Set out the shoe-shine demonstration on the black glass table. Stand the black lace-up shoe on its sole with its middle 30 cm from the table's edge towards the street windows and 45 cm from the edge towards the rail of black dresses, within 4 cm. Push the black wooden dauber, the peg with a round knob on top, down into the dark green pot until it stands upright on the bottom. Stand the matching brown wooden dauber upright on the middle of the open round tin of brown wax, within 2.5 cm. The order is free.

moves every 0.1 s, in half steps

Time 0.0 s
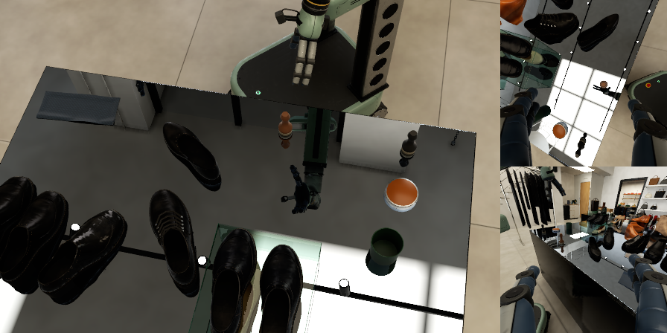C561 R393822587550524417416490447126t500425646i512574647m488574647e387803643 L512796486474593473492526596126t500575645i512426647m488426647e531750524

R500498500 L500498500t500499500i500501500m500501500
L504508494500500506500t500488500i500512500m500512500
L509522486501502516500t500488500i500512500m500512500
L515542477503504528500t500490500i500511500m500511500
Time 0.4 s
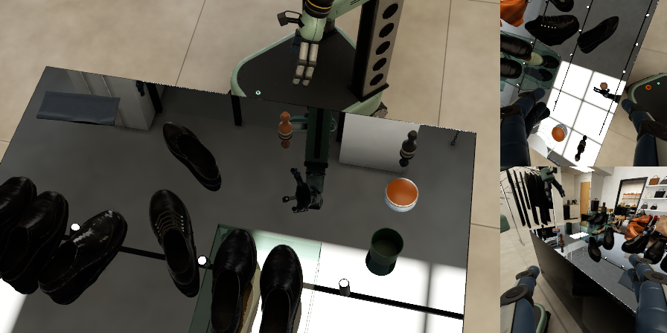C561 R393822587550524417416490447126t500425646i512574647m488574647e387803643 L513797485470592474492525596110t500564646i512437647m488437647e533752524

L521560471508506538500t500493500i500511500m500511500
L525574473512510546500t500494500i500511500m500511500
L527584479516512547500t500494500i500511500m500511500
L532594491520514547500t500494500i500504500m500504500
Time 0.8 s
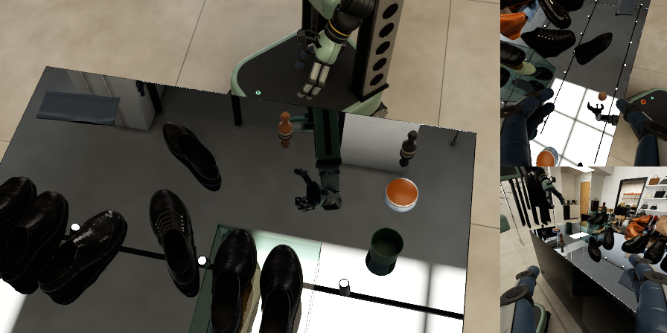C561 R394822587550524417416490447126t500425646i512574647m488574647e387803643 L516809481448584482492516598089t500556646i512450647m488450647e544763517

L534606503522516545500t500493500i500503500m500503500
L535620515522518543500t500501500i500503500m500503500
L535632527520518539500t500489500i500513499m500513499
L533634533515518535500t500497500i500501500m500501500
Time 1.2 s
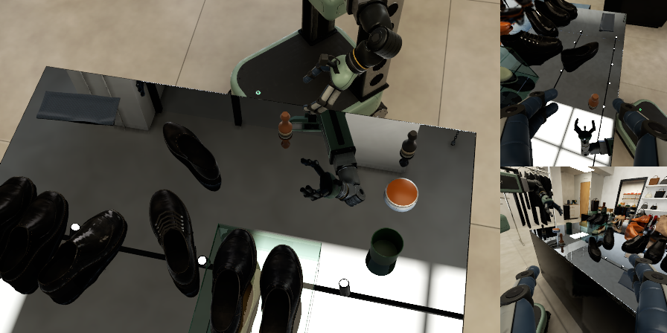C561 R394822587550525417416490447126t500425646i512574647m488574647e387803643 L521828484429570497499504600075t500549646i512457647m488457647e558783511

L529630537511516530500t500492499i500503500m500503500
L517618533507514522500t500501499i500494500m500494500
L501604528505510514500i500496500m500496500
L487582519t500503500
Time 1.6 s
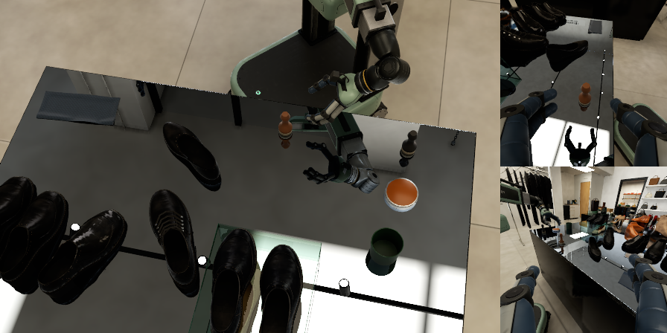C561 R394822587550525417416490447126t500425646i512574647m488574647e387803643 L523846489421561505506500600078t500548645i512453647m488453647e565803510

L478562511
L480540505500502500500
L486520503
hold
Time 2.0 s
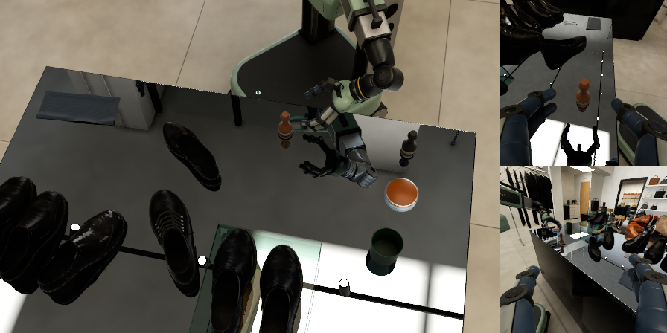C561 R394822587550525417416490447126t500425646i512574647m488574647e387803643 L521853490420560506507500600080t500549646i512452647m488452647e563810510

hold
hold
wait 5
L484516501t500492500i500507500m500507500
L470536501t500487500i500511500m500511500
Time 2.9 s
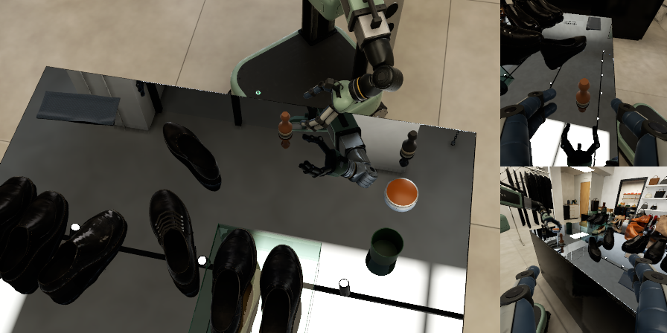C561 R394822587550524417416490447126t500425646i512574647m488574647e387803643 L520853490420560506507500600080t500549646i512452647m488452647e563810510

L452556504i500512500m500512500
L444568504t500498500i500502500m500502500
L444568506t500491499i500507499m500507499
L450562504t500495500i500505500m500505500
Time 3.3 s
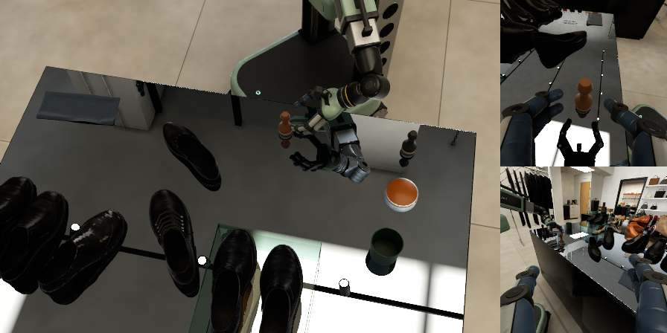C561 R394822587550525417416490447126t500425646i512574647m488574647e387803643 L512863490420560506508500600057t500537646i512463647m488463647e557818510

L460550504i500505500m500505500
L468538503t500491498i500508499m500508499
L480524503t500499500i500501500m500501500
Lt500502500
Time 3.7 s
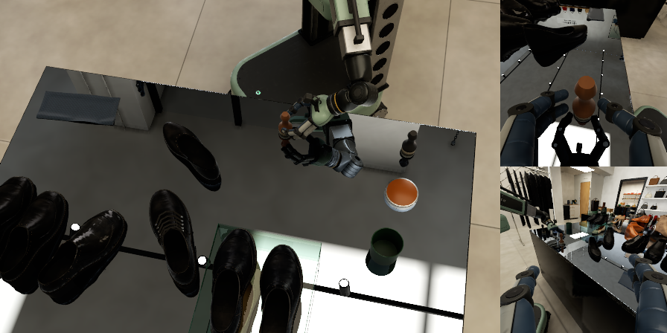C561 R394822587550525417416490447126t500425646i512574647m488574647e387803643 L507870491420560506507500600041t500529645i512470646m488470646e552824510

hold
hold
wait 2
Lt500496500i500505500m500505500
hold
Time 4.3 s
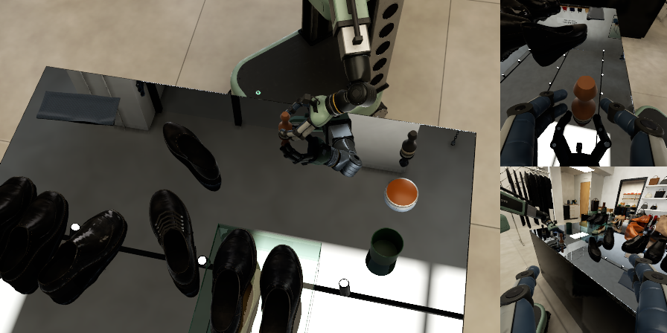C561 R394822587550524417416490447126t500425646i512574647m488574647e387803643 L506871491420560506507500600046t500532645i512469647m488469647e552824510

Lt500496500i500505500m500505500
Lt500496500i500505500m500505500
Lt500496500i500505500m500505500
Lt500496500i500505500m500505500
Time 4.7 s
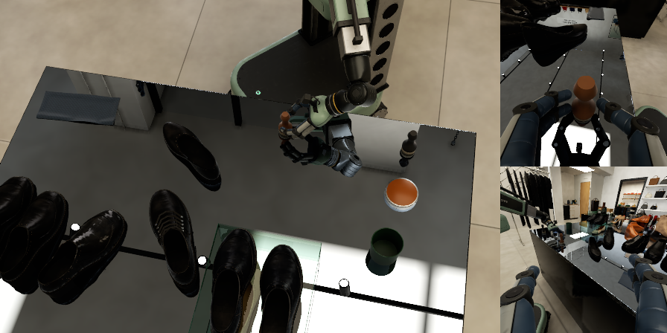C561 R394822587550524417416490447126t500425646i512574647m488574647e387803643 L506871491420560506507500600034t500527645i512476647m488476647e552824510

Lt500496500i500505500m500505500
Lt500501500i500505500m500499500
Lt500498499i500501499m500502499
Lt500492498i500504498m500506498
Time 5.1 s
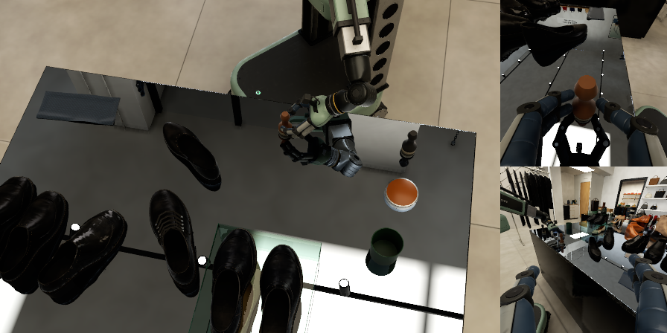C561 R394822587550524417416490447126t500425646i512574647m488574647e387803643 L506871491420560506507500600032t500526645i512479647m488477647e552824510

Lt500487496i500507497m500510497
Lt500486496i500509497m500510497
hold
hold
L504476498500498500500t500488496
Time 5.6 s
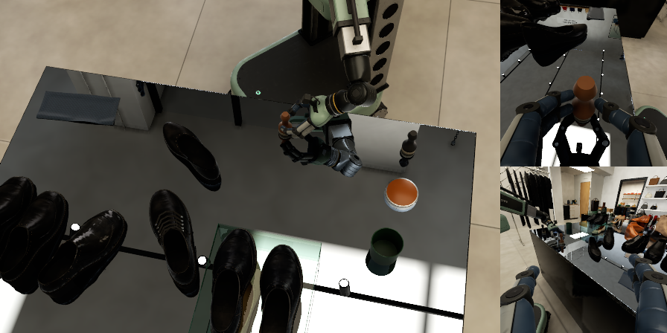C561 R394822587550524417416490447126t500425646i512574647m488574647e387803643 L506871491420560506507500600029t500524645i512479646m488478646e552824510

L514456491500496500500
L539446472500488500500
L566452453502478502500
L590464436500470502500
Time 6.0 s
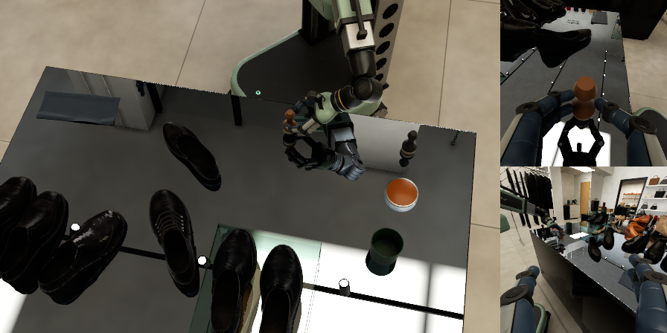C561 R393822587550524417416490447126t500425646i512574647m488574647e387803643 L511864488420560502502500600029t500524645i512479646m488478646e556819510

L603474428500464502500
L611480424500462500500
L613484423500460500500
L615486423500460500500
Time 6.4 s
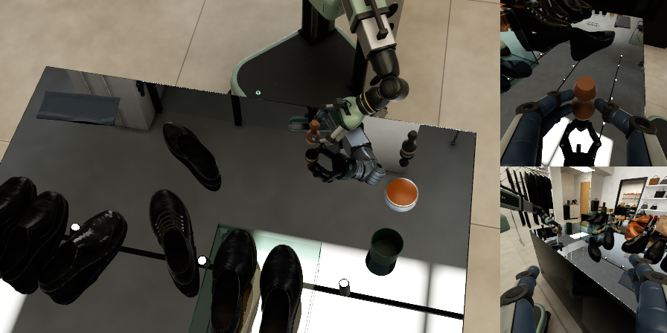C561 R394822587550524417416490447126t500425646i512574647m488574647e387803643 L528861475421560486483499598029t500524645i512479646m488478646e569817507

L613488423500458500500
L615488423500458498500
L613490423500458498500
L613490423500458498500
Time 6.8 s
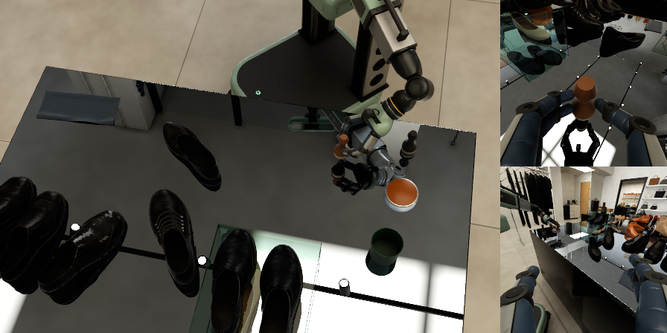C561 R394822587550524417416490447126t500425646i512574647m488574647e387803643 L544859464425560471464499593029t500524645i512479646m488478646e581816504

L613490423500458500500
L613488423500458500500
L611490424500460500500
L605492428500462500500
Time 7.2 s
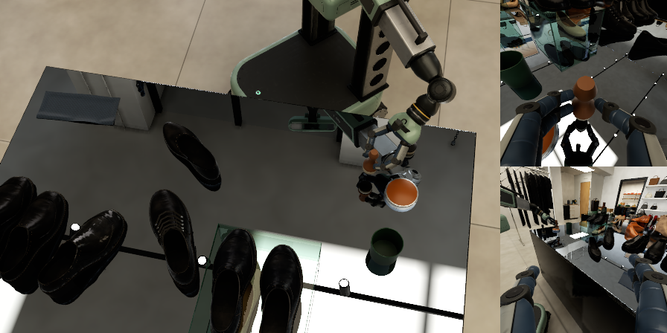C561 R394822587550524417416490447126t500425646i512574647m488574647e387803643 L562858452434560455444499583029t500524645i512479646m488478646e592815500

L597494434500464498500
L584496443500468498500
L570502453500474498500
L549512466498480500500
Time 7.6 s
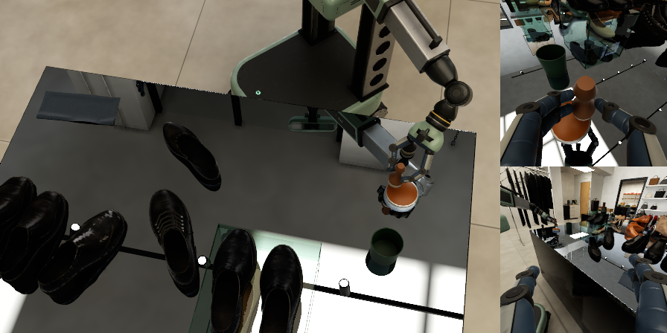C561 R394822587550524417416490447126t500425646i512574647m488574647e387803643 L577857441443560444429499571029t500524645i512479646m488478646e600815496

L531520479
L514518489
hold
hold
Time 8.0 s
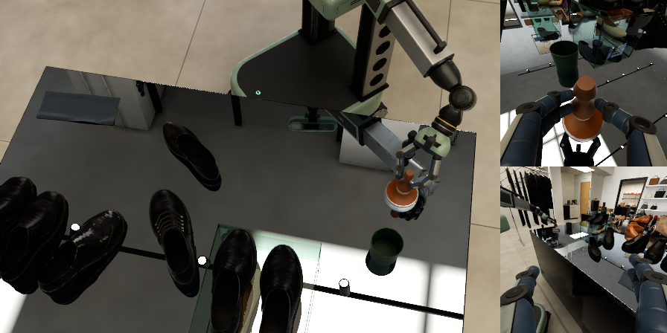C561 R394822587550525417416490447126t500425646i512574647m488574647e387803643 L583860437447560440425499566029t500524645i512479646m488478646e602818495

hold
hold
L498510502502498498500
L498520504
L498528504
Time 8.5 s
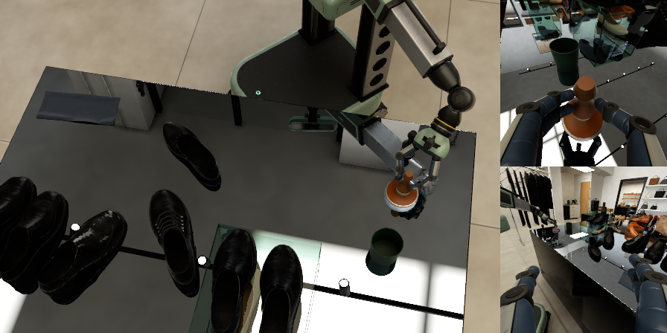C561 R394822587550525417416490447126t500425646i512574647m488574647e387803643 L583862438448561440424500565029t500524645i512479646m488478646e602819495

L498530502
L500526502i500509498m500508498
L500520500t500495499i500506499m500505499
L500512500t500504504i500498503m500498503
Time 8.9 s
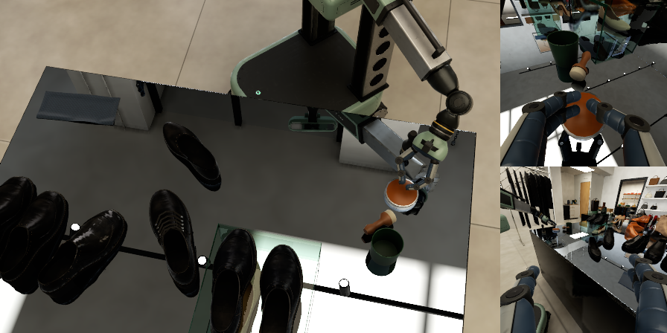C561 R394822587550525417416490447126t500425646i512574647m488574647e387803643 L583867438448561440424500565006t500512641i512489644m488488644e602822495

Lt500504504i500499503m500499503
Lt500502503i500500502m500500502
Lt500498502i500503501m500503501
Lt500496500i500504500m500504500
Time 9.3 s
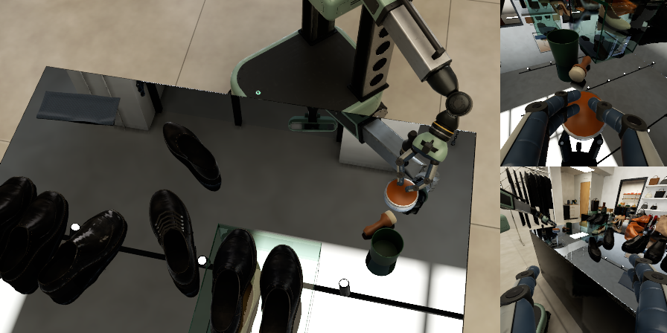C561 R394822587550525417416490447126t500425646i512574647m488574647e387803643 L583867438448561440424500565009t500514646i512488647m488488647e602823495

Lt500495500i500505500m500505500
Lt500495500i500505500m500505500
Lt500495500i500505500m500505500
Lt500505500i500494500m500494500
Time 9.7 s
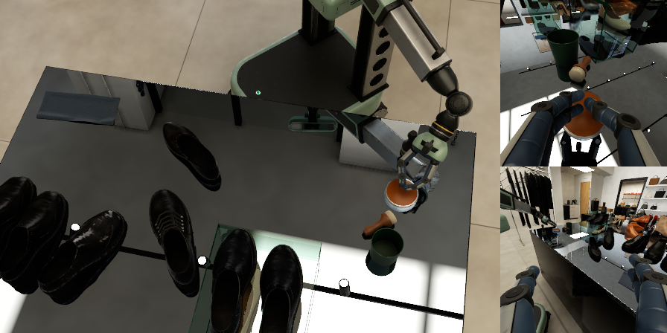C561 R394822587550525417416490447126t500425646i512574647m488574647e387803643 L583867438448561440424500565000t500509645i512494647m488493647e602823495

L496496492502504496500t500518500i500481500m500481500
L491494480504510490500t500529500i500474500m500470500
L485492465505520484500i500476500
L480490453507528478500
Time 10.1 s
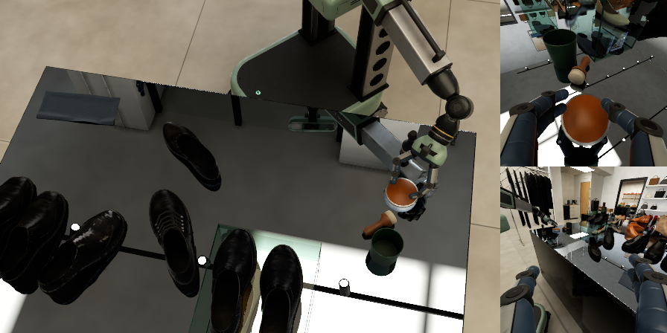C561 R394822587550524417416490447126t500425646i512574647m488574647e387803643 L581867435448565444428502570052t500536646i512468647m488466647e601821491

L480490445507532474500
L478492443509532474500
L480496447507530476500
L480498455505526480500i500499500
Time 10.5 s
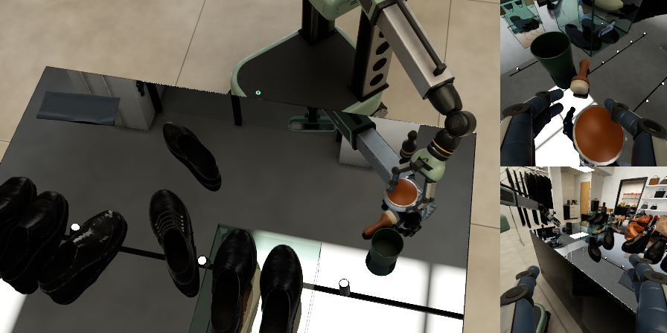C561 R394822587550525417416490447126t500425646i512574647m488574647e387803643 L578866426449574456442508581059t500539646i512463647m488462647e599816477

L485500465503522484500
L487500473503516486500
hold
hold
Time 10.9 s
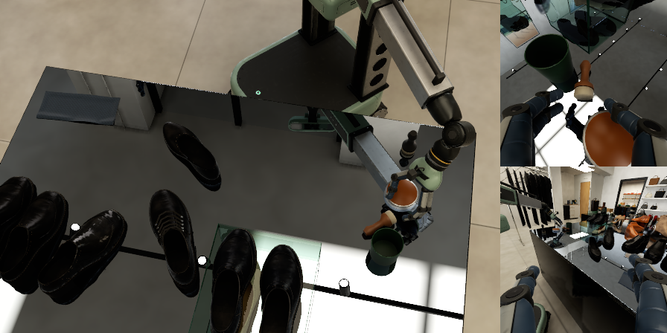C561 R394822587550525417416490447126t500425646i512574647m488574647e387803643 L577867422451578462450510586059t500539646i512463647m488462647e597814468

L498498498500502498500
hold
hold
L488510492504500494500t500497500i500503500m500503500
L477522485506500490500t500496500
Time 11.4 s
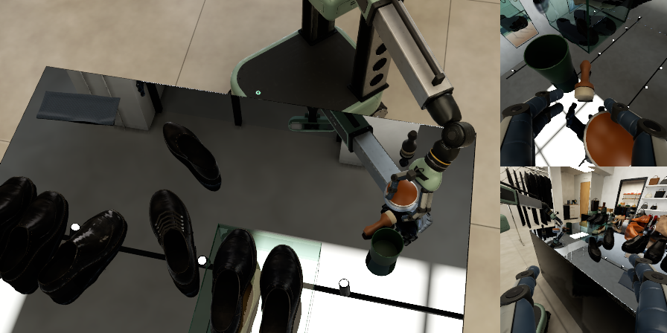C561 R394822587550525417416490447126t500425646i512574647m488574647e387803643 L576867422451579462451511586058t500538646i512463647m488463647e596814467

L469536479508500488500t500497500
L471540479506500490500t500495499i500504499m500504499
L475536483t500500499i500501500m500501500
L481530487502500496500t500501500i500499500
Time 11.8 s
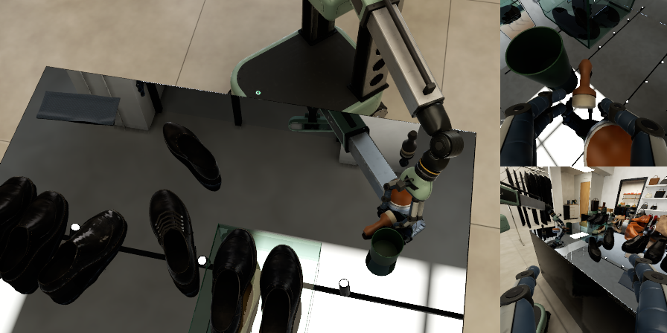C561 R394822587550525417416490447126t500425646i512574647m488574647e387803643 L572873419456583465451510587050t500534645i512467646m488466646e591818463

L488518490502500498500
Li500499500
hold
hold
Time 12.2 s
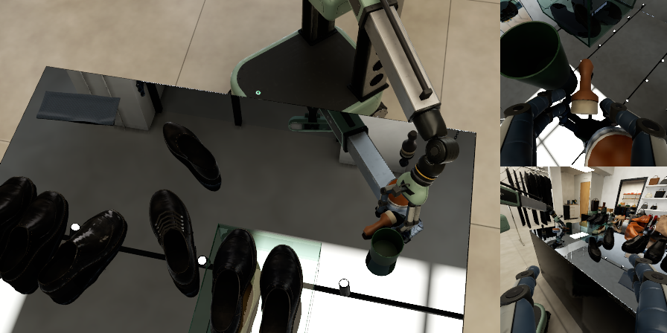C561 R394822587550525417416490447126t500425646i512574647m488574647e387803643 L571876417456583466451510587053t500536645i512466646m488465647e589819461

hold
Lt500495500i500505500m500505500
hold
Lt500495500i500505500m500505500
Lt500495500i500505500m500505500
Lt500495500i500505500m500505500
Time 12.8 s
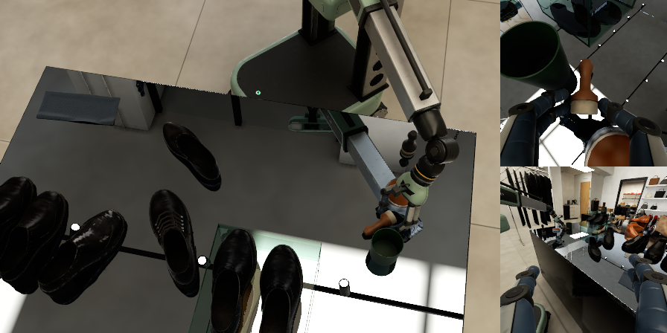C561 R394822587550525417416490447126t500425646i512574647m488574647e387803643 L571876417456583466451510587043t500531645i512470647m488470647e589819461

Lt500495500i500505500m500505500
Lt500495500i500505500m500505500
Lt500501500i500501500m500505500
Lt500498499i500502499m500502499
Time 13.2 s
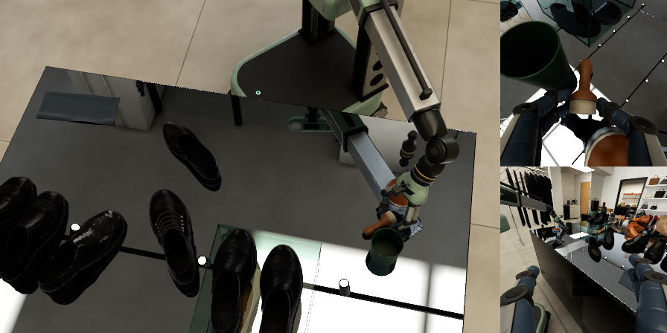C561 R394822587550525417416490447126t500425646i512574647m488574647e387803643 L571876417456583466451510587035t500527646i512475647m488476647e589819461

Lt500492498i500505499m500504499
Lt500486496i500508498m500507498
Lt500486496i500510498m500509498
Lt500487496i500511497m500510497
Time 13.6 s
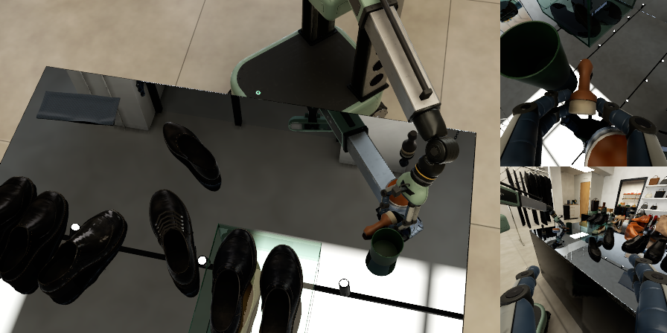C561 R394822587550525417416490447126t500425646i512574647m488574647e387803643 L571876417456583466451510587032t500525645i512475647m488476647e589819461

hold
hold
L490488510500504500500
L483480523502508500500
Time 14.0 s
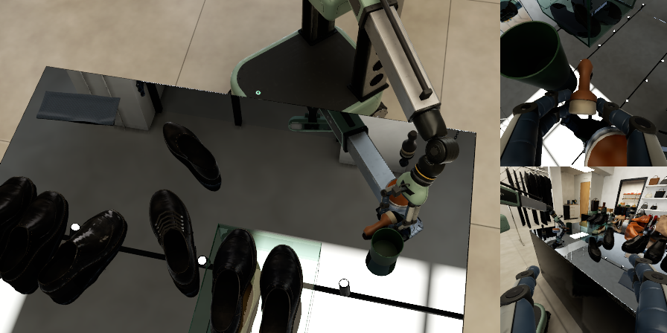C561 R394822587550525417416490447126t500425646i512574647m488574647e387803643 L570876417456583466452510587032t500525645i512475646m488477646e589819461

L470476539504516502500
L460478554506520504500
L453484564508526504500
L449490568508526504500
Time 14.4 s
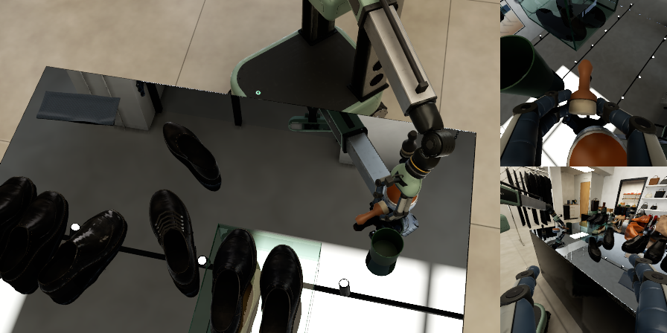C561 R394822587550525417416490447126t500425646i512574647m488574647e387803643 L566873423453584471459508591032t500525645i512475646m488477646e586816465

L449496566508526504500
L452502562508524502500
L458508552508522502500
L466512543506518502500
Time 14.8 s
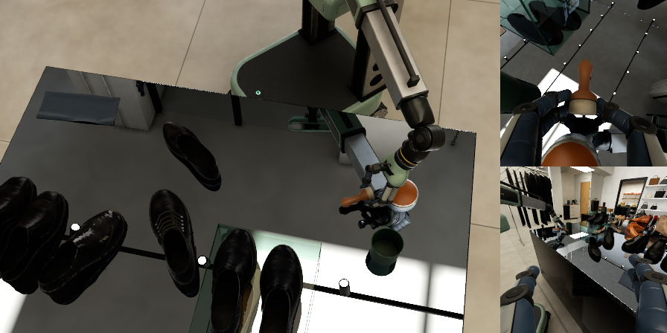C561 R394822587550525417416490447126t500425646i512574647m488574647e387803643 L557873435448584483473503596032t500525645i512475646m488477646e581816469

L475516533504514502500
L483516525504510502500
L489512514
hold
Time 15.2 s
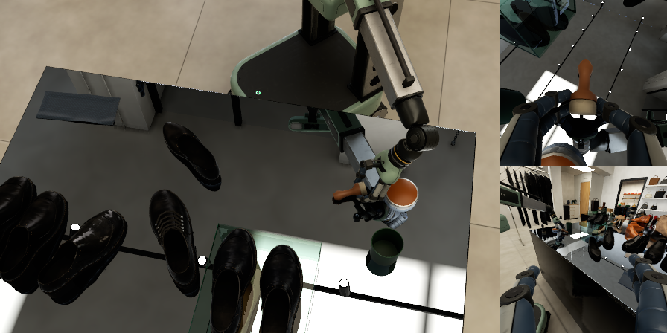C561 R394822587550525417416490447126t500425646i512574647m488574647e387803643 L554875439447584488479500598032t500525645i512475646m488477646e579819470

hold
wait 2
Lt500493498i500506499m500505499
Lt500499500i500501500m500501500
Lt500502500i500498500m500498500
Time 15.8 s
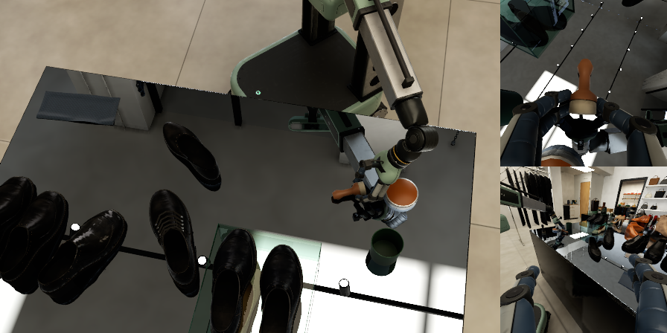C561 R394822587550525417416490447126t500425646i512574647m488574647e387803643 L554876440446584489479500598034t500526645i512475647m488476647e579819470

Lt500504500i500496500m500496500
Lt500510500i500489500m500489500
Lt500510500m500489500
Lt500507500i500494500m500493500
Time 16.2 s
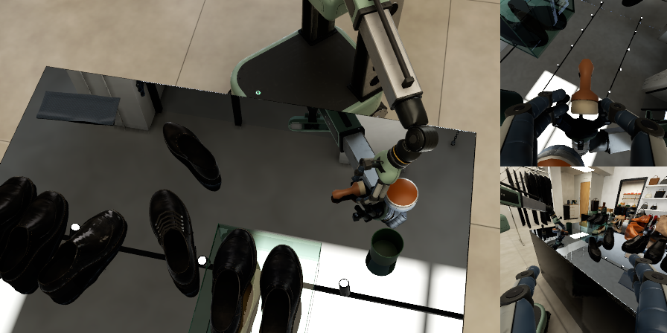C561 R394822587550525417416490447126t500425646i512574647m488574647e387803643 L554876440447584489479500598053t500535645i512465647m488466647e579819470

hold
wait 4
L498496500500500494500
L496494500501500486500
L492494500505500474500
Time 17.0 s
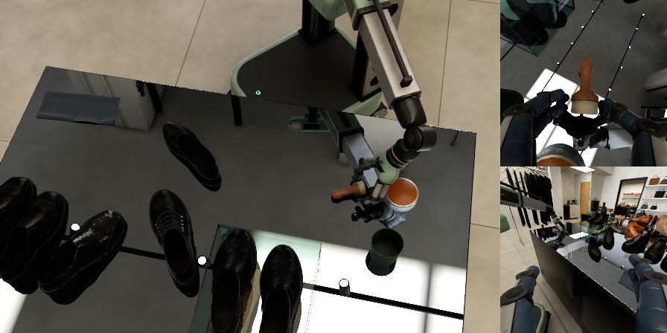C561 R394822587550525417416490447126t500425646i512574647m488574647e387803643 L553876440450586489479500598055t500537645i512465647m488465647e578818470

L488494498507500466500
L488496498508500458500
L486494499510500454500
L486494499510500452500
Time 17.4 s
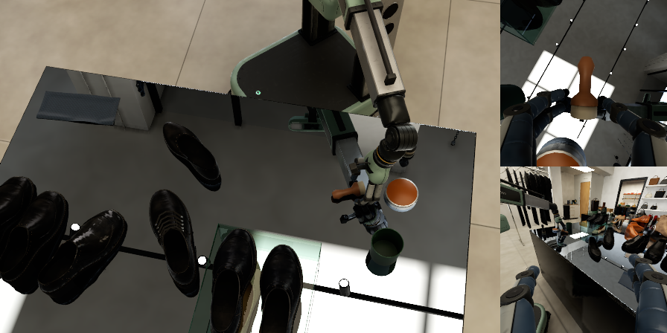C561 R394822587550525417416490447126t500425646i512574647m488574647e387803643 L552875440470595494480500598055t500537645i512465647m488465647e568813468

L484496497510500450500
L484496497510500450500
L484498497510500450500
L486498497510500450500
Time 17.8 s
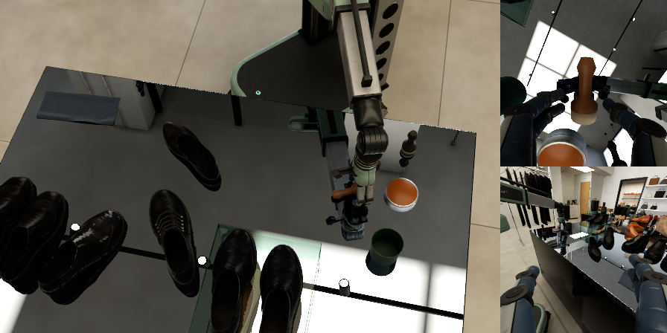C561 R394822587550525417416490447126t500425646i512574647m488574647e387803643 L551875439493600499479500598055t500537645i512465647m488465647e553810465

L486500497510500450500
L484500497510500450500
L484500497510500452500
L486500499508500456500
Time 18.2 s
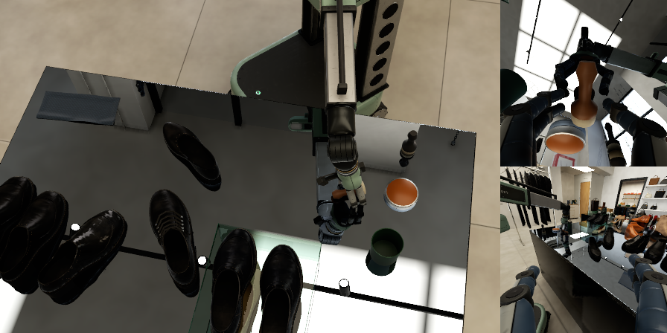C561 R394822587550525417416490447126t500425646i512574647m488574647e387803643 L549876439520598504480500598055t500537645i512465647m488465647e537812461

L488500498506500462500
L490502498507500468500
L492502498505500474500
L494502500505500480500
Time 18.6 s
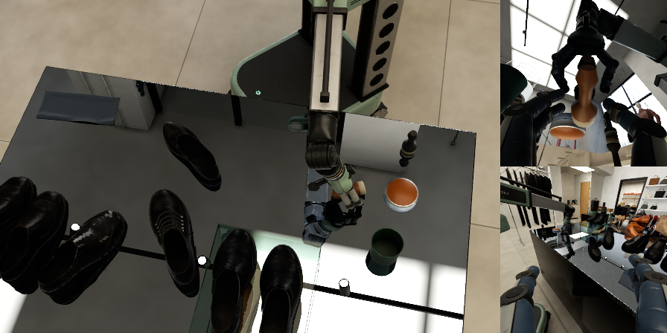C561 R394822587550525417416490447126t500425646i512574647m488574647e387803643 L548876438540591508480500598055t500537645i512465647m488465647e527815458

L496500500
hold
hold
hold
Lt500495500i500505500m500505500
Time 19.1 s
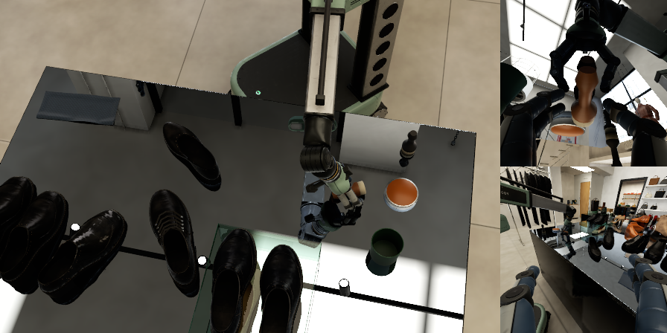C561 R394822587550524417416490447126t500425646i512574647m488574647e387803643 L548876438543590509480500598055t500537645i512465647m488465647e524816457

hold
Lt500495500i500505500m500505500
Lt500495500i500505500m500505500
Lt500495500i500505500m500505500
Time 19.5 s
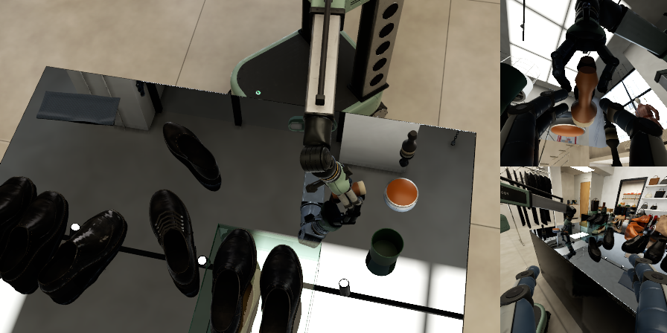C561 R393822587550524417416490447126t500425646i512574647m488574647e387803643 L548876438543590509480500598044t500531645i512470647m488471647e524816457

Lt500495500i500505500m500505500
Lt500495500i500505500m500505500
Lt500499500i500505500m500505500
Lt500501500i500505500m500501500
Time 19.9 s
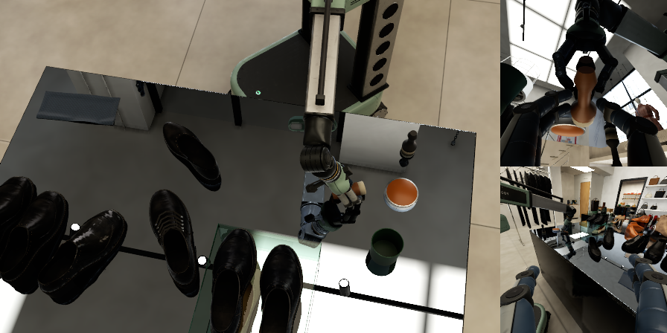C561 R393822587550524417416490447126t500425646i512574647m488574647e387803643 L548876438543590509480500598035t500527646i512476647m488474647e524816457

Li500505500
Li500505500m500500499
Lt500497499i500501499m500504499
Lt500491498i500504498m500507498
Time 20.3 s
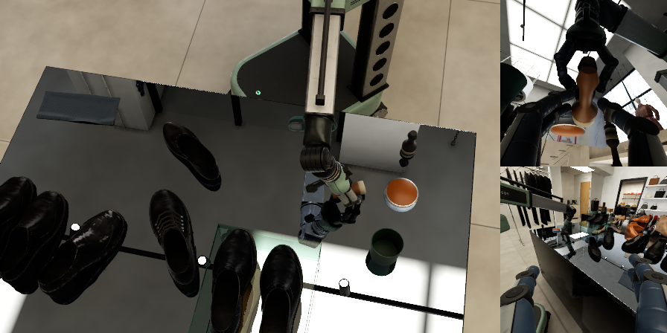C561 R394822587550524417416490447126t500425646i512574647m488574647e387803643 L548876438543590509480500598035t500529646i512479647m488475647e524816457

Lt500487497i500507498m500510498
Lt500487497i500508498
Li500509497m500510497
Lt500488496m500511497
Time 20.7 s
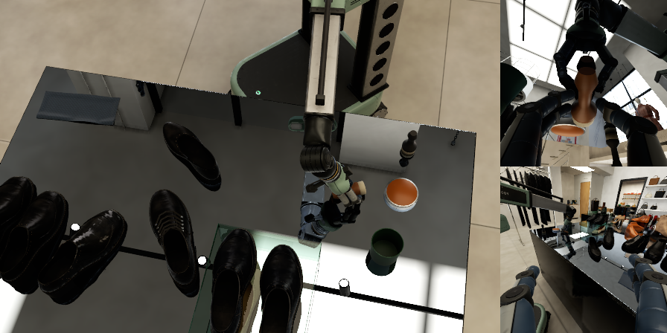C561 R393822587550524417416490447126t500425646i512574647m488574647e387803643 L548876438543590509480500598032t500526645i512479646m488476647e524816457

Li500510497
hold
Lm500512497
Lt500487496
L500494500
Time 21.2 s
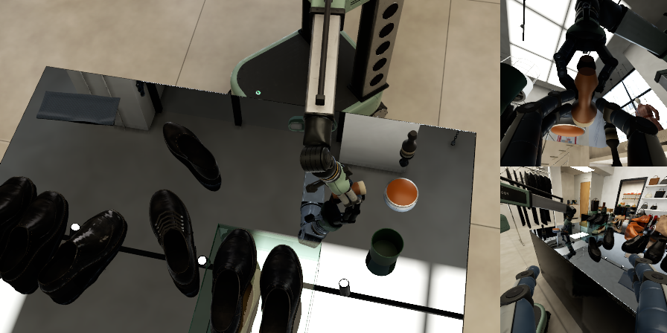C561 R394822587550524417416490447126t500425646i512574647m488574647e387803643 L548876438543590509480500598031t500526645i512480646m488476647e524816457

L500474502
L504452502498500504500
L512438502497498516500
L524438501493496528500
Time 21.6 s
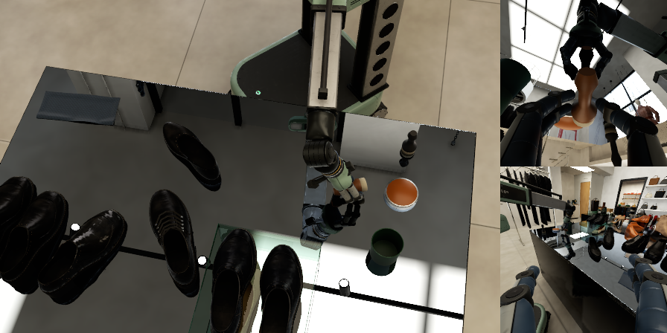C561 R393822587550524417416490447126t500425646i512574647m488574647e387803643 L548870438540591508479500598031t500526645i512480646m488476647e526811458

L534448501492492538500
L538464500490492544500
L540474500488492547500
L540482500488492549500
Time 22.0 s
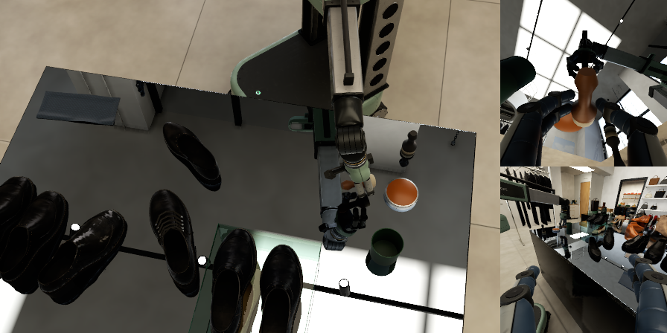C561 R394822587550524417416490447126t500425646i512574647m488574647e387803643 L554864438517598504475500597031t500526645i512480646m488476647e541802460

L540484500488492549500
L540486500486492547500
L540488500486492547500
L540488500484492547500
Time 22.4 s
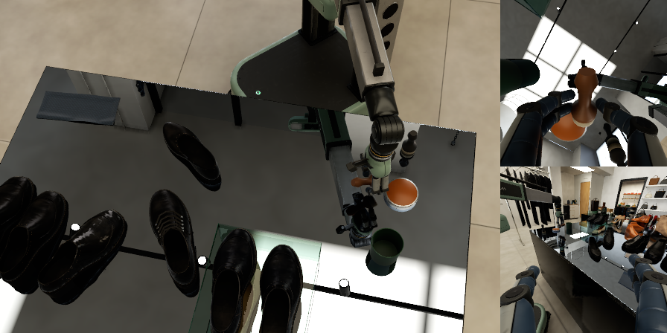C561 R394822587550524417416490447126t500425646i512574647m488574647e387803643 L559863438491600497471500596031t500526645i512480646m488476647e559800464

L542490500484492547500
L540490500484492547500
L540490502482492547500
L540492502482492547500
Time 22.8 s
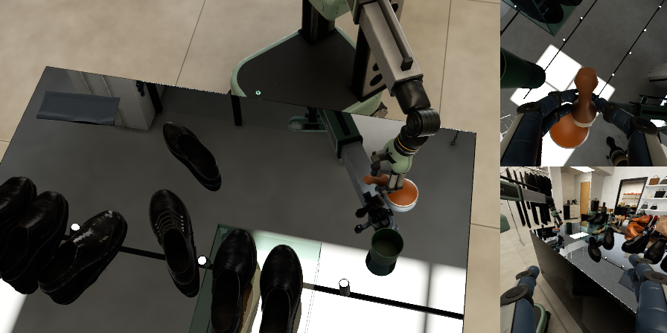C561 R394822587550524417416490447126t500425646i512574647m488574647e387803643 L564861438469595489467501594031t500526645i512480646m488476647e576801469

L540492502482490547500
L540492500482490545500
L538492500480492545500
L538494500480492545500
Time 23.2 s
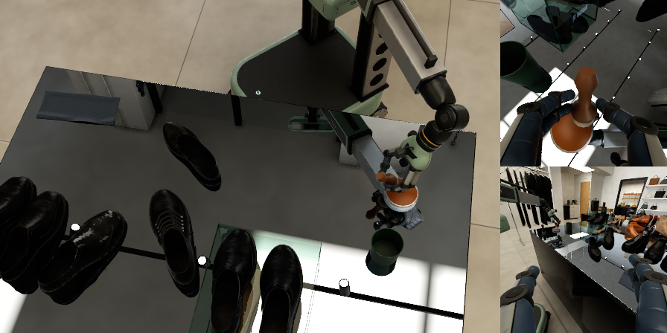C561 R394822587550524417416490447126t500425646i512574647m488574647e387803643 L571860438446581476462501592031t500526645i512480646m488476647e592806474

L538494502480492545500
L538494502480490545500
L538494502480490545500
L536496501480492545500
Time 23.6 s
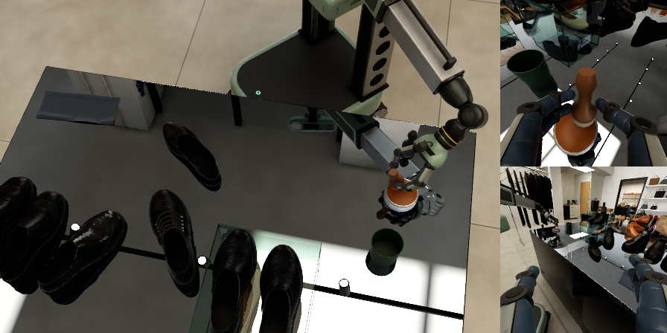C561 R394822587550525417416490447126t500425646i512574647m488574647e387803643 L576859438430562465457501590031t500526645i512480646m488476647e606815480

L536498501480492543500
L532498501482492539500
L528500501483492535500
L522504501487494529500
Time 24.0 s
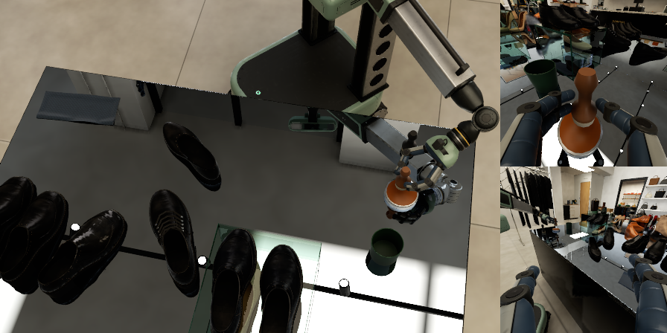C561 R394822587550525417416490447126t500425646i512574647m488574647e387803643 L581859438420542457453501588031t500526645i512480646m488476647e616825484

L518514501489496520500
L512520500493498514500
L506518500
hold
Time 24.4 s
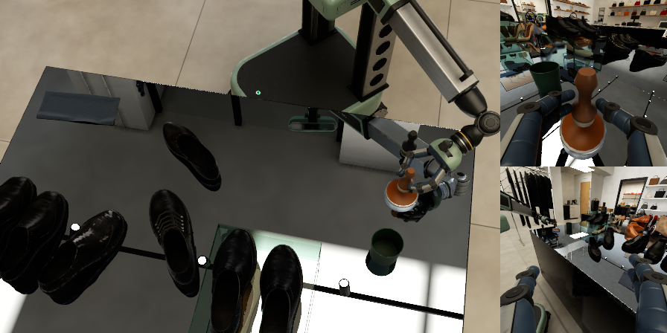C561 R394822587550525417416490447126t500425646i512574647m488574647e387803643 L583861437418534454452500588031t500526645i512480646m488476647e620832485

hold
L498500502
hold
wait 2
L498510498
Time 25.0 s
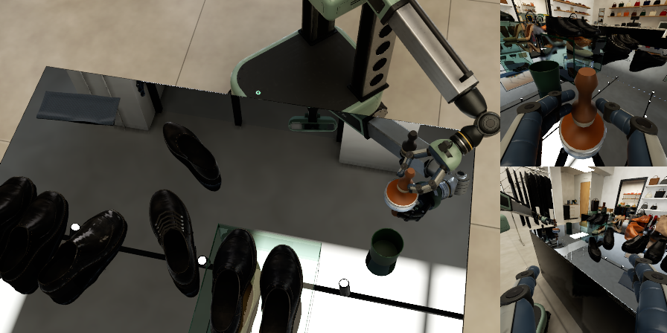C561 R394822587550525417416490447126t500425646i512574647m488574647e387803643 L583862438417533454452500588031t500526645i512480646m488476647e620833485

L496522496
L496532496
L496532498
L498528500
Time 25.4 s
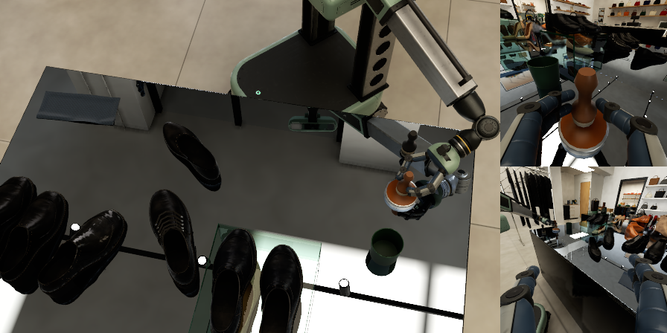C561 R394822587550525417416490447126t500425646i512574647m488574647e387803643 L583865437417533455452500588031t500526645i512480646m488476647e620837484

L498522500t500488497m500513496
L498514500
hold
hold
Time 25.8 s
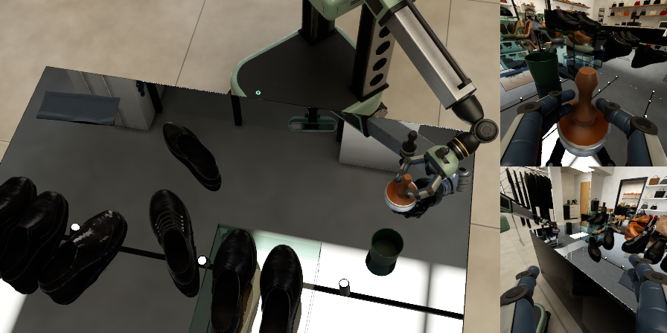C561 R394822587550525417416490447126t500425646i512574647m488574647e387803643 L583869437417533455452500588031t500527645i512480646m488476647e619840484

hold
Lt500494499i500505499m500506499
Lt500500501i500501500m500500501
L500498500t500502500i500498500m500498500
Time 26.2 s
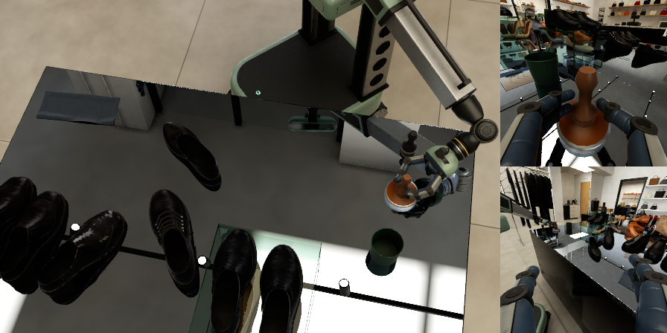C561 R394822587550524417416490447126t500425646i512574647m488574647e387803643 L583869437417533454452500588033t500528646i512479647m488476647e619840484

Lt500504500i500496500m500496500
Lt500510499i500486499m500489499
Lt500513500i500484500m500487500
Lt500507500m500491500
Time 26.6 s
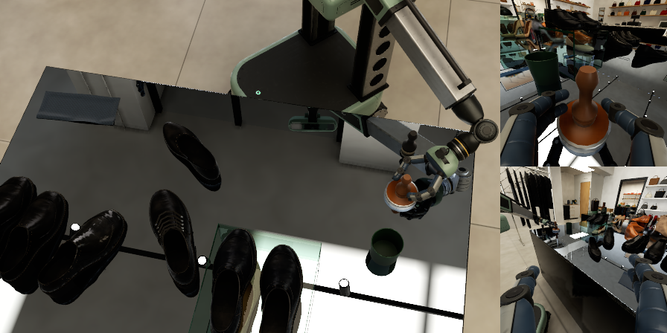C561 R394822587550525417416490447126t500425646i512574647m488574647e387803643 L583869437418534455452500588048t500535646i512471647m488469647e619840484

Li500494500
hold
hold
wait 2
L512478510t500505500i500495500m500494500
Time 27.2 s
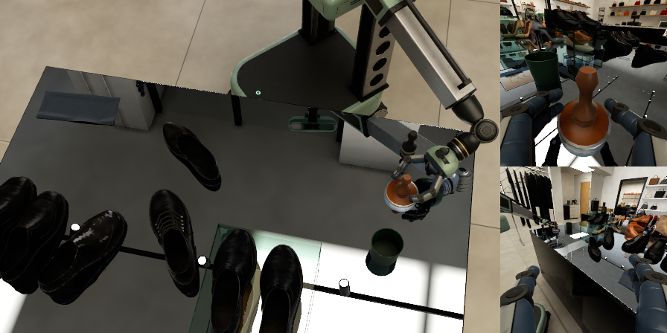C561 R394822587550525417416490447126t500425646i512574647m488574647e387803643 L583869437417534455452500588060t500540646i512462647m488462647e619840484

L529456517500498498500
L551432532504494496500
L566420543508490490500
L574418559511484484500
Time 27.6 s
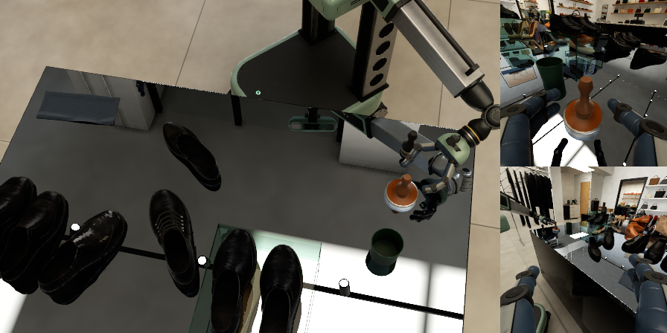C561 R394822587550525417416490447126t500425646i512574647m488574647e387803643 L589861441419536453450500586070t500544646i512458647m488457647e624831488

L575422571517478477500
L559432582519472473500
L538440591521470473500
L516454597523470473500
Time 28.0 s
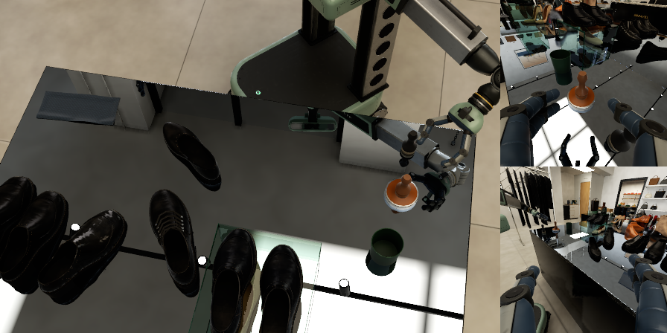C561 R394822587550524417416490447126t500425646i512574647m488574647e387803643 L600850452432550447438499579070t500544646i512457647m488457647e625814503

L498464602523470473500
L490476600525470473500
L486486599525470473500
L484496589525472477500
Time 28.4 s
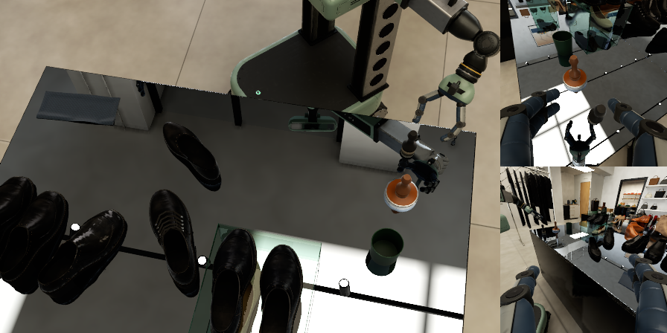C561 R394822587550524417416490447126t500425646i512574647m488574647e387803643 L599846470452568445425500566070t500544646i512457647m488457647e613802520

L485504579525474479500
L486514563523478483500
L488520547519482485500
L487524525514488489500
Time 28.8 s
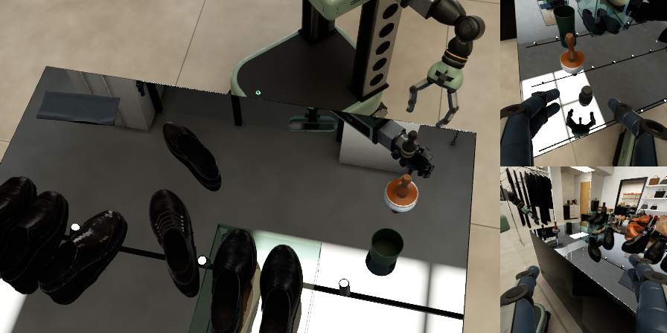C561 R394822587550524417416490447126t500425646i512574647m488574647e387803643 L598849480465578449417500556070t500544646i512457647m488457647e603798529

L486526507
L490520496
L494512496502500498500
hold
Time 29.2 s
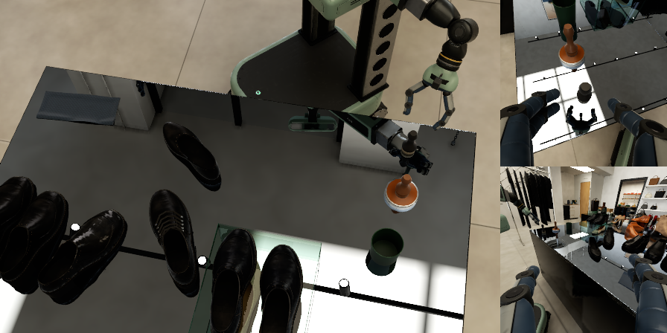C561 R394822587550525417416490447126t500425646i512574647m488574647e387803643 L597852480467580450416500555070t500544646i512457647m488457647e600800529

hold
hold
L490516488t500494500i500506500m500506500
L481534479t500488500i500512500m500512500
L475548469t500488500i500512500m500512500
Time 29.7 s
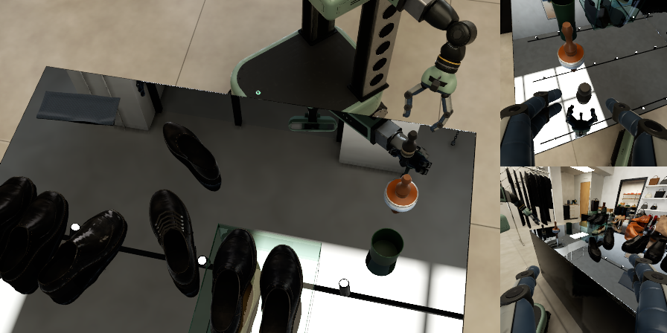C561 R394822587550524417416490447126t500425646i512574647m488574647e387803643 L595854479467580450416500555060t500539646i512463647m488462647e599801528

L477550467t500498500i500501500m500501500
L479544471t500494498i500505499m500505499
L483536477t500497499i500502499m500502499
Lt500492498i500506499m500507499
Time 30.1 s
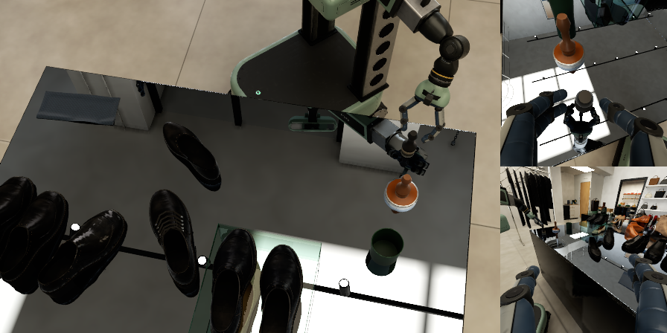C561 R394822587550525417416490447126t500425646i512574647m488574647e387803643 L592861474467580450416500555047t500532645i512468646m488468646e597807524

L494510492t500499501i500502501m500503501
Lt500497500i500503500m500503500
L498500500t500501501i500499501m500499501
Li500500501m500499500
hold
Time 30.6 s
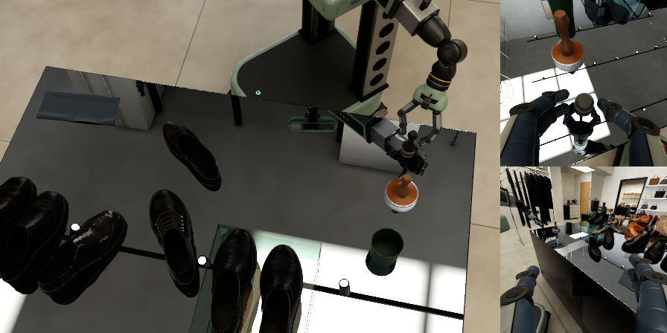C561 R394822587550524417416490447126t500425646i512574647m488574647e387803643 L591863473468580450416500555041t500529645i512471647m488471647e596809523

Lt500495500i500505500m500505500
Lt500495500i500506499
Lt500495500i500506499m500505500
Lt500495500i500506500m500505500
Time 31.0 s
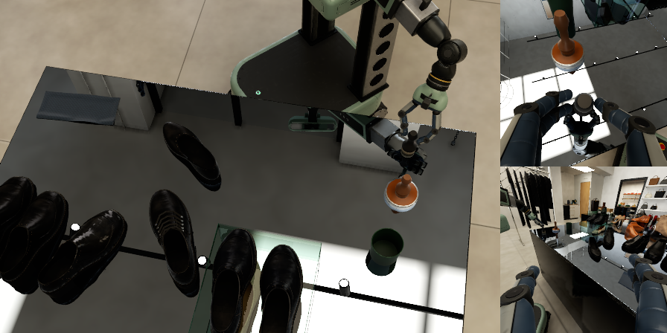C561 R394822587550524417416490447126t500425646i512574647m488574647e387803643 L591863473468580450416500555030t500524645i512477646m488476647e596809523

Lt500495500m500505500
Lt500495500i500505500m500505500
Lt500500501i500505500m500502500
Lt500499500i500501500
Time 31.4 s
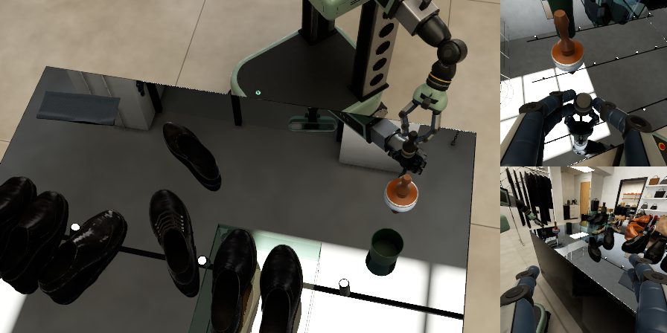C561 R394822587550524417416490447126t500425646i512574647m488574647e387803643 L591863473468580450416500555024t500522646i512481647m488479647e596809523

Lt500494498i500503499m500504499
Lt500488495i500506497m500508497
Lt500485494i500510496m500511496
Lt500487495
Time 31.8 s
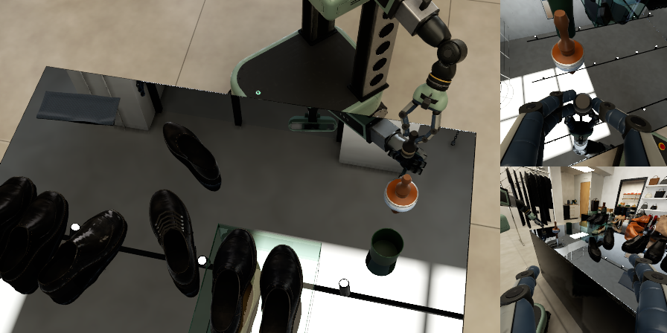C561 R394822587550524417416490447126t500425646i512574647m488574647e387803643 L591863473468580450416500555021t500519645i512482646m488480646e596809523

hold
hold
L494474496500498502500
L486452489500496502500
L459436468500490500500
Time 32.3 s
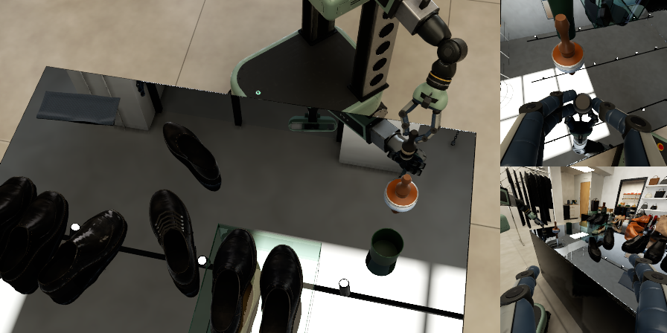C561 R394822587550525417416490447126t500425646i512574647m488574647e387803643 L591861472467580450416500554021t500519645i512482646m488480646e596807523

L432434445500482500500
L407440424500474500500
L398448408500470500500
L400452398500468500500
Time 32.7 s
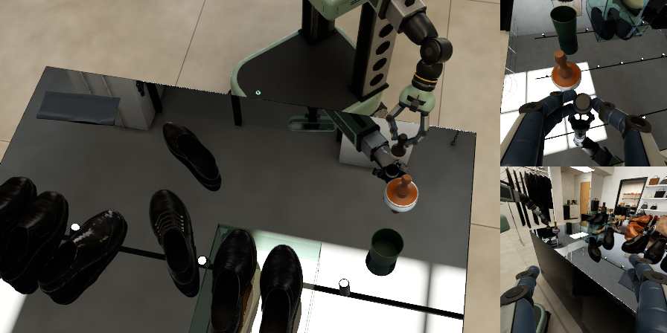C561 R394822587550524417416490447126t500425646i512574647m488574647e387803643 L579851462474581447410500544021t500519645i512482646m488480646e583799517

L405454388500466500500
L419456379498464500500
L431458371498464500500
L451460364498464502500
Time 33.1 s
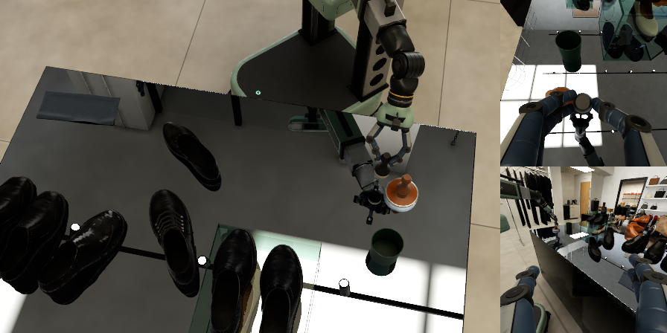C561 R394822587550525417416490447126t500425646i512574647m488574647e387803643 L566845444484581443404500527021t500519645i512482646m488480646e569794502

L466462359498464502500
L482466355498464500500
L494470354498466500500
L502476358500468500500
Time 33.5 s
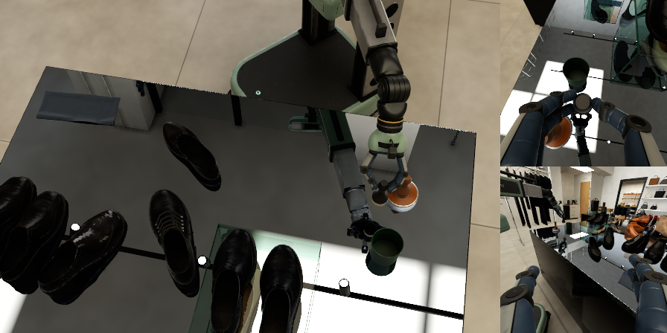C561 R394822587550525417416490447126t500425646i512574647m488574647e387803643 L562840421495581441400500508021t500519645i512482646m488480646e561790482

L509482368500470500500
L511490383500474500500
L512500403498478500500
L509510430498484500500
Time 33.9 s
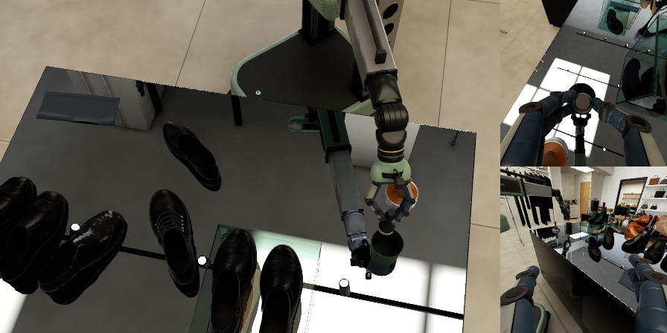C561 R394822587550525417416490447126t500425646i512574647m488574647e387803643 L564838401504581441400499493021t500519645i512482646m488480646e559788462

L506520456
L503518478
hold
L500502498
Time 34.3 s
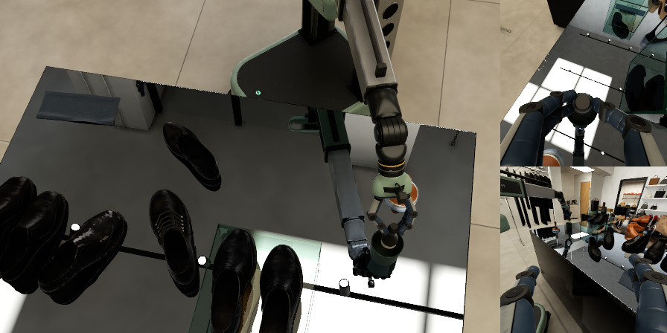C561 R394822587550525417416490447126t500425646i512574647m488574647e387803643 L565841396506581441401499489021t500519645i512482646m488480646e558791456

hold
hold
L498514502500500498500
L498532502
L498554502
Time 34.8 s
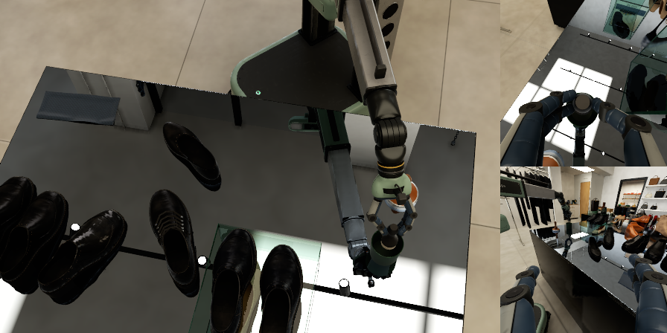C561 R394822587550525417416490447126t500425646i512574647m488574647e387803643 L565843396507581441401500489021t500519645i512482646m488480646e558793456

L500568502
L500572502
L500568502
L500560502
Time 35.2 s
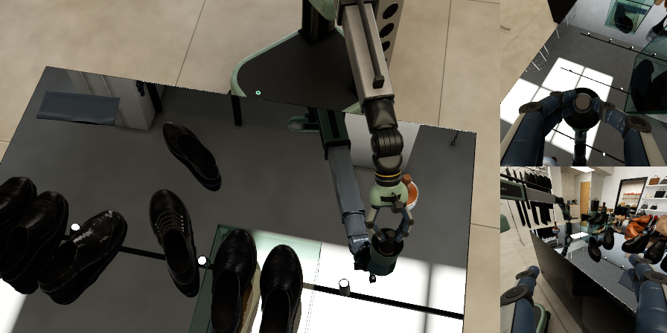C561 R394822587550525417416490447126t500425646i512574647m488574647e387803643 L565854396507581441401500489021t500519645i512482646m488480646e558802456

L500552502
L500540500
L500530500
L498518500
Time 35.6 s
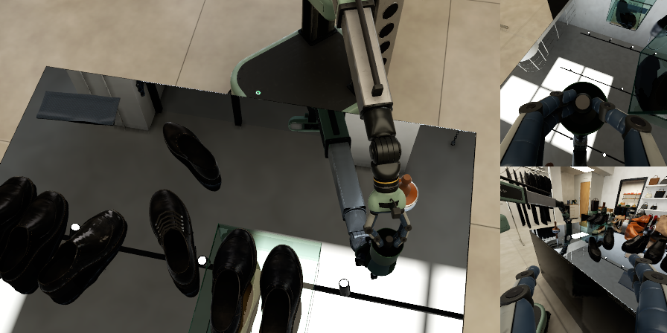C561 R394822587550525417416490447126t500425646i512574647m488574647e387803643 L565862396507581441401500489021t500519645i512482646m488480646e558809456

hold
hold
L500502502500498500500
hold
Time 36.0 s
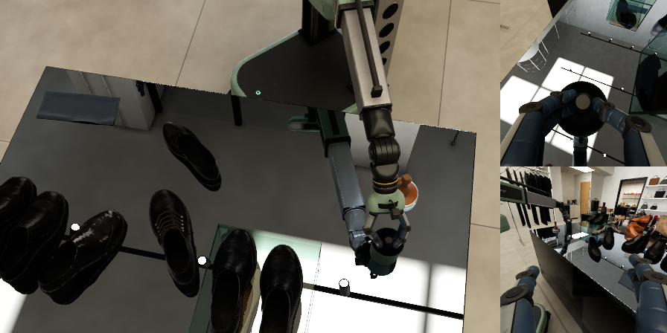C561 R394822587550524417416490447126t500425646i512574647m488574647e387803643 L565862396507580441401500488021t500519645i512482646m488480646e558809456

hold
L500502502500500500500
Lt500490497i500506498m500508498
Lt500497499i500502499m500503499
Lt500501500i500499500m500499500
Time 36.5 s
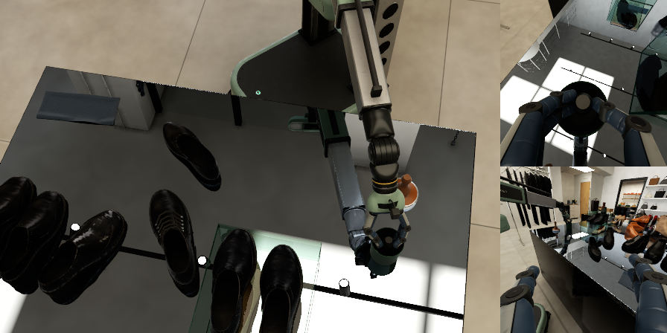C561 R394822587550524417416490447126t500425646i512574647m488574647e387803643 L565862396508580441401501488022t500520645i512482646m488480646e557809456

Lt500503500i500497500m500497500
Lt500503500i500497500m500496500
Lm500497500
hold
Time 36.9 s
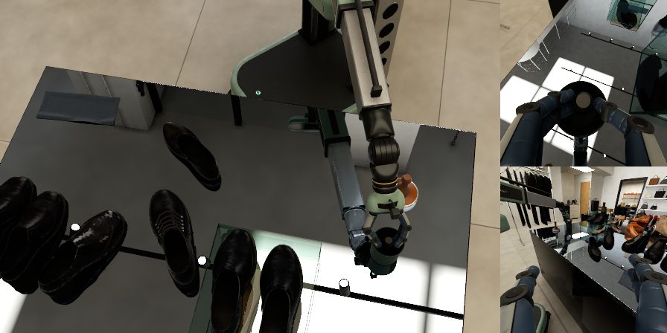C561 R394822587550524417416490447126t500425646i512574647m488574647e387803643 L565862396508580441401501488026t500522645i512479646m488479646e557809456

Lm500497501
Lm500496501
Lt500502500
L500496500m500495501
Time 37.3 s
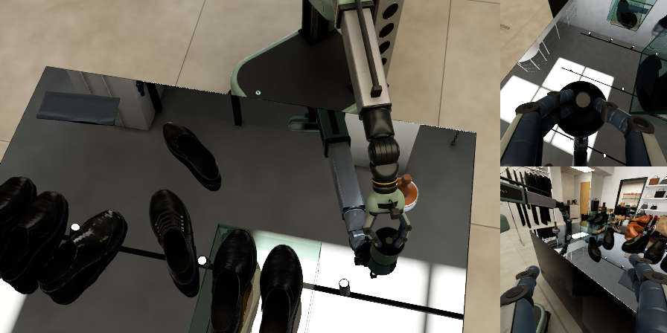C561 R394822587550524417416490447126t500425646i512574647m488574647e387803643 L565862396508580441401501488027t500522645i512478646m488479646e557809456

L500478504
L500454506m500494501
L500434508
L498428510i500499500m500501500
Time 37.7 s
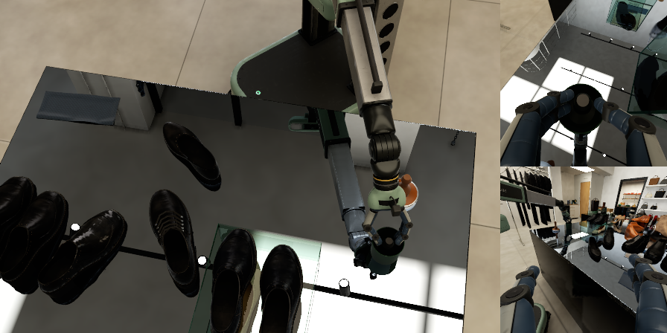C561 R394822587550525417416490447126t500425646i512574647m488574647e387803643 L565857396508580441401500488031t500524645i512478646m488474647e558805457

L498446508
Lm500503500
Li500499501
Lm500501500
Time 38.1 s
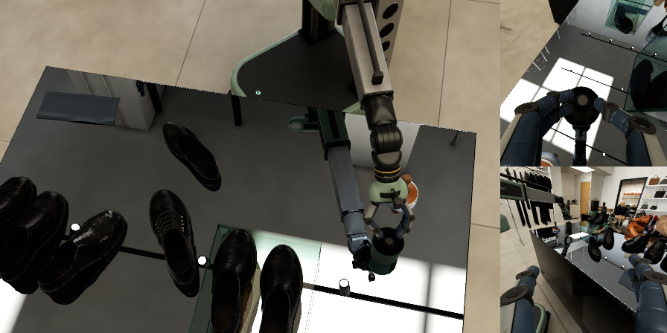C561 R394822587550524417416490447126t500425646i512574647m488574647e387803643 L565851397507580441401500488030t500524645i512477646m488476647e557800458

Li500499500
hold
L496494502t500507501i500494500m500494500
L486474507498500500500t500518501i500482500m500482500
L469454513496502500500t500529500i500472500m500472500
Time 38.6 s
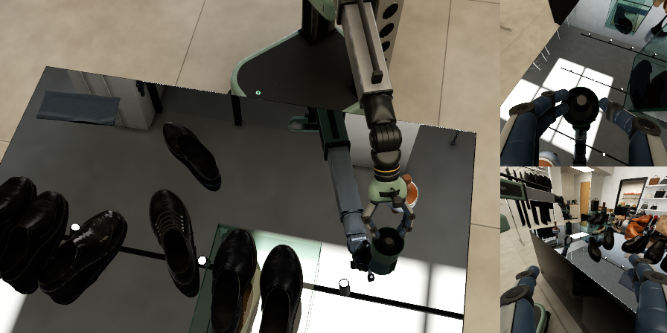C561 R394822587550525417416490447126t500425646i512574647m488574647e387803643 L564849398507580441401500488053t500536646i512466647m488466647e557799458

L437444525490504498500t500536500i500465500m500465500
L403446536486504499500t500534499i500470500m500470500
L378454541484506499500t500522499
L366458541482506499500i500487499m500487499
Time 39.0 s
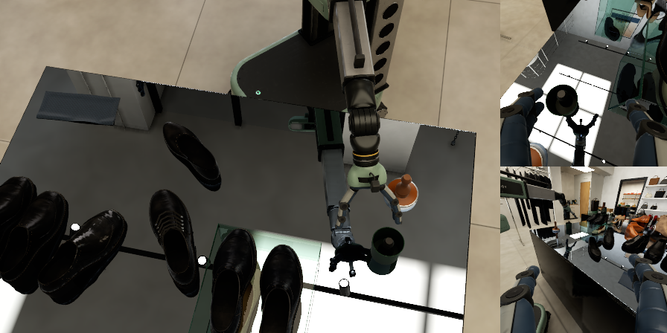C561 R394822587550525417416490447126t500425646i512574647m488574647e387803643 L549841403507576435400500490125t500573646i512432647m488431647e547794466

L362462542482506499500t500504499m500493499
L359462540482506499500t500501500
L357464538484506499500
L357466536486506501500
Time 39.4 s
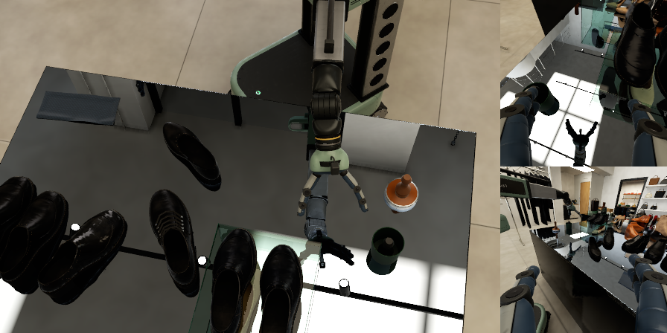C561 R394822587550525417416490447126t500425646i512574647m488574647e387803643 L527835408505569428400501493126t500575646i512426647m488426647e530792476

L357468534486506501500
L357468532486506501500
L355468530486504501500
L355468528488504500500
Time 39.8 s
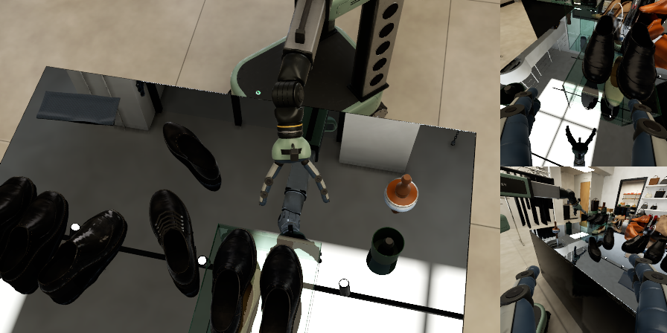C561 R393822587550525417416490447126t500425646i512574647m488574647e387803643 L505830413503564423400500496126t500575646i512426647m488426647e512791483

L355468526488504500500
L355468524488506500500
L355470524488506500500
L355470522488504500500
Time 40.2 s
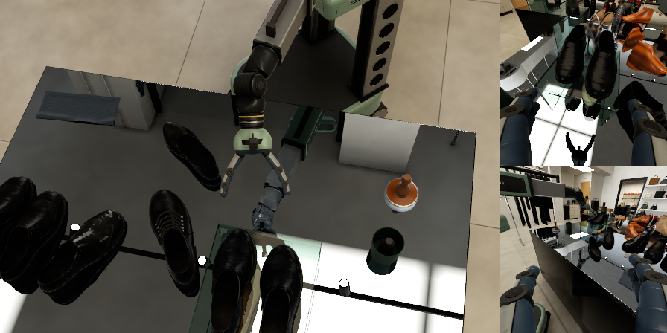C561 R393822587550525417416490447126t500425646i512574647m488574647e387803643 L482826417501559419400500499126t500575646i512426647m488426647e494790488

L353470520488504500500
L353470518488504500500
L353472516488504500500
L355474516488504500500
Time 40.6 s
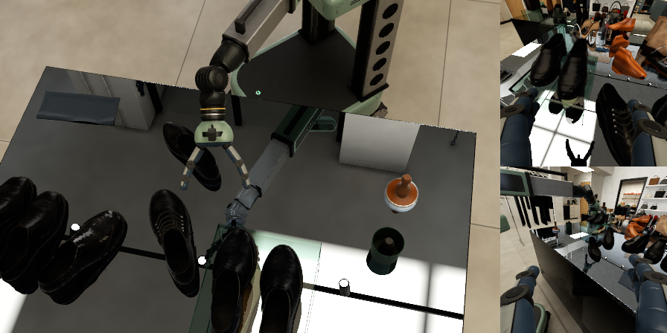C561 R393822587550524417416490447126t500425646i512574647m488574647e387803643 L459821419500554416400500500126t500575646i512426647m488426647e475788491

L360474514490504500500
L370476513490504500500
L386478511492504500500
L402482508492502500500
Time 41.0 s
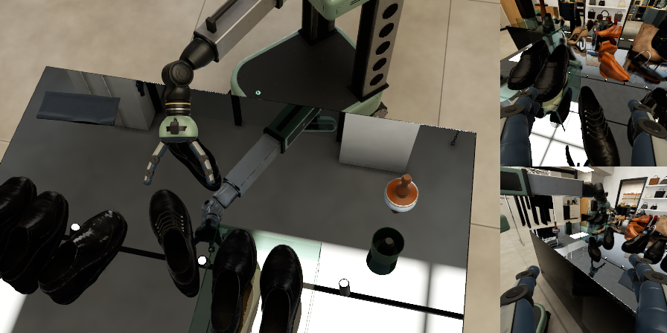C561 R393822587550524417416490447126t500425646i512574647m488574647e387803643 L439818421498549413400500502126t500575646i512426647m488426647e458788493

L420484507494502500500
L438488506
L462492504496502500500
L480494503
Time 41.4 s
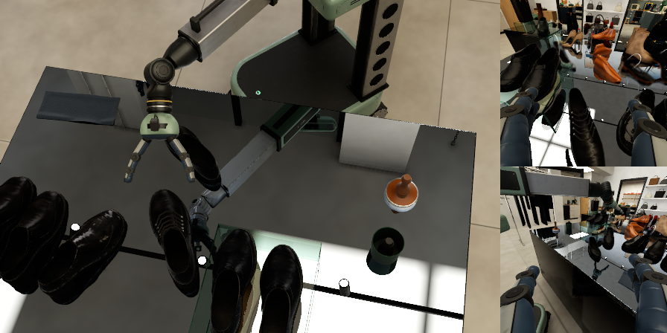C561 R393822587550524417416490447126t500425646i512574647m488574647e387803643 L429816422497547412400500503126t500575646i512426647m488426647e448787494

hold
L498498500500500500500
hold
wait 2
R500506500e500506500 L502504500e502508502
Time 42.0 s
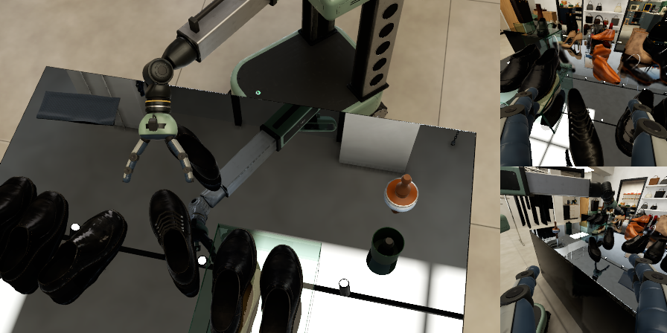C561 R393822587550524417416490447126t500425646i512574647m488574647e387803643 L428816422497547412400500503126t500575646i512426647m488426647e447787494

R500518500e500518500 L502516500e502520502
R500534500e500536500 L500534500e500536500
R500548500e500550500 L500550500e500550500
R500560500e500560500 L500560502e500560500
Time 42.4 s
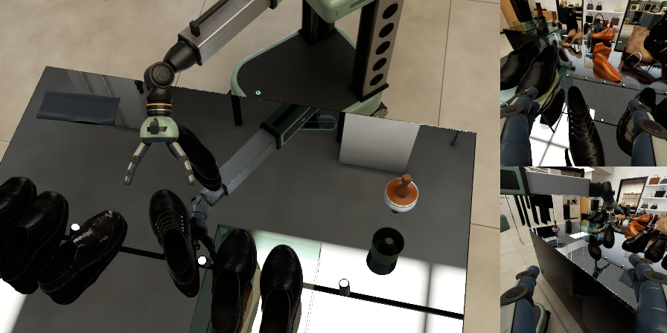C561 R393826587550524417416490447126t500425646i512574647m488574647e387808643 L429821422497547412400500503126t500575646i512426647m488426647e447792494

R500560500e500560500 L500560502e500560502
R500554502e500556500 L500554502e500556500
R502554502e500556500 L500554500e500556500
R502554502e502556500 L500554500e500556500
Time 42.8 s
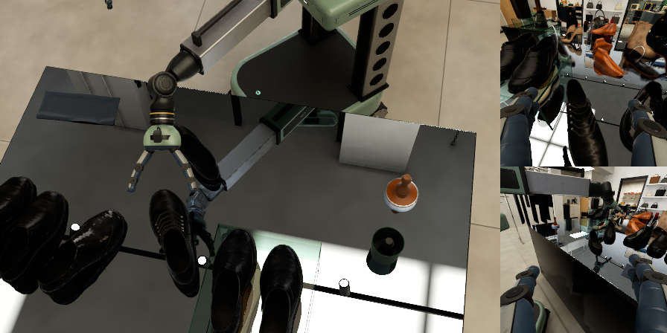C561 R393836587550524417416490447126t500425646i512574647m488574647e387817643 L428830422497547412400500503126t500575646i512426647m488426647e447801494

R500556500e500558500 L500556500e500558500
R500554500e500556500 L500554500e500556500
R500554500e500556500 L502554500e500556500
R500552500e500554500 L502552500e502554500
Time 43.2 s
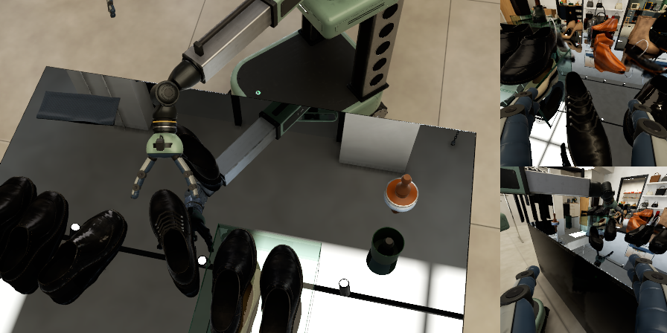C561 R393845587550524417416490447126t500425646i512574647m488574647e387826643 L428839422497547412400500503126t500575646i512426647m488426647e447810494

R500550500e500552500 L502550500e502552500
R500550500e500552500 L500550500e500552500
R500550500e500552500 L500550502e500552500
R500550500e500552500 L500550502e500552500
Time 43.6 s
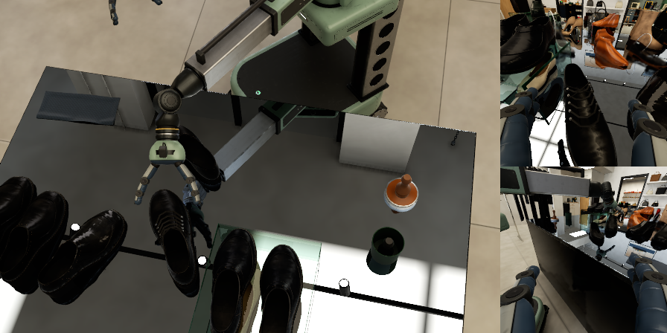C561 R393853587550524417416490447126t500425646i512574647m488574647e387834643 L429847422497547412400500503126t500575646i512426647m488426647e447819494

R500542500e500546500 L500542502e500546500
R502530502e502534500 L500530500e500534500
R502516502
hold
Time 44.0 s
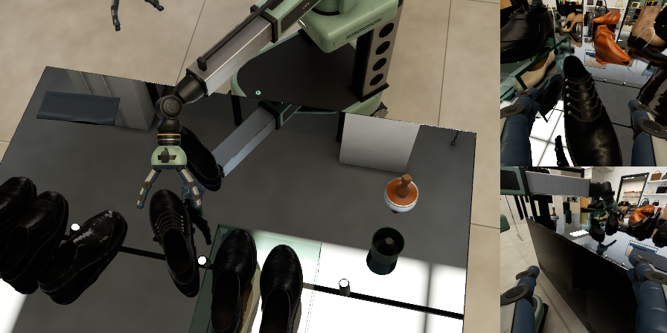C561 R393859587550524417416490447126t500425646i512574647m488574647e387840643 L429853422497547412400500503126t500575646i512426647m488426647e447825494

hold
hold
L499522484t500491500i500510500m500509500
R500500500 L501542466t500488500i500512500m500512500
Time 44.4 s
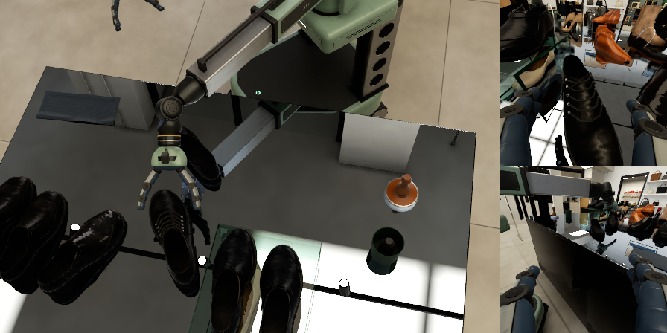C561 R393859587550524417416490447126t500425646i512574647m488574647e387841643 L428855421497547412400500503121t500570646i512432647m488432647e447825494

L500560450t500489499i500510499m500511499
L500564446t500492499i500510499m500510499
L500556454t500493500i500511500m500511500
L501546464t500494500i500512500m500512500
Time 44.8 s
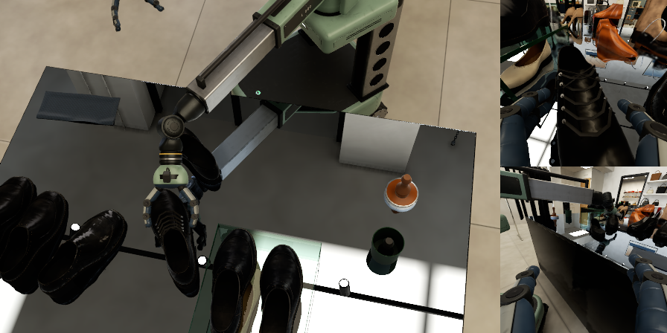C561 R393859587550524417416490447126t500425646i512574647m488574647e387841643 L428864413498547412400500503096t500558646i512446647m488446647e446833486

L499528478t500494500i500512500m500513500
L502514488t500493500i500512500m500512500
L500504496t500492500i500512500m500500501
Li500498500m500498500
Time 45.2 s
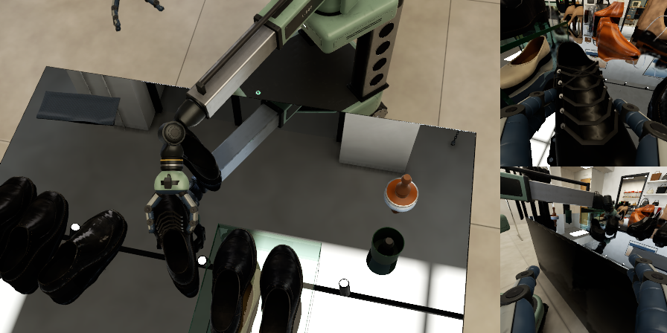C561 R394859587550524417416490447126t500425646i512574647m488574647e387841643 L429867411498547412400500503082t500553646i512455647m488453647e446836484

Lt500493501i500507500m500509500
Lt500483500i500516499m500520498
Lt500474498i500525497m500526497
Li500523497
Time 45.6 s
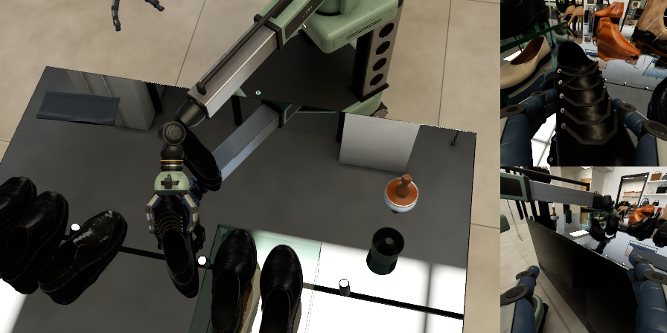C561 R394859587550524417416490447126t500425646i512574647m488574647e387841643 L429867411497547412400500503078t500551646i512456647m488455646e446836484

Lt500470496i500526496m500527496
Li500525496m500526496
Lt500471495i500525495m500526495
Li500524496m500525496
L498504500
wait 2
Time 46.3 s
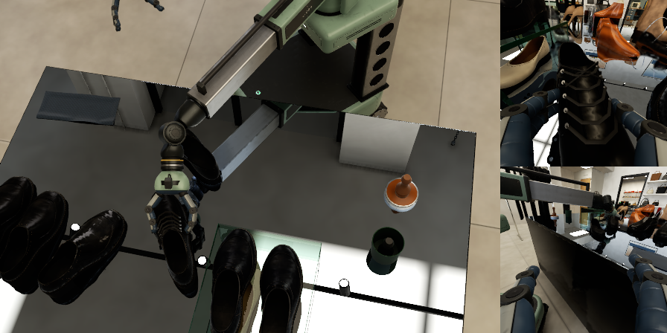C561 R394859587550524417416490447126t500425646i512574647m488574647e387841643 L429866411497546412400499503069t500546645i512460647m488459647e447836484

L496488502
L496474506
L494460508
L496450508
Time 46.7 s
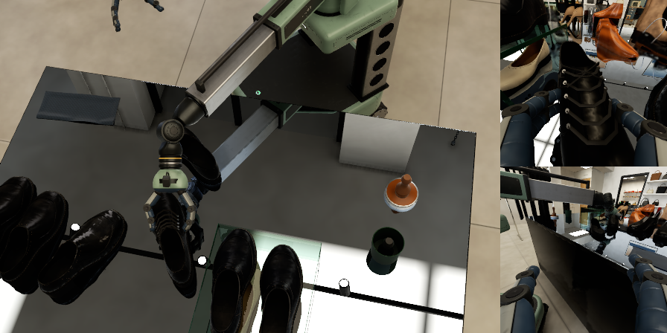C561 R393859587550524417416490447126t500425646i512574647m488574647e387841643 L428864411497547412400500503067t500546645i512462647m488461647e446834484

L500460506
L500472504
hold
hold
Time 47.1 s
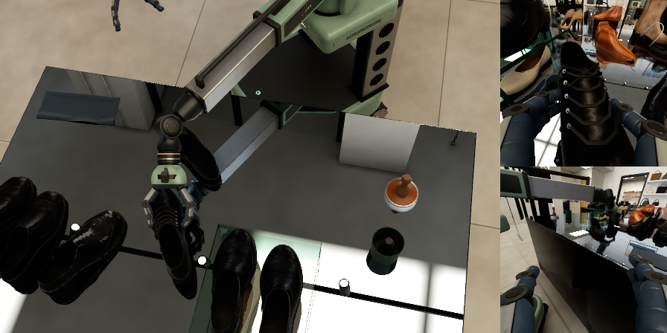C561 R393859587550524417416490447126t500425646i512574647m488574647e387841643 L428860412497547412400500503067t500545645i512462647m488461647e446830485

hold
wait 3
L502496504
hold
hold
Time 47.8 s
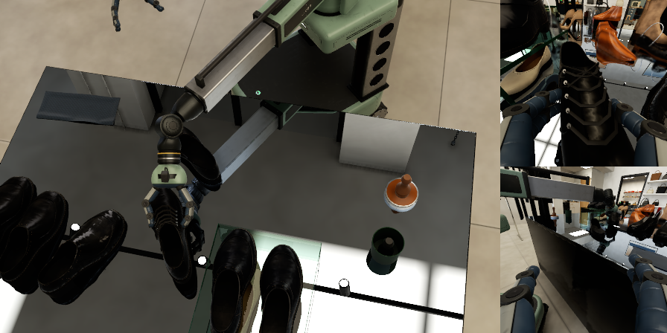C561 R393859587550524417416490447126t500425646i512574647m488574647e387841643 L428860412497547412400500503066t500545645i512462647m488461647e446830485

hold
hold
L499478518
L495460536
L497440566
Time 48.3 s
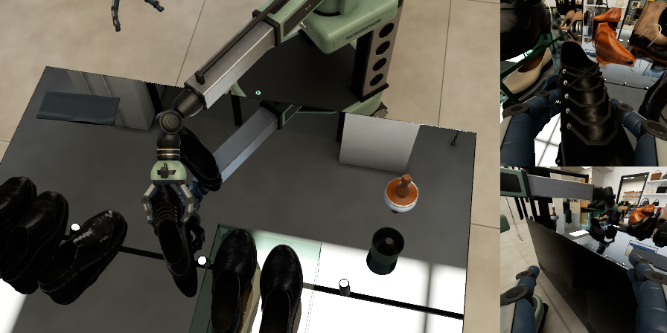C561 R393859587550524417416490447126t500425646i512574647m488574647e387841643 L428857415498547412400500503066t500545645i512462647m488461647e446828487

L500432592500498502500
L506428612500496502500
L517430621502494502500
L533436623500492500500
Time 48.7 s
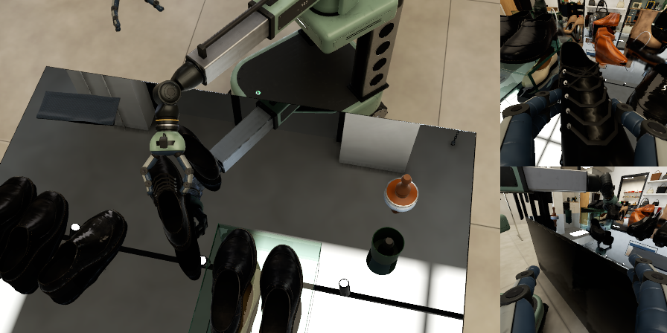C561 R393859587550524417416490447126t500425646i512574647m488574647e387841643 L429846432499547412400499501066t500545645i512463647m488461647e447820501

L553444618500492500500
L578458607500492500500
L600470592500492500500
L619484569500492500500
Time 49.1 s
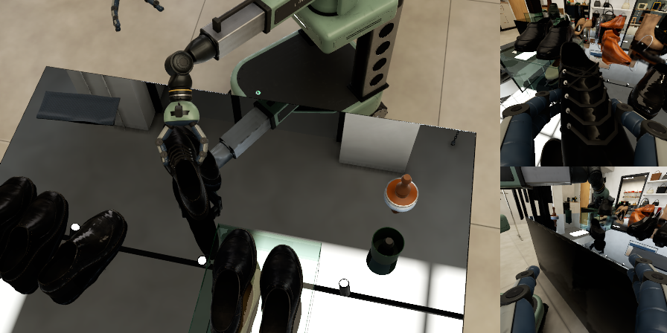C561 R393859587550524417416490447126t500425646i512574647m488574647e387841643 L441840448502547412400499497066t500545645i512463647m488461647e456814517

L630494549500492500500
L637502525500492500500
L640508508500492500500
L642516492500492500500
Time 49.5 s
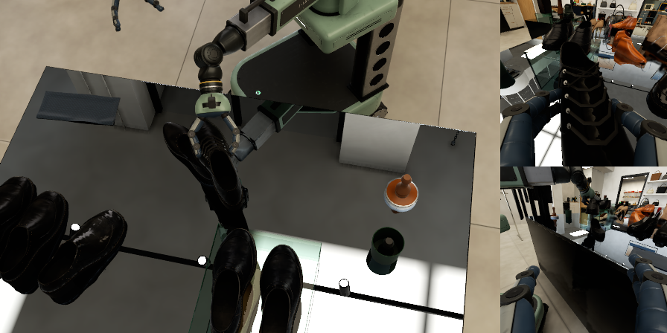C561 R393859587550524417416490447126t500425646i512574647m488574647e387841643 L462841452506547412400499493066t500545645i512463647m488461647e473815524

L641522482500492500500
L637526475500492498500
L637528471500492498500
L633532467500492500500
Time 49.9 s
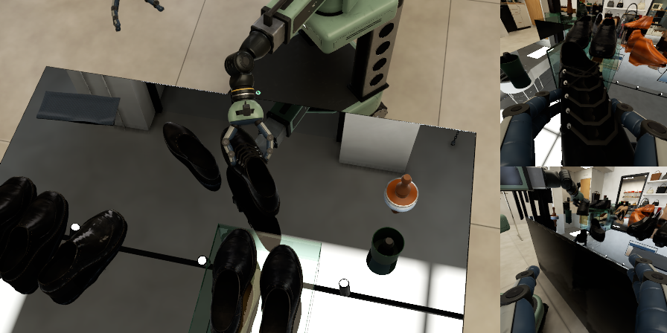C561 R393859587550524417416490447126t500425646i512574647m488574647e387841643 L481845449509547412401500490066t500545645i512463647m488461647e490818523

L631534463500492500500
L623536463500492500500
L611538464500492500500
L595536468
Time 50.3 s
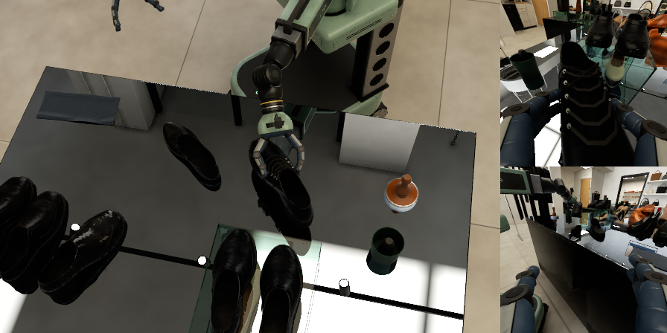C561 R393859587550524417416490447126t500425646i512574647m488574647e387841643 L503852442513547413401500485066t500545645i512463647m488461647e504823519

L577534473500496500500
L555532482500496500500
L536530489
L518522495
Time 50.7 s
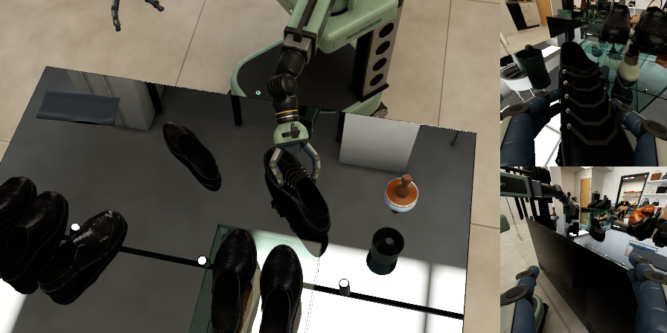C561 R394859587550525417416490447126t500425646i512574647m488574647e387841643 L512857439514547413401500484066t500545645i512463647m488461647e512828516

hold
hold
hold
hold
L498510504
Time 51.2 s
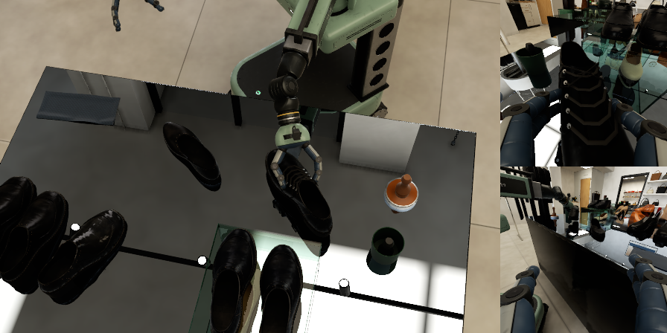C561 R394859587550525417416490447126t500425646i512574647m488574647e387841643 L513859439515547413401500483066t500545645i512463647m488461647e512829515

L498524506
L498534506
L498534504
L498530502
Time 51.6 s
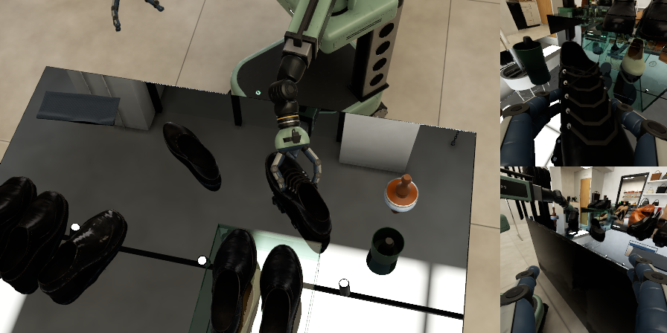C561 R393859587550525417416490447126t500425646i512574647m488574647e387841643 L512864439515547413401500483066t500545645i512463647m488461647e512833516

L500522502
L500514502
hold
hold
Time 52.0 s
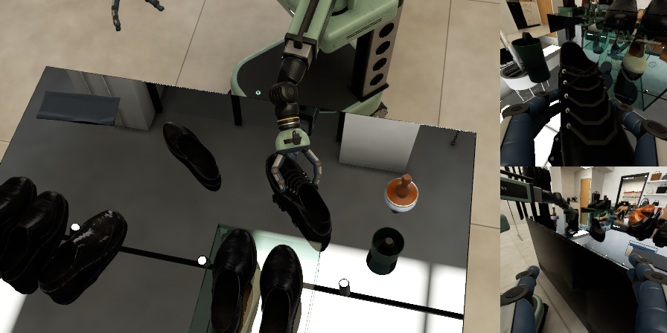C561 R394859587550524417416490447126t500425646i512574647m488574647e387841643 L513866439515547413401499483066t500545645i512462647m488461647e512835516

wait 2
L498504498t500487499i500511498m500511498
Lt500501500i500501500m500501500
Lt500502500i500498500m500498500
Lt500504500i500497500m500497500
Lt500510500i500488500m500489500
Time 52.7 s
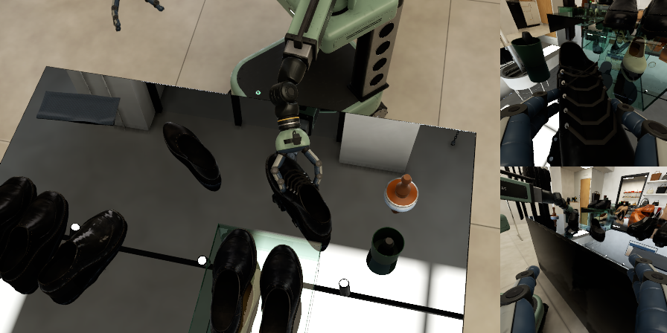C561 R394859587550524417416490447126t500425646i512574647m488574647e387841643 L513866439515547413401499483071t500546645i512458647m488457647e512835516

L498502498t500519500i500480499m500481499
Lt500520499i500482499m500483499
L500498500500500498500t500507500i500492500m500492500
Lt500497500i500499500m500499500
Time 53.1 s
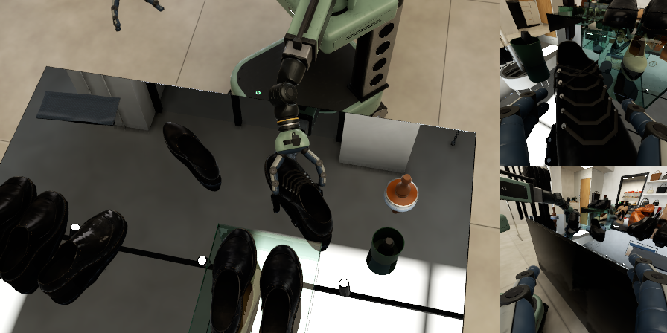C561 R393859587550524417416490447126t500425646i512574647m488574647e387841643 L512867439515547413401500483109t500565645i512439646m488440646e512835516

Li500502500m500502500
Lt500496500i500502500
hold
L498488500
L498468502
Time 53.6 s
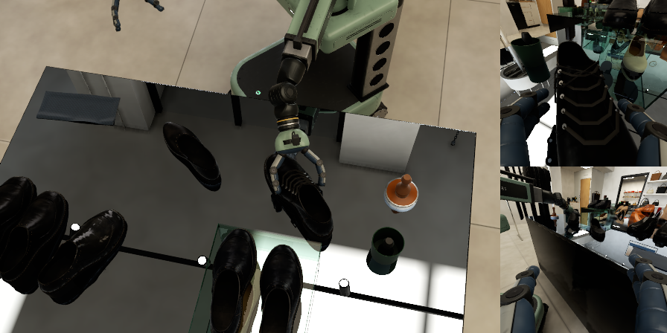C561 R394859587550524417416490447126t500425646i512574647m488574647e387841643 L512866439515547413401500483101t500559645i512441647m488442646e512835516

L498440504
L498416508
L498400510
L498392512
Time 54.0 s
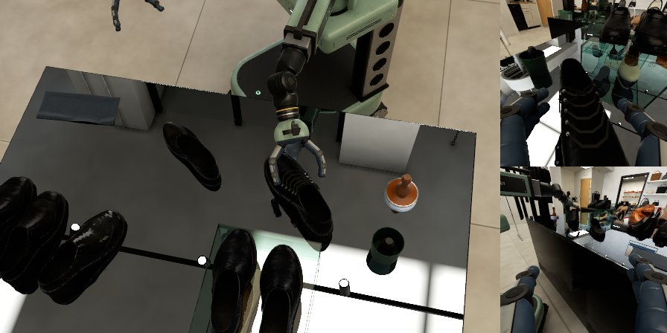C561 R394859587550524417416490447126t500425646i512574647m488574647e387841643 L512856440515547413401500483101t500559645i512441647m488442646e512827517

L499396514
L499406514
L497420514
L496434512
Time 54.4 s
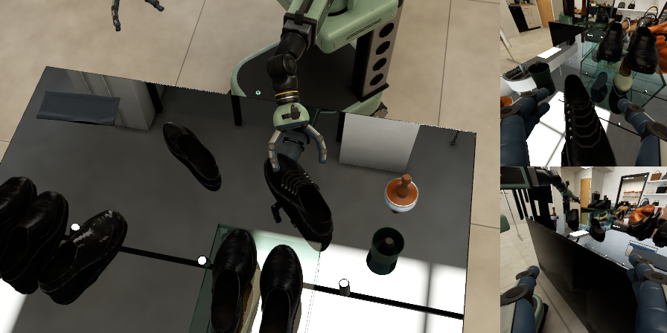C561 R394859587550524417416490447126t500425646i512574647m488574647e387841643 L512841442515547413401500483101t500559645i512441647m488442646e512815518

L498452510
L498470506
hold
hold
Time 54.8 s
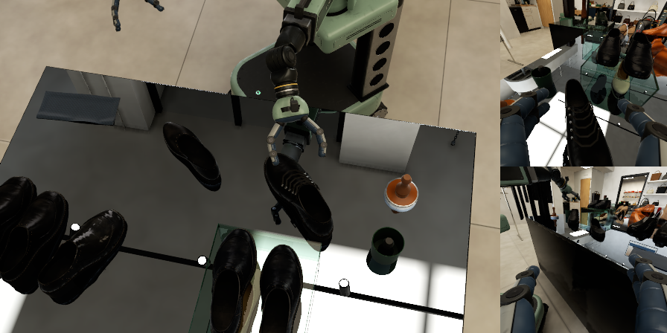C561 R393859587550524417416490447126t500425646i512574647m488574647e387841643 L512835443515547413401500483101t500559645i512441647m488442646e512810519

hold
hold
hold
hold
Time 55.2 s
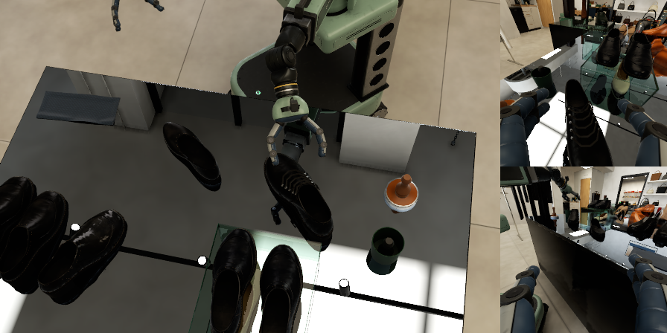C561 R393859587550524417416490447126t500425646i512574647m488574647e387841643 L512835443515547413401500483101t500559645i512441647m488442646e511810519

L500500500
hold
hold
hold
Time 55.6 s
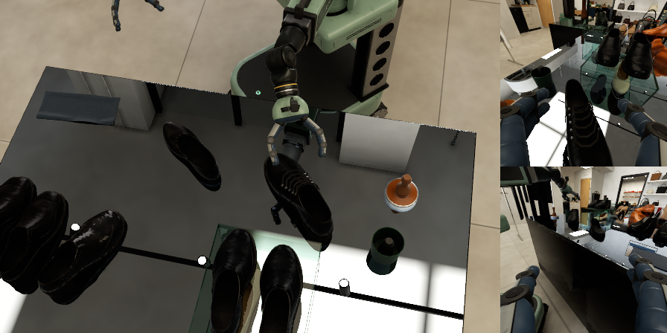C561 R394859587550524417416490447126t500425646i512574647m488574647e387841643 L512835443515547413401500483101t500559645i512441647m488442646e511811519

done
